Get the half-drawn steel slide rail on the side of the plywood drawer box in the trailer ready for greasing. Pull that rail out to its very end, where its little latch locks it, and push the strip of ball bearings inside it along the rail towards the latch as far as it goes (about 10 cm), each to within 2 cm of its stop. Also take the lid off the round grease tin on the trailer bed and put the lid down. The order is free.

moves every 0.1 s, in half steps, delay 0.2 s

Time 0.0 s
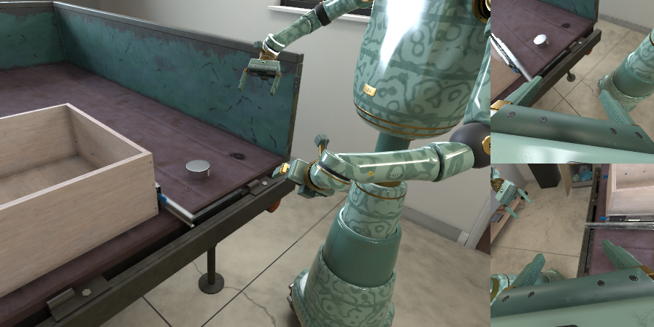C531 R516589536472560425407503537110e586530618 L542618432483565574593536490110e622568398

hold
R502492501499502502500
R503482499496504505500
R507462498492506510500
R511440498488512515500
R519430490485516518500 L499492502501500498500
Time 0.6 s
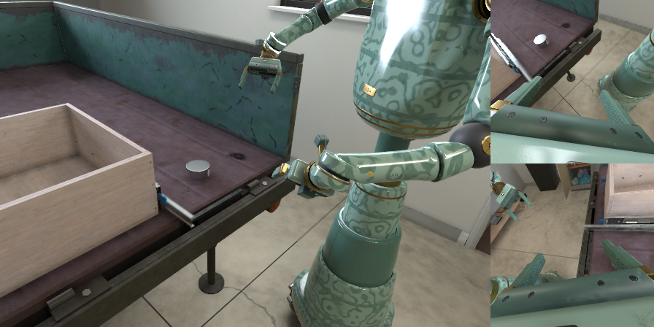C531 R517585536467556424408501540110e587526620 L542618432483565574593536490110e622568398

R528430476483518522500 L497484507501498496500
R529444473485522522500 L490468515502494490500
R527466478489526519500 L484448526503490482500
R522488493494528517500 L479430535507488477500
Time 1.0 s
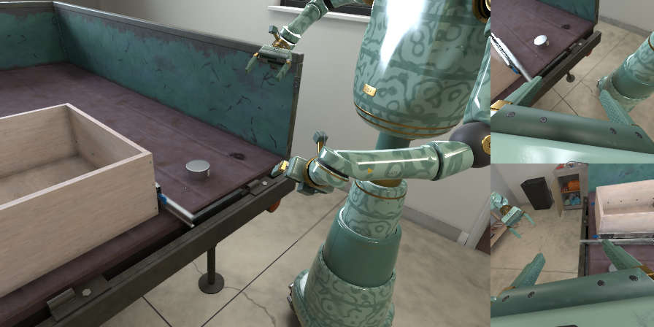C531 R522571532449542425415492553110e589513624 L541614434484565574594532492110e621567397

R514502507499530515500 L478418543509484476500
R511512515501532513500 L477410549511482476500
R508516518504532512500 L479406552515480478500e474488497
R506516517507532511500 L479406552517478478500e476490502
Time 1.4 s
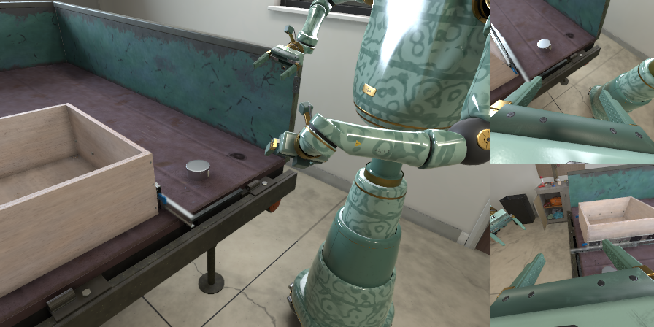C531 R525570532431534436429486569110e589513624 L537600442487564576598517503110e617564395

R503516514509532510500 L480410552516476480500e478490502
R502516507510534508500 L481414551518476481500e480490503
R500514500511532506500 L482416549520476482500e479494505
R495510490512532507500 L482420549519474484500e479496509
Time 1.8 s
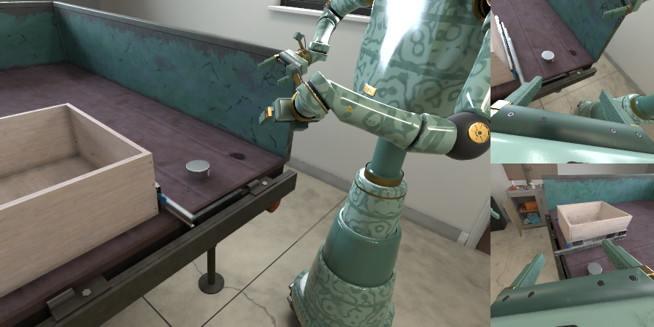C531 R526574536413530460453476585110e600532620 L531578455482557580597498523110e610561394

R490504481513532505500 L482426549518474485500e482498513
R488496474512528502500 L480436542518478487500e482494508
R487490472511522500500 L482448536516482491500e479464464
R485488473510520497500 L484456537515484495500e470408410
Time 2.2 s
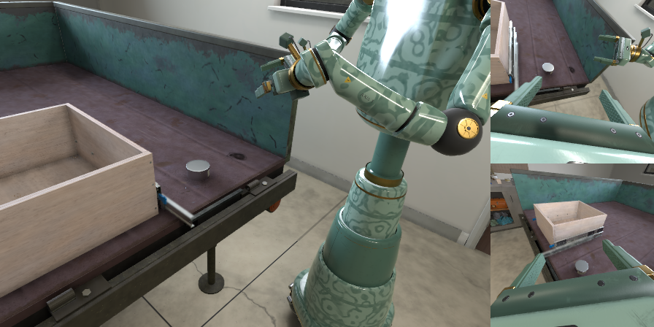C531 R524575532406530484474467591110e606554607 L527561465473549583590483539110e606560396

R481484471508520496500 L482464530514482497500e460368395
R475476469507520492500 L478468524514480497500e455356419
R469472469508520490500 L476468525515480499500e448350451
R463470473507520486500 L467472532518480504500e440354484
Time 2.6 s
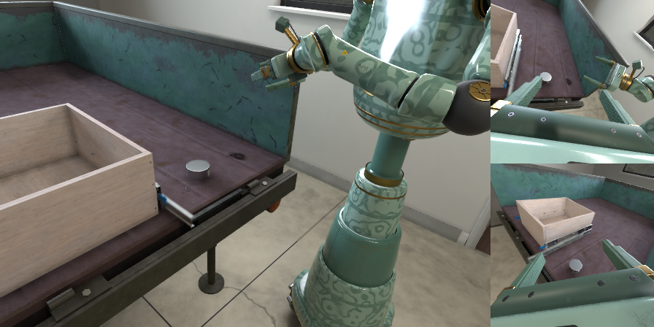C531 R520571526406534501488462592110e605568589 L523553473464541584583474549110e597535378

R455464479506522479500 L456478539519478511500
R447464487502520473500 L451486539516478519500
R444468496498516471500 L452498538512482526500e446450554
R440472507496514471500 L452512538508482531500e461522554
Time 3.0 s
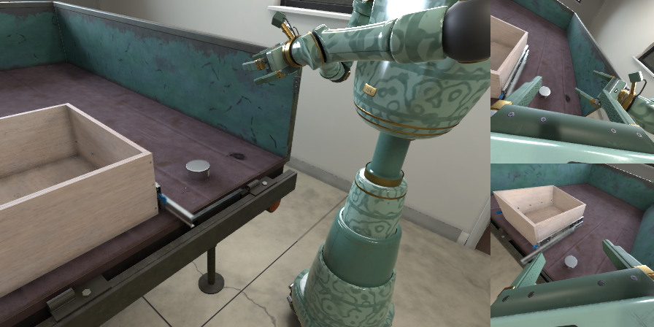C531 R510564521414547517496460591110e593575563 L515548481449526582577472557110e582506382

R438476517493512467500 L461522541505484532500
R436480529488510468500 L467530537501484532500
R432484539486508469500 L470536534499484532500
R429490548485506471500 L479536528498486527500
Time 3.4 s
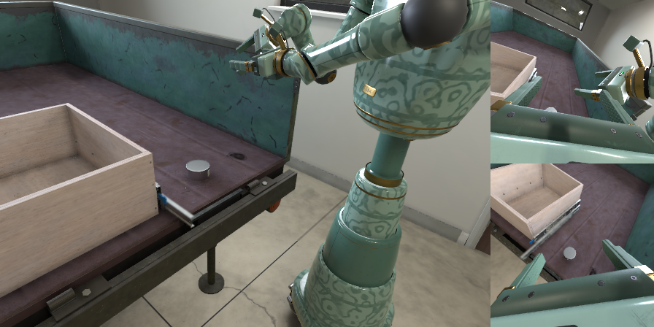C531 R498559524427565521496465594110e579572552 L507552489437512576575486564110e576510390

R427494554483504472500 L486526520499488519500
R426498556480500473500 L494516511498492510500
R423502557479498477500
R427504552479496482500
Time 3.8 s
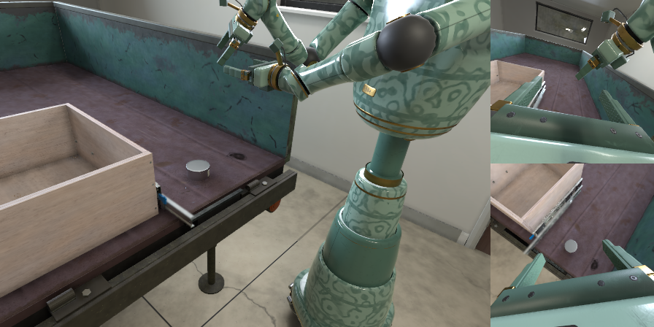C531 R482558534445582514493478597110e563563550 L502558494429500570570499571110e573522400

R435506542480496486500
R448504532484496492500
R465502519489496496500
R481502510494498498500
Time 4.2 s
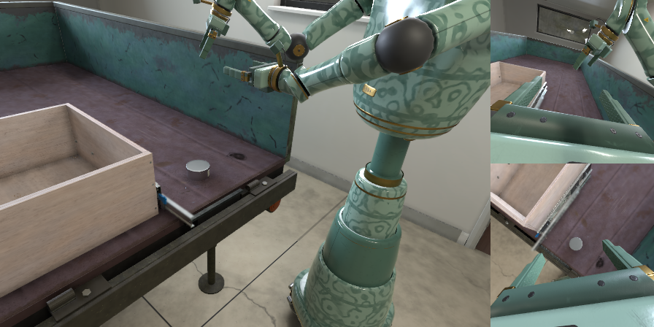C531 R465559545457590497487497599110e549549550 L502559494428500570570500572110e573523401

hold
hold
R501500503
hold
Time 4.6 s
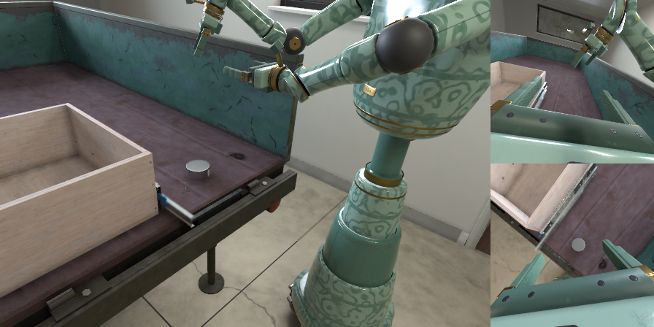C531 R463559546459591494486500599110e547547550 L502559494428500570570500572110e573523401

L500500500
R502506501 L500506500e505516498
R502512501e501514492 L500512500e510536495
R502518501e500522489 L500518500499500502500e513546494
R501524498e500526489 L501524498e511550493
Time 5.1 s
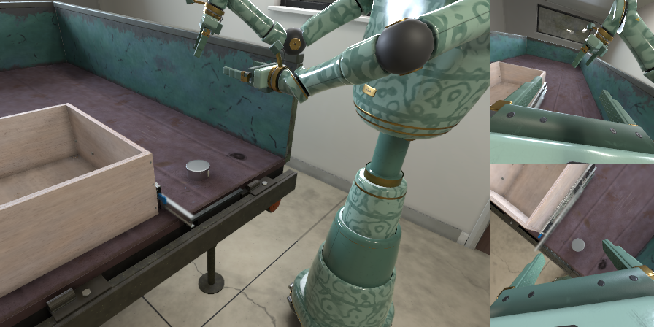C531 R463560546458591494486500599110e548549549 L502560495428500570570500572110e574527400

R500530500e499532491 L501532498e511554493
R500536500e498538493 L502536501e510558495
R501542498e501542492 L502542501e510562497
R500546500e502544488 L500548500e511566498
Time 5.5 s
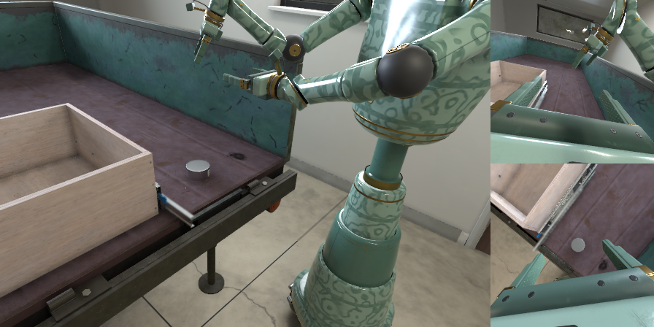C531 R463566546458591494486500599110e548554547 L502565494428500570570500572110e576535399

R502550501e502546488 L501550498e511568500
R502546501e501546492 L503548499e509562499
R500542500e500544496 L500542500e507556498
R500540500e500542496 L500540500e505554498
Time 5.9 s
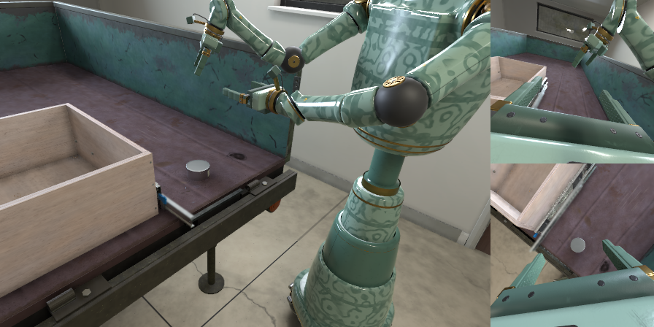C531 R463576546458591494486500599110e548563545 L502576494428500570570500572110e579550399

R500538500e500542496 L500540500e505552498
R503538499e500542496 L502540501e505552498
R503538499e499542497 L503538499e503548497
R500538500e497542497 L501536498e501546496
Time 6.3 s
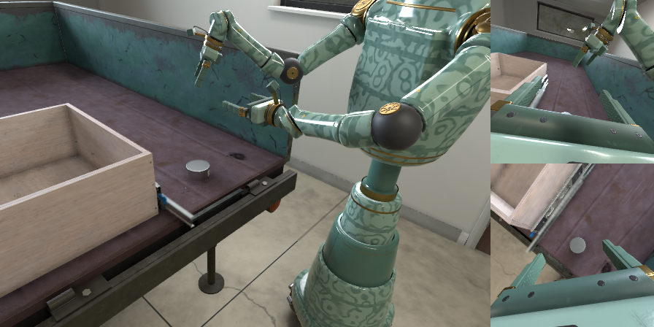C531 R463587546458591494487500599110e548575544 L502586495428500570570500572110e580565399

R500540500e497544497 L502540501501500498500e501550498
R500542500e499546497 L501544503e503554499
R502544501e500546496 L500544500e503554499
R502540501e497544497 L500540500e503550499
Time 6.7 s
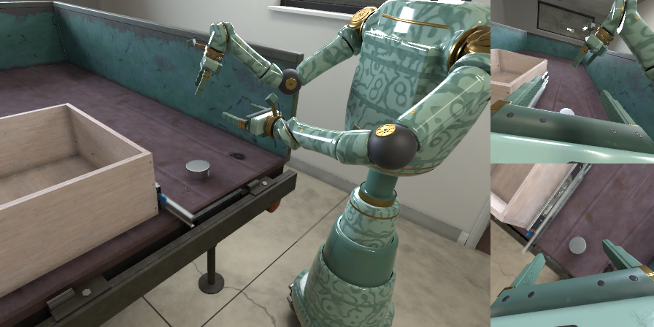C531 R463594546458591494486500599110e547582543 L502594494428500570570500572110e580573398

R500538500e497542497 L502538501e501548498
R500538500e496542499 L502538501e499546497
R500540500e496544499 L500540500e499546497
R500538500e496544499 L500538500e499548497
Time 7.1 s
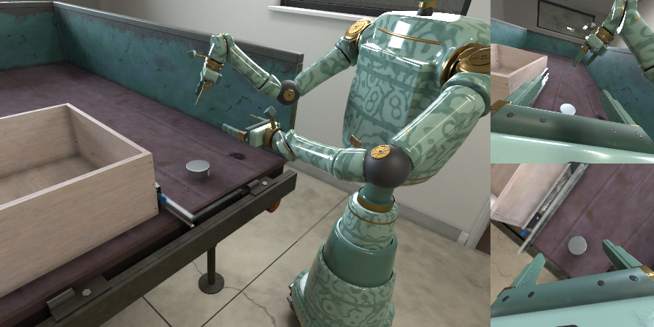C531 R463605546458591494486500599110e547595542 L502604494428500570570500572110e581586398

R502540501e497546497 L502542501e501550498
R503542499e497546497 L503542499e499548497
R501540498e496546499 L501538498e498546495
R500538500e494544500 L500536500e497546497
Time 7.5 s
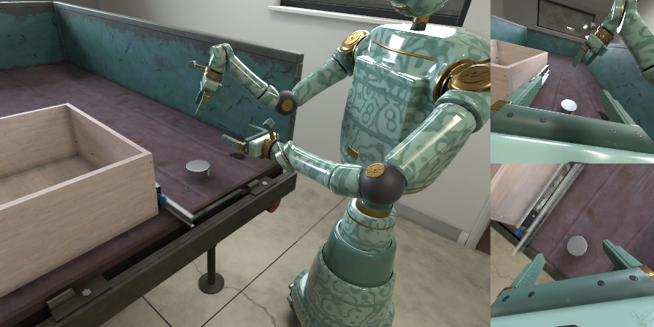C531 R463613546458591494487500599110e546602542 L502612495428500570570500572110e581594398

R500540500e496544499 L500540500e499548497
R502540501e497544497 L500542500e499548497
R502538501e494544498 L502538501e497544497
R500536500e494544500 L502536501e495542496
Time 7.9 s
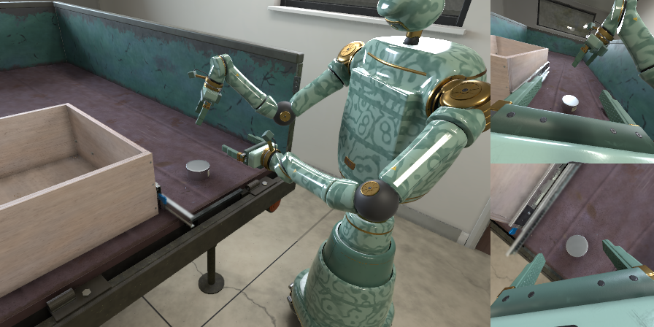C531 R462622546458591494487500599110e545612542 L502621494428500570570499572110e580605397

R500538500e494544500 L500538500e495546496
R500540500e494546498 L500540500e497548497
R502538501e494546500 L502538501e493544495
R502540501e494548500 L502540501e495546496
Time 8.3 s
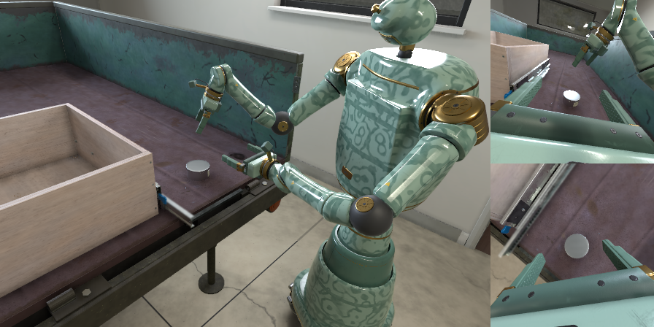C531 R462632546458591494487500599110e544625541 L502631494428500570570500572110e579617396

R500540500e493546502 L500540500e495548496
R501540498e494548500 L500540500e495548496
R500540500e494548500 L502540501e495548496
R502538501e493548502 L502540501e493548495
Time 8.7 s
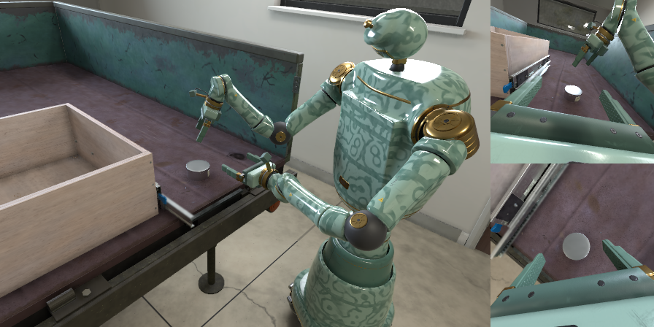C531 R462640546458591494487500599110e543633541 L502639494428500570570499572110e578625395

R502538501e492548504 L502538501e494546493
R500540500e492548504 L500538500e494548493
R500540500e493548502 L501538498e496550494
R502536501e492546504 L503536499e494548493
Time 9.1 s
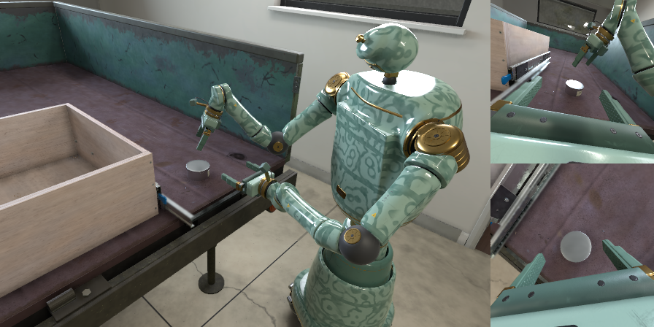C531 R463650546458591494487500599110e542646542 L502649495428500570570499572110e576638394

R502530501e490546509 L502532501e489542494
R502524501e486540514 L501524503e488536493
R502518501e490530509 L500518500e493530495
R502510501e496516500 L502510501e501522498
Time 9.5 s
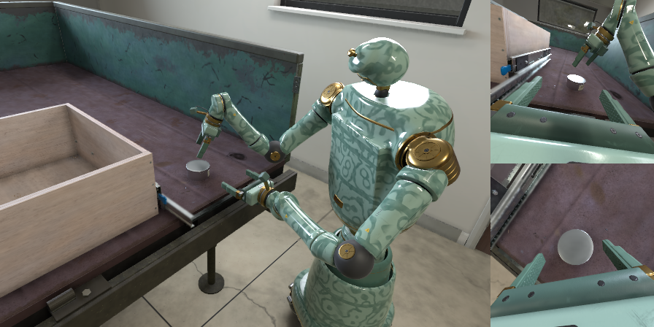C531 R463657546458591495487500599110e540656544 L502657494428500570570499572110e574648392

Re499506497 L504504501
hold
hold
R500504500 L498502499
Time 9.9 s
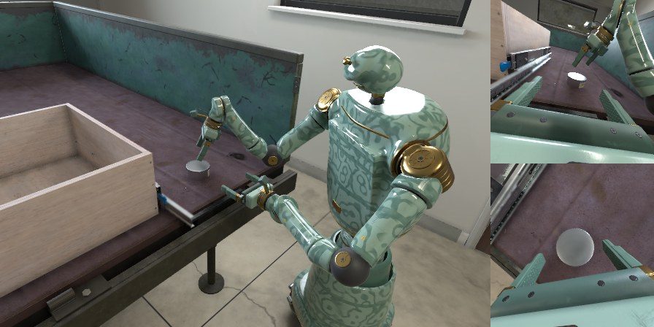C531 R463659546458591494487500599110e539658544 L502659494428500570570500572110e574650392

R498512499 L492504504499498502500
R498524499 L481508510499494502500
R496542500 L463514518500490500500
R491554501 L446522525500486500500
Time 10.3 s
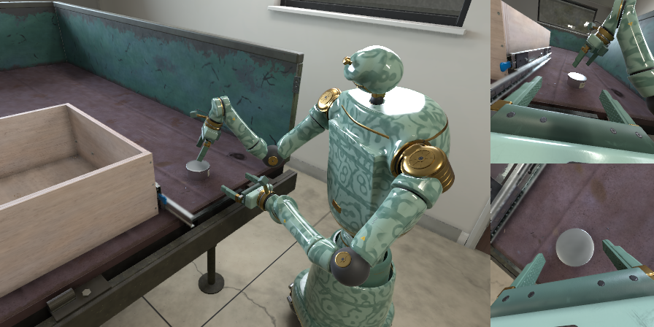C531 R462661546458591494486500599110e540659541 L501659495427500569569500573110e574651394

R494554500 L440524529500484500500
R497546501 L443524528500486500500
R500534500499500502500 L458516521500488500500
R501524498 L476512512499492497500
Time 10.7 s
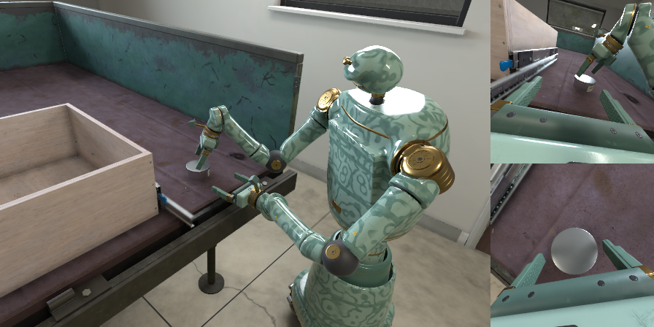C531 R461671546459591494486500599110e543661536 L491663500422499562562500578110e571654404

R503512499 L488506504
R502504501 L496502500500498500500
L501500498
R500498500500500500460
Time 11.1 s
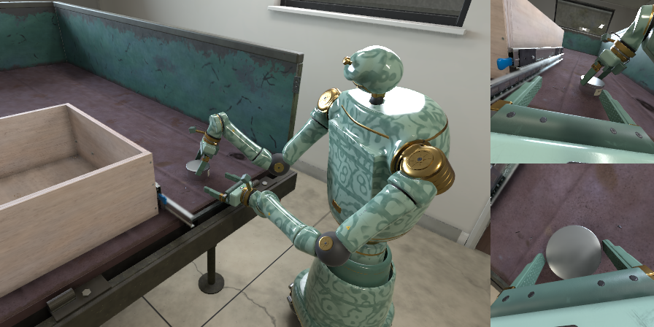C531 R461676546458591494486500599110e545663533 L484666503418500558558500582110e569656412

R500498500
hold
hold
hold
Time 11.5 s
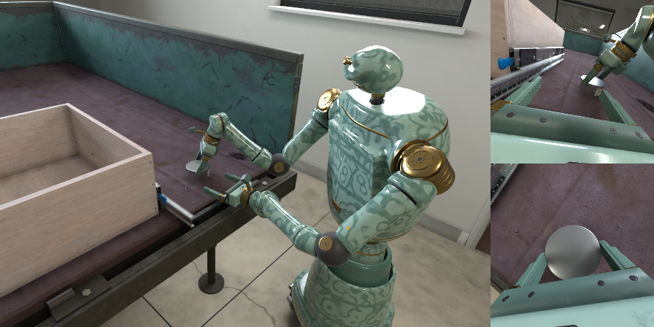C531 R461677546458591494486500599098e545663533 L484666503418500557557500582110e570656412

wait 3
R502498501
hold
hold
R503488499 L502498501
R503478497
R504458491502498501500
R507444481500496500500
R512448462500486500500
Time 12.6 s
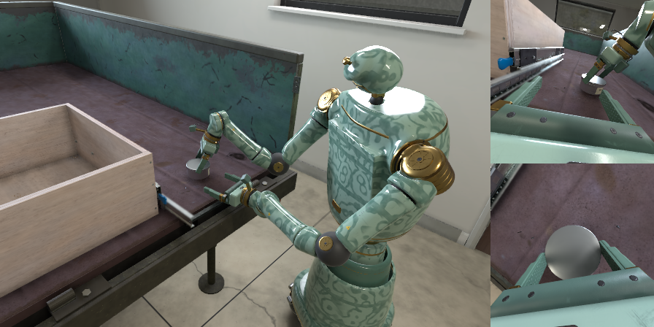C531 R461672545458591494486500599098e544662535 L484666503418500557557500582110e570656412

R517462442500476500500
R520476430500470500500
R520486429498468499500
R522492429498468499500
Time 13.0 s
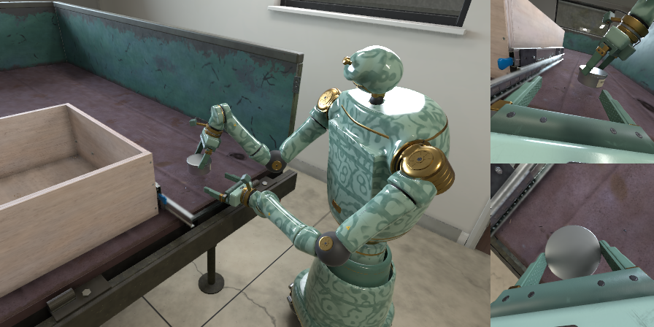C531 R464664536459591489474499597098e542661537 L484666503418500557557500582110e570656412

R521494431500468500500
R520494435500470500500
R518494441498472499500
R514494456498480499500
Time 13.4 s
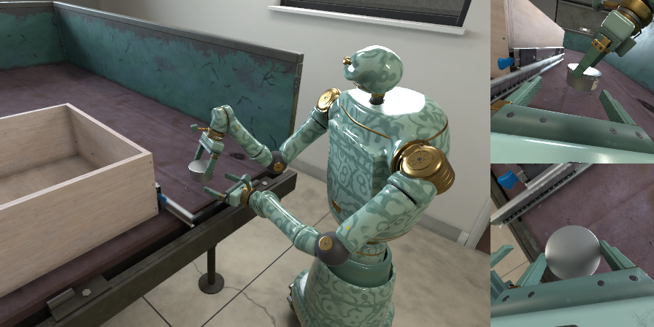C531 R468663521463591480451499587098e542661535 L484666503418500557557500582110e570656412

R510494474500488500500
R507496488499494502500
hold
hold
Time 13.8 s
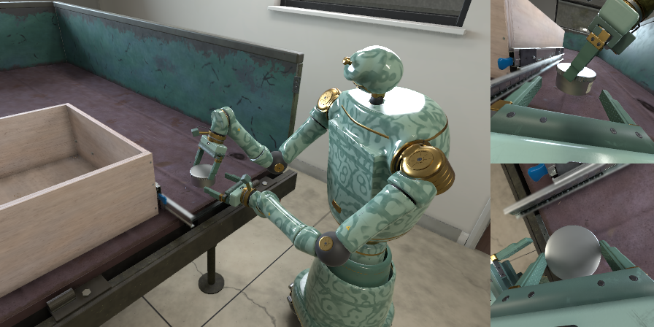C531 R470662512466591475440500580098e543661534 L484666503418500557557500582110e570656412

hold
L496502505
L489506513
L480510525
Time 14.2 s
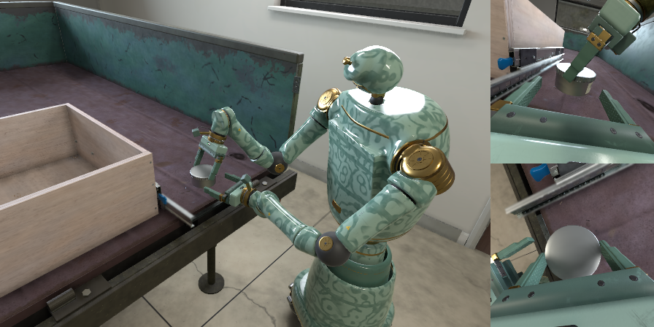C531 R471662512466591475440500580098e543661534 L484666503418500557557500582110e569656413

L471514532
L469512531
L470508529
L469504525
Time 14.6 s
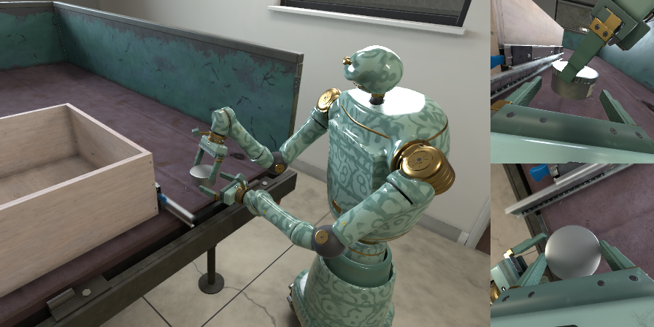C531 R470662512466591475440500580098e543661534 L479669509418500557557500582110e569657420

L471500521
L477498517
L484498513
L493500508
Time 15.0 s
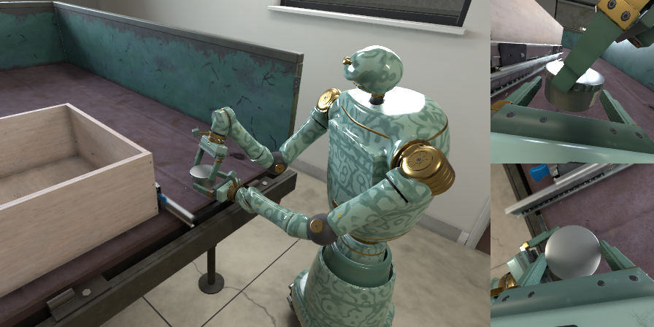C531 R470662512466591475440500580098e543661534 L471669515418500557557500582110e566655432

hold
hold
L501498498500500500460
hold
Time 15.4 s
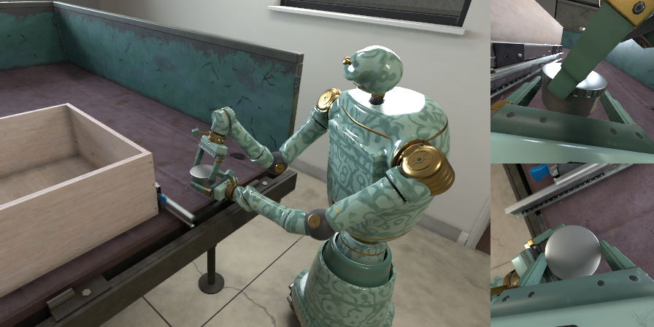C531 R470662512466591475440500580098e543661534 L470669516418500557557500582110e566654434

R500496500
hold
hold
hold
R501490498
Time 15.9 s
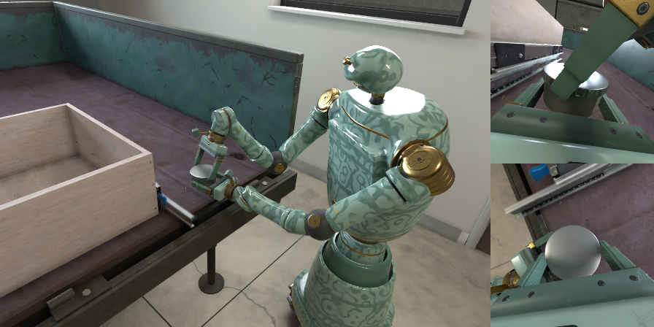C531 R470662512466591475440500580098e543661534 L470669515418500557557500582093e566654434

R501482498
R501470498 L504502501
R501458498
R501466503 L502496501
R502472501
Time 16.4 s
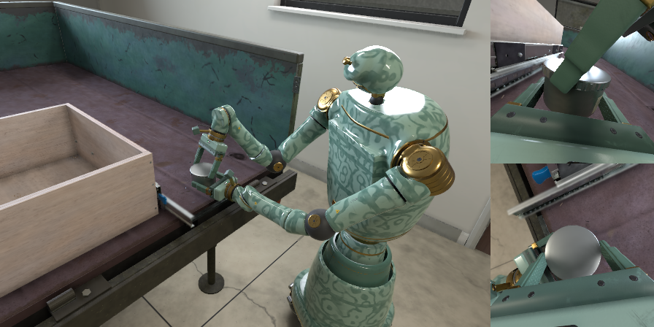C531 R470658512466591475440499580098e539658538 L470670515418500557557500582093e566654434

R502484501
hold
hold
R492498504500502500500e495494502
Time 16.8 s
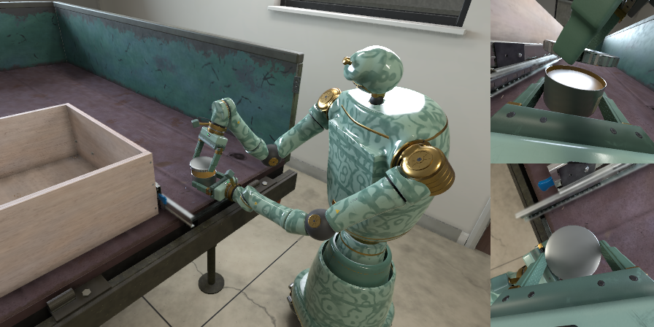C531 R470653512466591475440500580098e537656541 L470670515418500557557500582093e566654434

R482498508500504500500e491490501
R464496516500508500500e486484491
R446496525500514500500e482478474
R428494533500520500500e474466460
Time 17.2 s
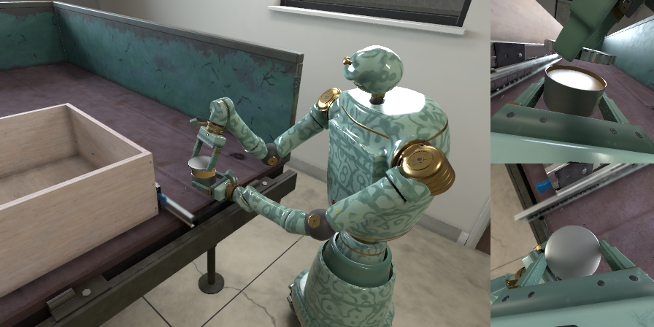C531 R467653514466591475442500581098e535654540 L470670515418500557557500582093e566654434

R416496537501522503500e472456449
R413506538502524501500
R418520538503528499500
R431544532503530497500
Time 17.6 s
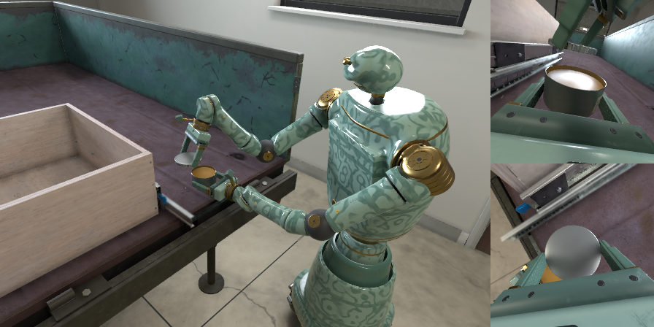C531 R451653521463591480454501589098e528644532 L470670515418500557557500582093e566654434

R444566524504532495500
R458578516505530493500
R470580512505528493500
R482572508504520495500
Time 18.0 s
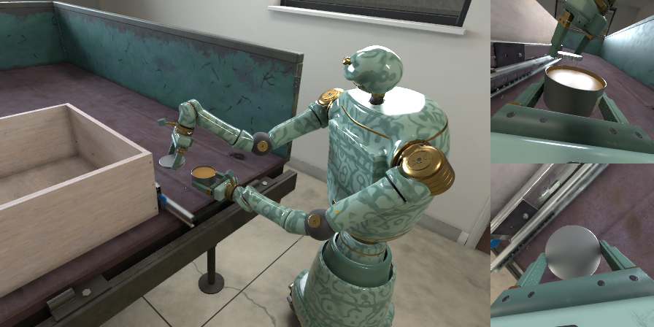C531 R436664527465593490475501597098e524635529 L470670515418500557557500582093e566654434

R492560505501512498500
R497544503500506500500
R499532502
R502522501
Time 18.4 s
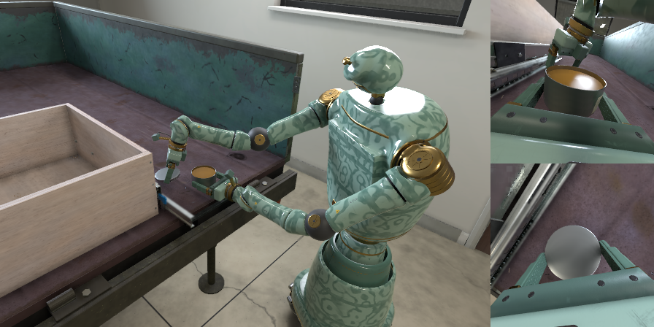C531 R432678529467594495487500599098e523633530 L470670515418500557557500582093e566654434

R502518501500500500512
R503510499
R502502501
hold
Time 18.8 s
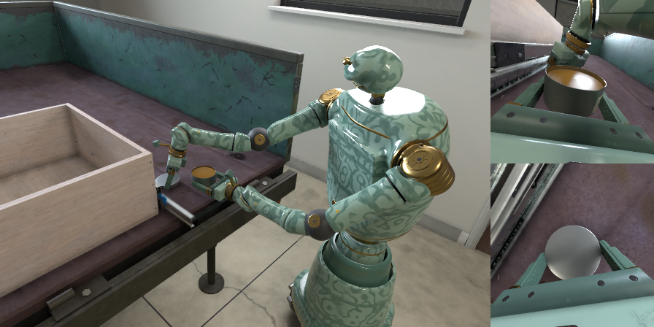C531 R432685529468595496488500599110e523634530 L470670515418500557557500582093e566654434

hold
hold
R501486498
R503472499
R505448498499496502500
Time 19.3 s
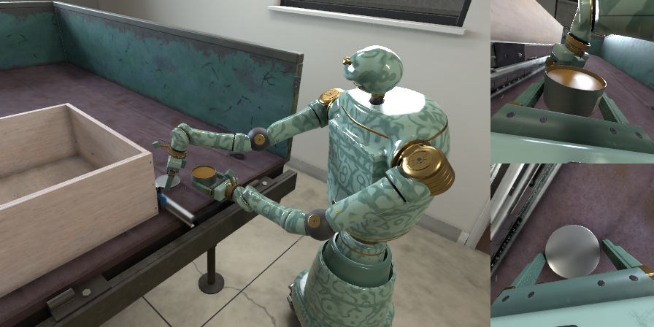C531 R432685529468594496488500599110e523634530 L470670515418500557557500582093e566654434

R510426497500490504500
R520408492500482506500e508516495
R534402489497474507500
R549408482496468509500
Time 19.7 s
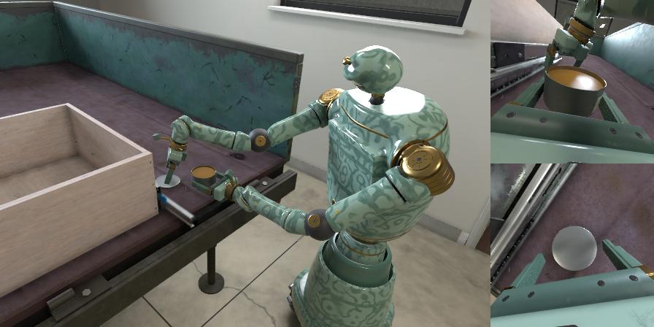C531 R433674529466594495484500599110e523634528 L470670515418500557557500582093e566654434

R565420475496466509500
R582446464498468506500
R595472458497470501500
R602492457499472497500e532554552
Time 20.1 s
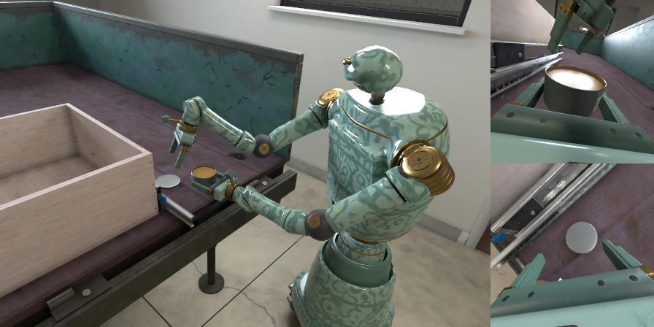C531 R443654525461591485463500593110e527641529 L470670515418500557557500582093e566654434

R597504457499474497500e529548571
R577524465499480497500e530542552
R553544477500486496500
R528550489
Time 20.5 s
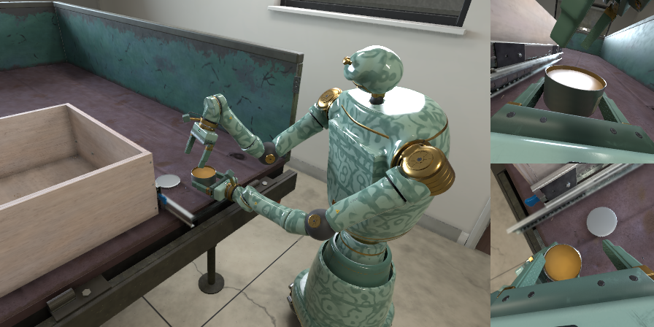C531 R464651516463590477445499584110e534653538 L470670515418500557557500582093e566654434

R510546497
R502536501500498500500
R502528501
R503516499
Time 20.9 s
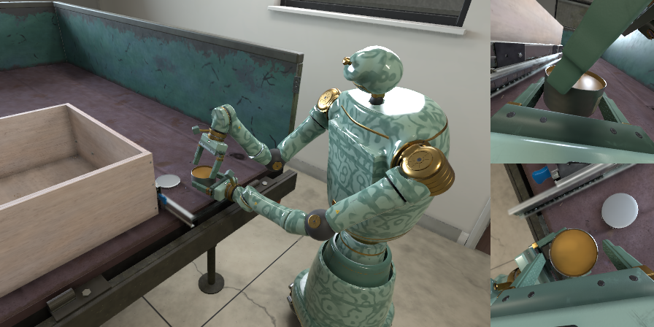C531 R471662512466591474440500580110e543661536 L470670515418500557557500582093e566654434

hold
hold
R502498501500502500460
hold
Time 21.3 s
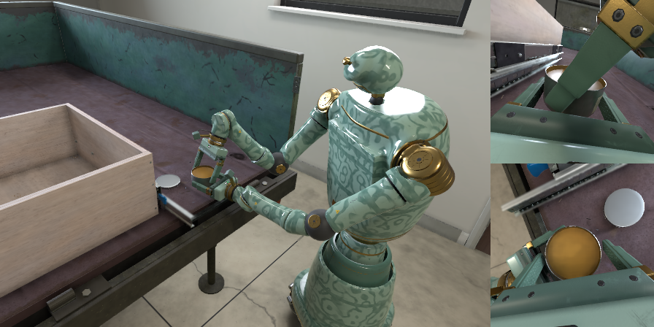C531 R471665512466591474439500580110e544662535 L470670515418500557557500582093e566654434

R500500500500500500500
hold
hold
R502498501
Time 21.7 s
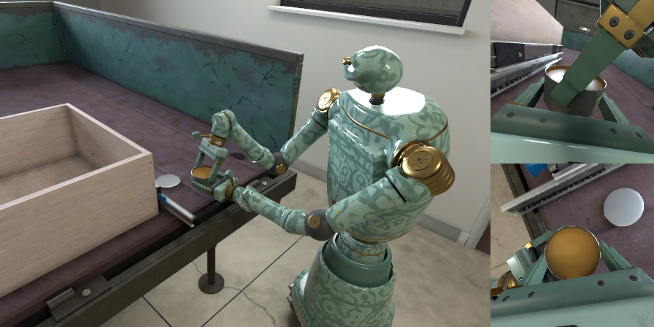C531 R471665512466591475440500580091e544662535 L470670515418500557557500582093e566654434

hold
hold
L502496501500500500517
hold
hold
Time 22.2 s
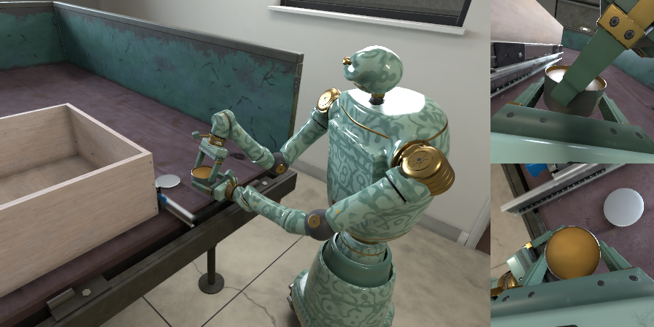C531 R471665512466591475440500580091e544662535 L470669515418500557557500582105e566654434

hold
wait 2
R492496505 L509500493
R480496514 L521500484
R464494527 L538498474
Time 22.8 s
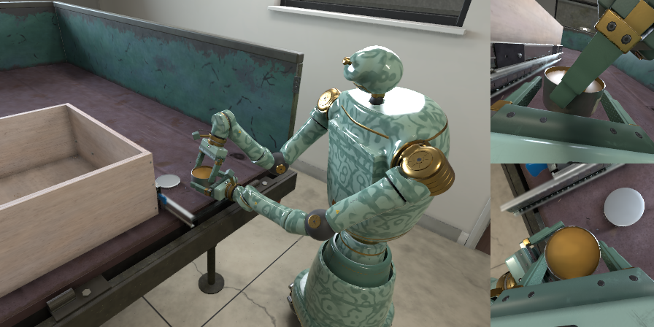C531 R470665513466591475440500580091e544662534 L471669515418500557557500582110e566655433

R452496542500504500500 L549496465
R457500559499516502500 L557496455
R470506570501526503500 L560494443e520502411
R489512570502532501500 L558490430499502497500e518488400
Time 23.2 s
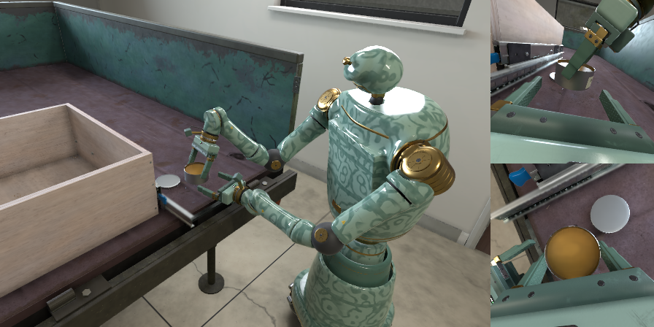C531 R461665522465591476444501583091e539658535 L481669507418501557557500582110e571659420

R501514566502536501500 L554486418496502494500e521480393
R507516562500538500500 L551484408496500494500e525472392
R507516560500536500500 L550482406496500494500
R508522554502530501500 L550482406496500494500
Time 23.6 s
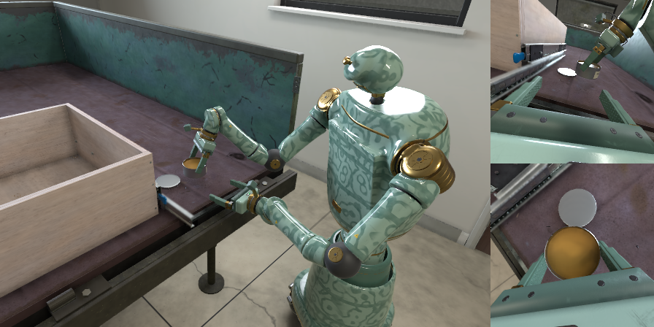C531 R459668535461591485464500593091e540659536 L491668492418504557558500582110e574656403

R507532545502526501500 L551484404496500494500
R503532527500516500500 L549482403496500494500
R503530510500506500500 L549482403496500494500
R502526501 L551482404496502494500
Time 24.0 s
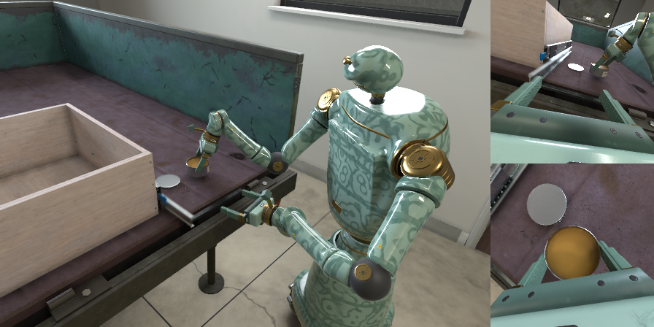C531 R460675546459591494485500599091e544662534 L504664469418511557557500582110e585646376

R503520499499500502518 L551482404496502494500
L551482404493500495500
R502504501 L548484405494500493500
L548482405496500494500
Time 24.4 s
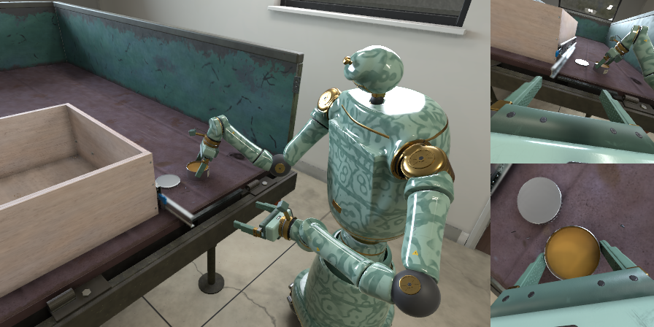C531 R461680546458590494486501599109e546663533 L513661450419517557558500582110e597637364

L550484406496500494500
L545484414496500494500
L536486426
L527490446497500497500
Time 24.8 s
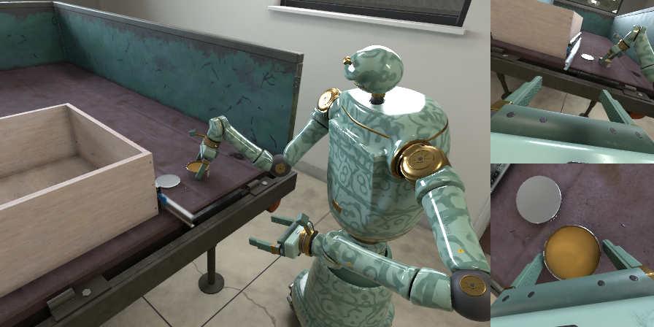C531 R461680546458590494486501599109e546663533 L524658430420523556557500582110e617624353

L517496466
L507496486
hold
hold
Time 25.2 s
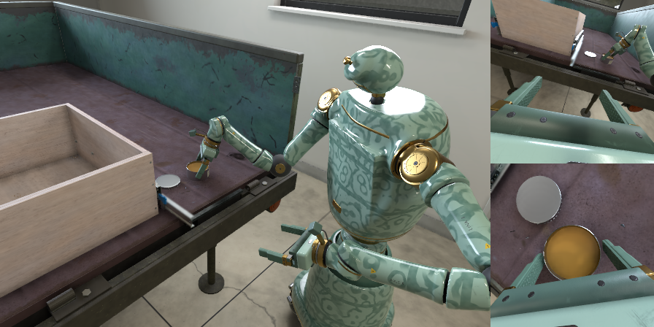C531 R461680546458590494486500599109e546663533 L529656419421526555557500582110e630618352

hold
hold
R502488501
R502476501
R500456500
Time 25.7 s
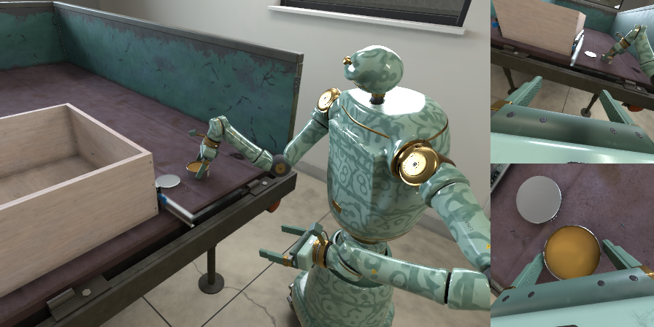C531 R461680546458590494486500599109e546663533 L529656419421526555557500582110e630618352

R501438492501502498494
R502434467501510498500
R504446437501518498491
R506462417499524497500
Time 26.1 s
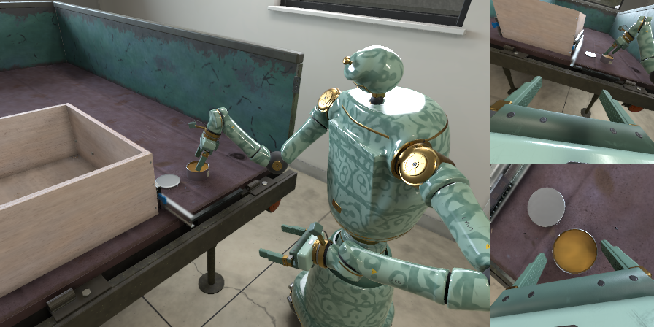C531 R461668543458591495489500599103e542660534 L529656419421525555557500582110e630618352

R506476404499528497492
R507482402499530497500e501482441
R507484402499530497492e499478444
R506484404499528497500
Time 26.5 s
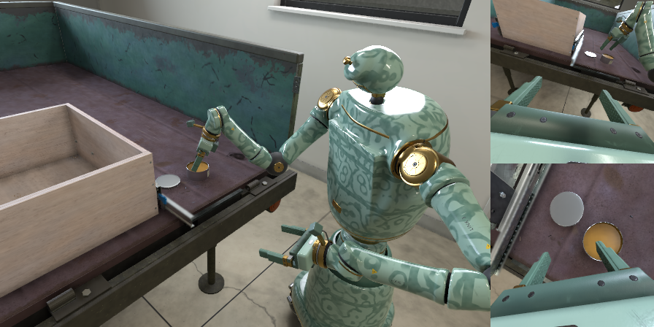C531 R462661523460592503510501599087e541656523 L529656419421525555557500582110e630618352

R507484402499528497492
R509484401499530497500
R509484403499530497491e489460460
R509482403499528497500e483454470
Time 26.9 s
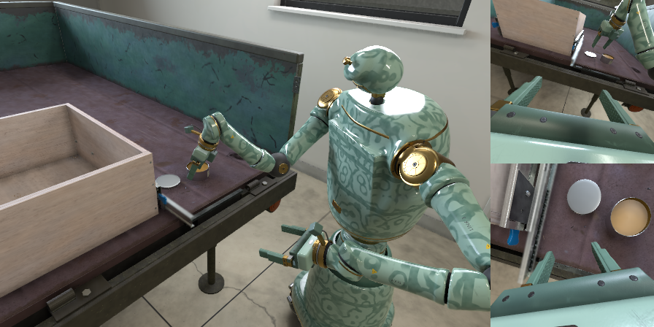C531 R463658504463592510529501596071e541651513 L529656419421525555557500582110e630618352

R509484403499528497492e477446475
R509484403499528497500e472438477
R507486407497528497494e470426476
R506486417497526497500e476420472
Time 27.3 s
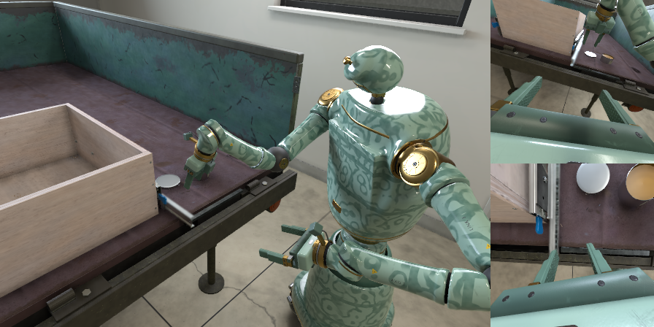C531 R465655482468593518550500587054e538641505 L529656419421526555557500582110e630618352

R506486432499522497500e490418471
R506492451498514499500e494434476
R503494469496508499500e501456485
Re500482494
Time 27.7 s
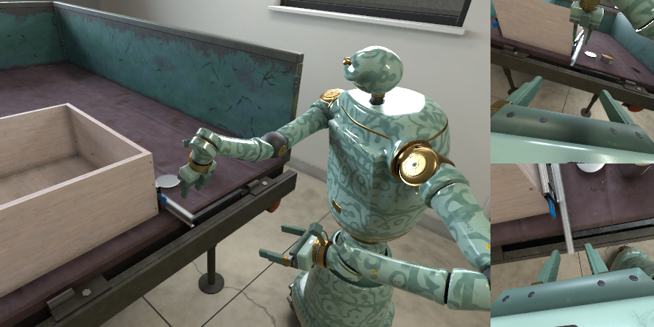C531 R466652465474593524565499576048e533623498 L529656419421525555557500582110e630618352

R500498496
R500498500
hold
R500502500 L500502500
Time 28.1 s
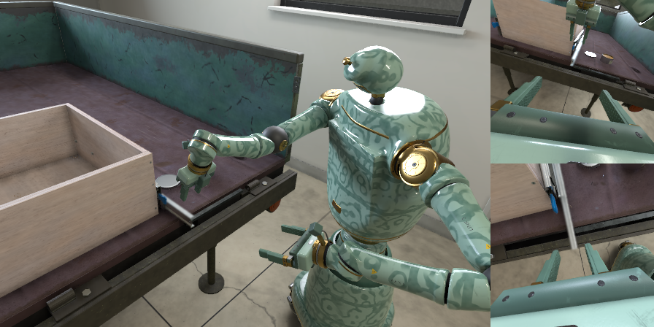C531 R466652462475594523567500574048e533617496 L529656419421525555557500582110e630618352

R500512500e502518494 L500512500e496508499
R500530500e498546493 L500528500501500498500e495522496
R498548499e495566496 L500544500e495538496
R498552499e493570495 L500550500e496548499
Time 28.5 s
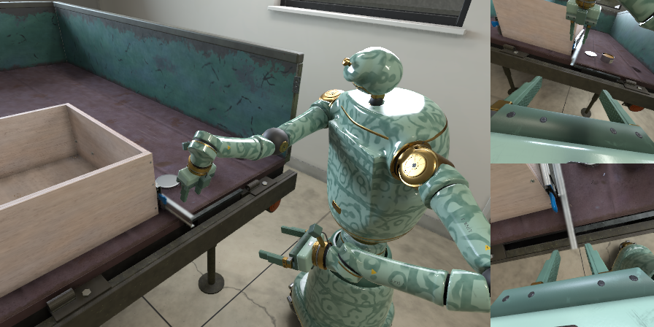C531 R466655462475594523567500574048e533622496 L529659419421526555557500582110e630621351

R502546501e495568496 L500546500e498546499
R502534501e493560495 L501536503e497538497
R502522501e491556496 L501524503e496528494
Re490540498 L502510501499500502500e498514495
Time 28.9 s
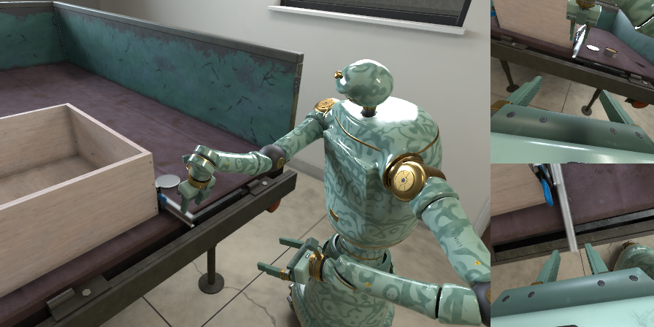C531 R466666462475594523567500575048e532637495 L529670419421526555557499582110e629631351

R502498501
R504494501
hold
hold
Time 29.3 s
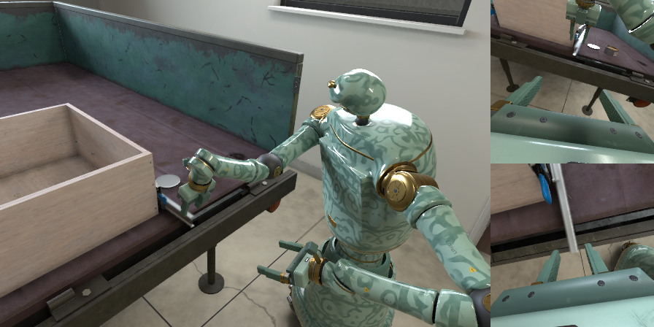C531 R466666462475594523567500574048e530642495 L529671419421526555557500582110e629632350

R497510503
R495518507e496510509
R492532510e494516515
R489544511e496520518
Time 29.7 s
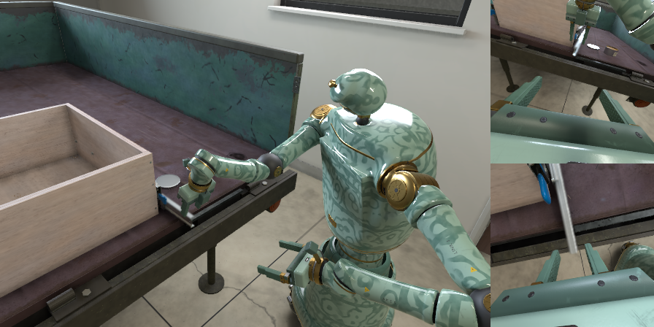C531 R466669463475594523567500574048e530643495 L529671419421526555557500582110e629632350

R489546513e496518518
R489542511e496516516
R492534510e497512514
R493522506e498508510
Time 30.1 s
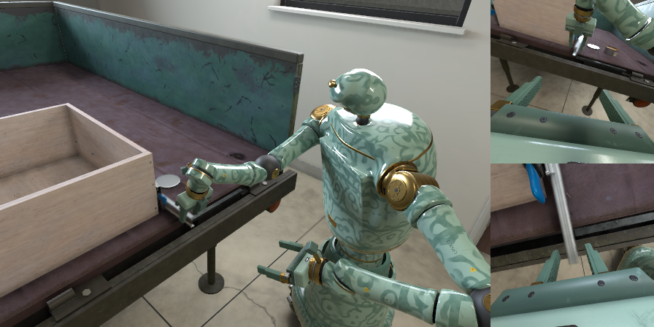C531 R463678465475594523567500574048e529646499 L529671419421526555557500582110e629632350

R496510505e499504504
Re499504502
hold
R502498501499500502460
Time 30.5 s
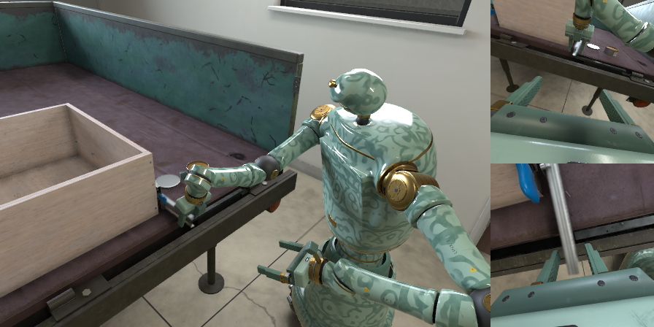C531 R462682466475594523567500574048e529647500 L529671419421526555557500582110e629632350

R502498501500500500460
R500500500500500500467
hold
R504500501
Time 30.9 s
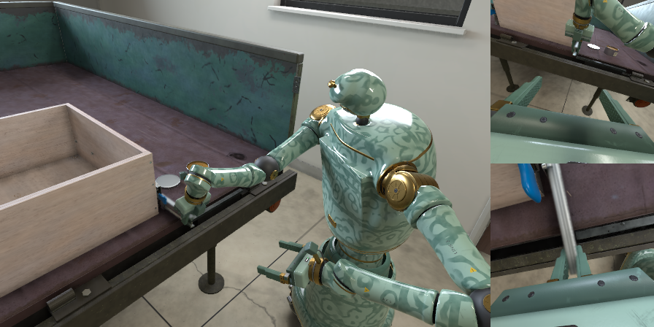C531 R462681466474594523567500574014e529648500 L529671419421526555557500582110e629632350

hold
hold
R510498497
R519498490e501502503
R535498475e501502503
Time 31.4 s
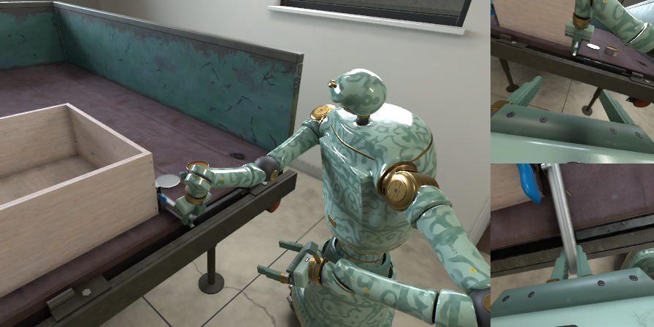C531 R462681466474594522567501574014e529648500 L529671419421526555557500582110e629632350

R550498463e503502499
R557500455e510504491 L504498501
R557498455e511502487
R560498454e507498488
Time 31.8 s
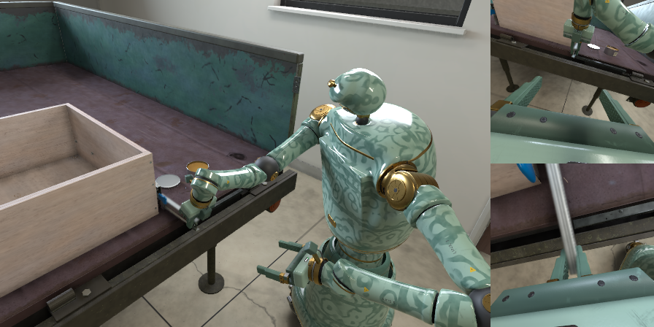C531 R468681460474594523567501574014e529648500 L529671419421526555557500582110e629632350

R560500454e504494489 L504498500
R560500454e511494483
R559500456e512494479
R553500462e509494482 L502498501
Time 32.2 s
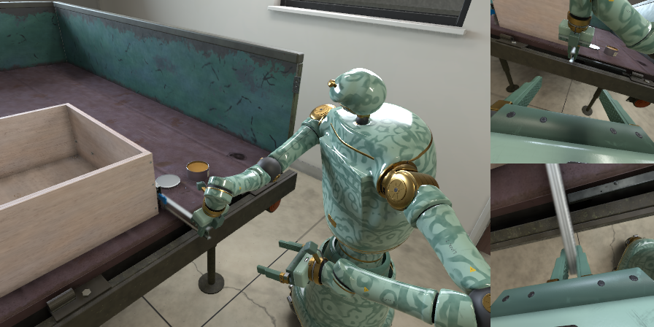C531 R479681450473594523567501574014e532647497 L529671419421526555557500582110e629632350

R546500468e511494483
R540500474e510496485
R536500477e509496486
R530500481e504496489
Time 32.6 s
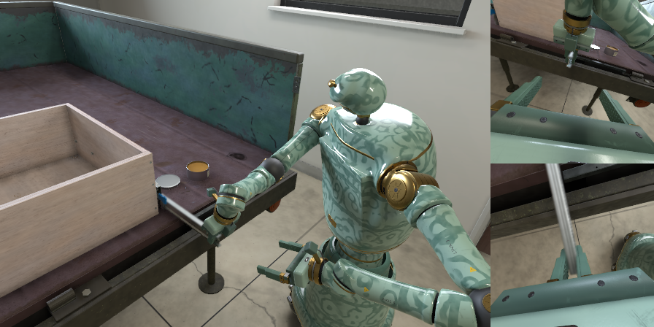C531 R486682443473594523567501574014e533646494 L529671419421526555557500582110e629632350

R527500485e500494494
hold
R517500496
hold
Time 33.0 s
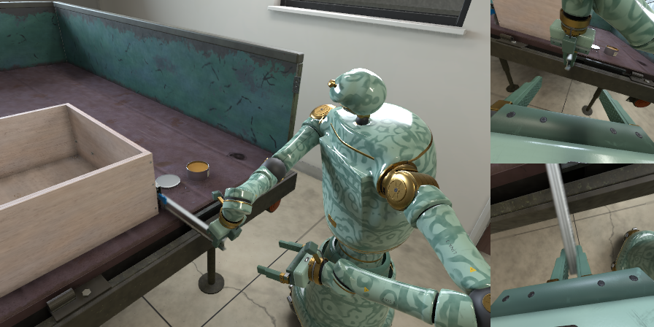C531 R490682440473594523567501574014e534645492 L529671419421526555557500582110e629632350

hold
R514500497
R511500500
R508500501
R507500505501498496532
hold
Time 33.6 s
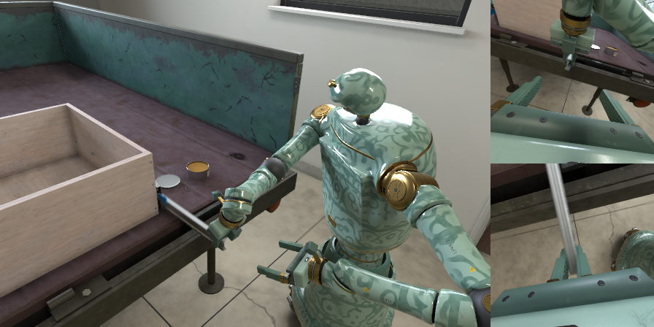C531 R490682440473594523567501574014e534645492 L529671419421526555557500582110e629632350

R503498503
R500498500500500500500
R500498500
R499496502496500505500
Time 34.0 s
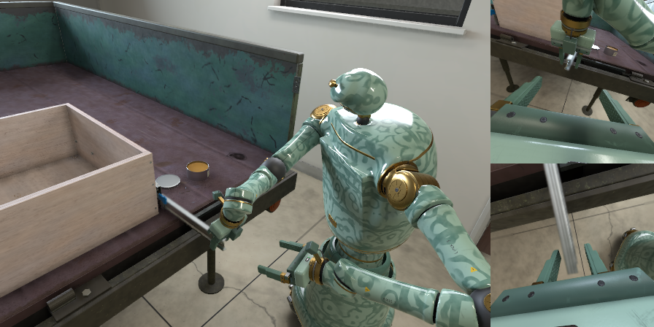C531 R490682441474594523567500574046e534645493 L529671419421526555557500582110e629632350

R496494505493502512500
R493494506490502520500
R492490505486502527500
R491490507484504530500
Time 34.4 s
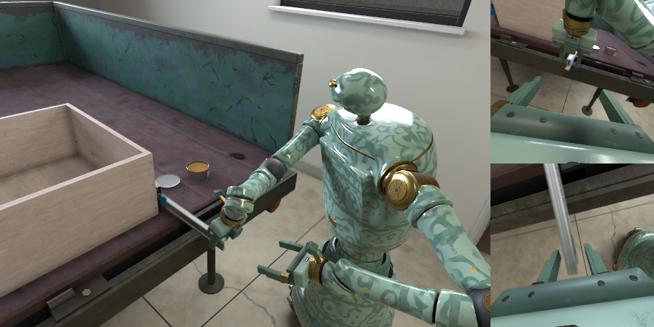C531 R490681441468593520567507574046e533649496 L529671419421526555557500582110e629632350

R492488510484504530500
R493488508482504530500e503540533
R491488507484504532500e505538532
R490486509484504532500
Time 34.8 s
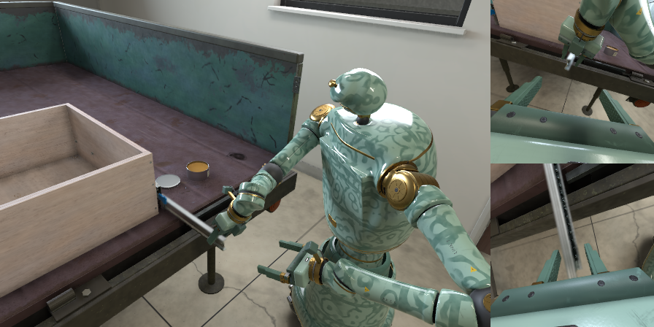C531 R488678443449585510565531570046e534659504 L529671419421526555557500582110e629632350

R493486508485504529500
R495488507487504523500
R496492505492502516500
hold
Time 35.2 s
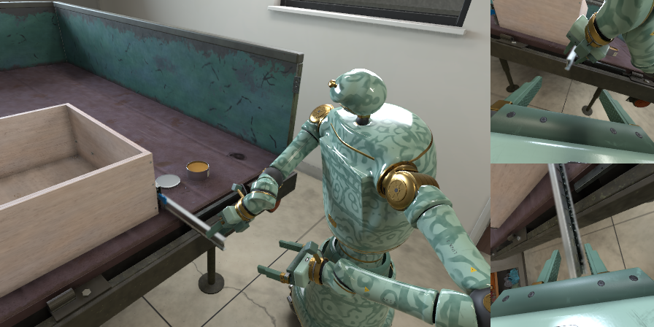C531 R486676445431572502557553563046e536666509 L529671419421526555557500582110e629632350

hold
hold
hold
R497498497
R493498491
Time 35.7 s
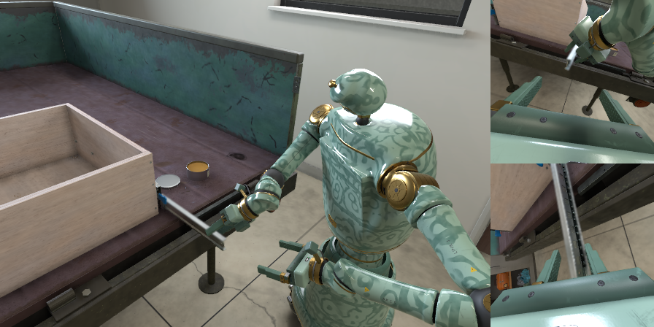C531 R485675445427569501555557561046e537667510 L529671419421526555557500582110e629632350

R488498487
R488498487
R490498488
R493498491
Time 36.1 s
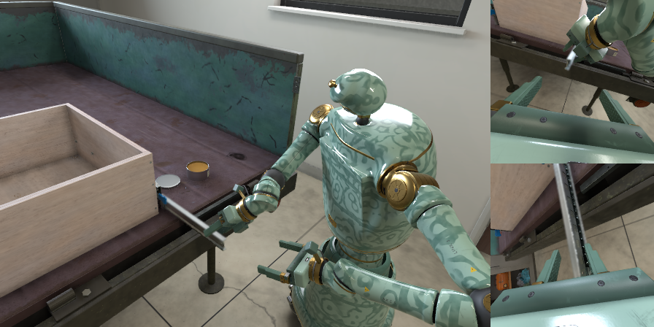C531 R483675443427569501555557561046e537666507 L529671419421526555557500582110e629632350

R496498494
hold
R497498497
hold
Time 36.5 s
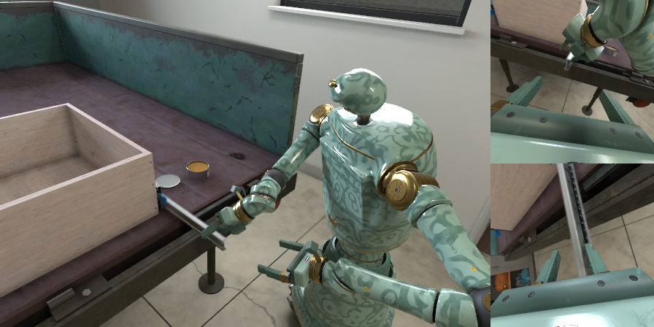C531 R482675442428569502556556561048e537665506 L529671420421526555557500582110e629632350

R496498499
R490498503
R481498510e493502514
R471498519e488502521
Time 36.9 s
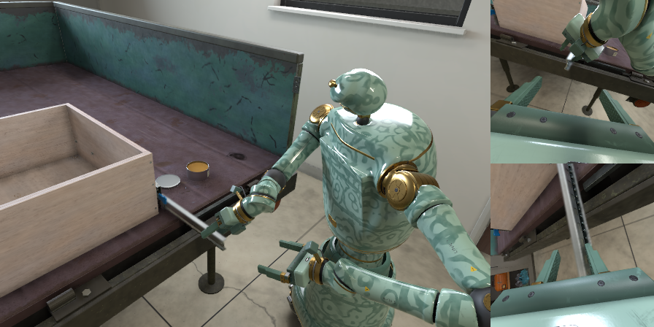C531 R482675442428569502556556561047e537665506 L529671419421526555557500582110e629632350

R465498525e489504524
R462498528e491506524
R462498528e492506522
R460498528e492506522
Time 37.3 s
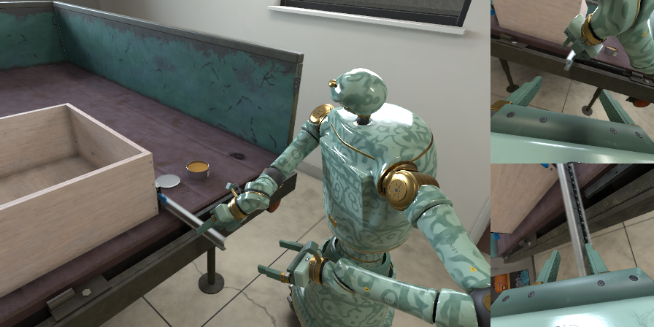C531 R476675447428570502556556561048e535665510 L529671419421526555557500582110e629632350

R462498528e492506522
R462498528e492504522
R462498526
R469498520
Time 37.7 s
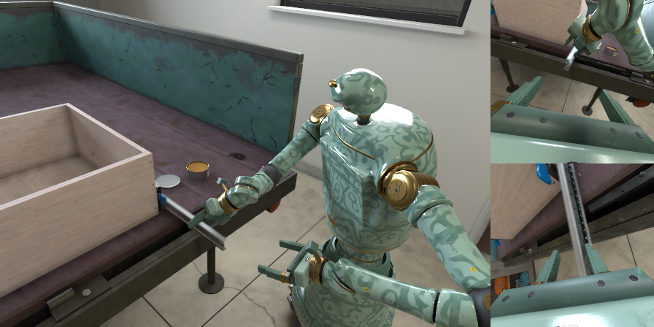C531 R470675453428570502556556561048e533666514 L529671419421526555557500582110e629632350

R475498516
R479498511
R484498509
R487498506
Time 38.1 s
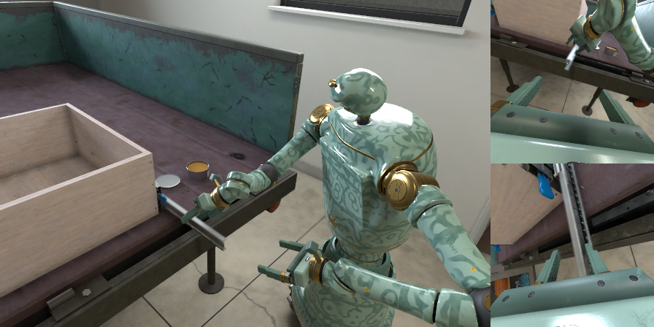C531 R463675459428570502556556561048e531666518 L529671419421526555557500582110e629632350

hold
hold
R492498499
hold
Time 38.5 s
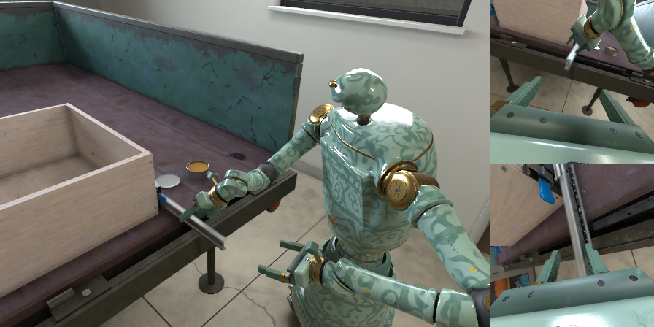C531 R463675460428570502556556561048e531666518 L529671419421526555557500582110e629632350

R494498500
R500498504
R509496510
R517480517
R521458523499500502506e482492525
R521436525e467474526
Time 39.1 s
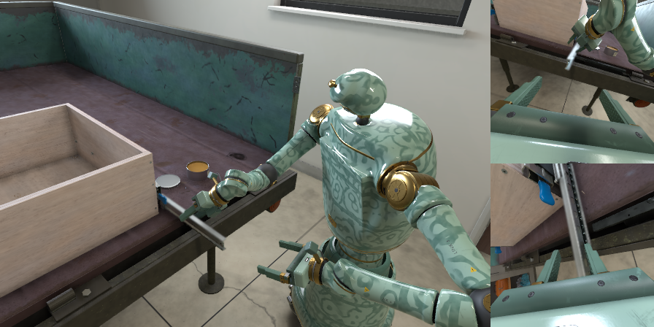C531 R464674461428569501555557561046e531667520 L529671419421526555557500582110e629632350

R518418526500500500528e459456523
R520410527e453444523
R524414528500500500523e451434529
R523426525
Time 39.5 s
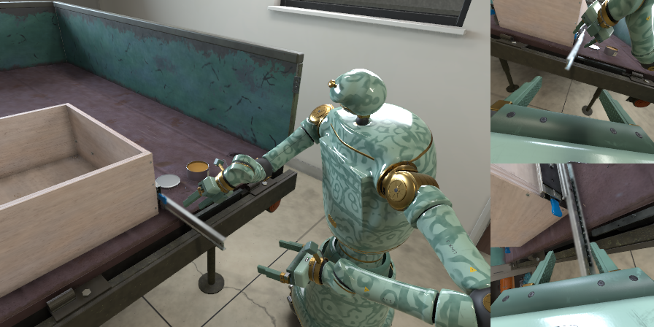C531 R468659466427568501555558561080e523659526 L529671419421526555557500582110e629632350

R519438522501500498508
R515456516
R508474512
R504488506
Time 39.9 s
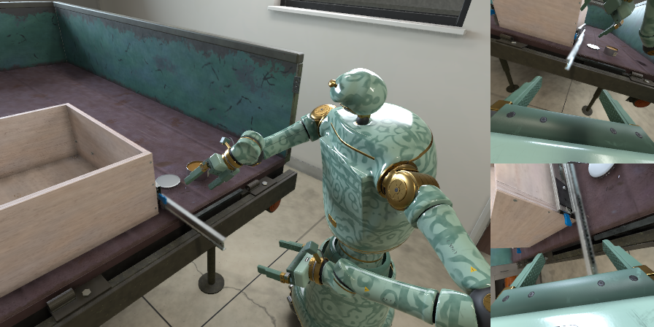C531 R473644471427568501554558561110e515646532 L529671419421526555557500582110e629632350

hold
hold
hold
hold
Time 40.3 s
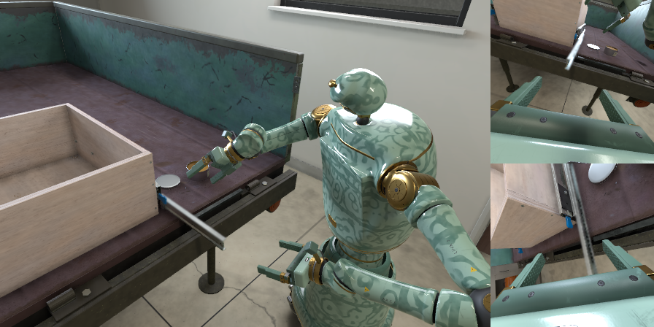C531 R473642472427569501555557561110e514644533 L529671419421526555557500582110e629632350

hold
hold
hold
hold
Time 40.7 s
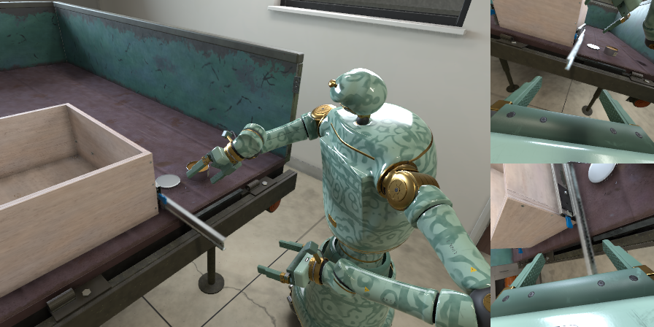C531 R473642472427569501555557561110e514644533 L529671419421526555557500582110e629632350

hold
hold
hold
hold
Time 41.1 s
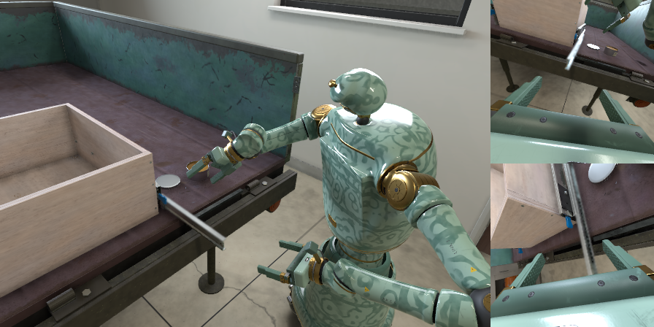C531 R473642472427569501555557561110e514644533 L529671419421526555557500582110e629632350

done
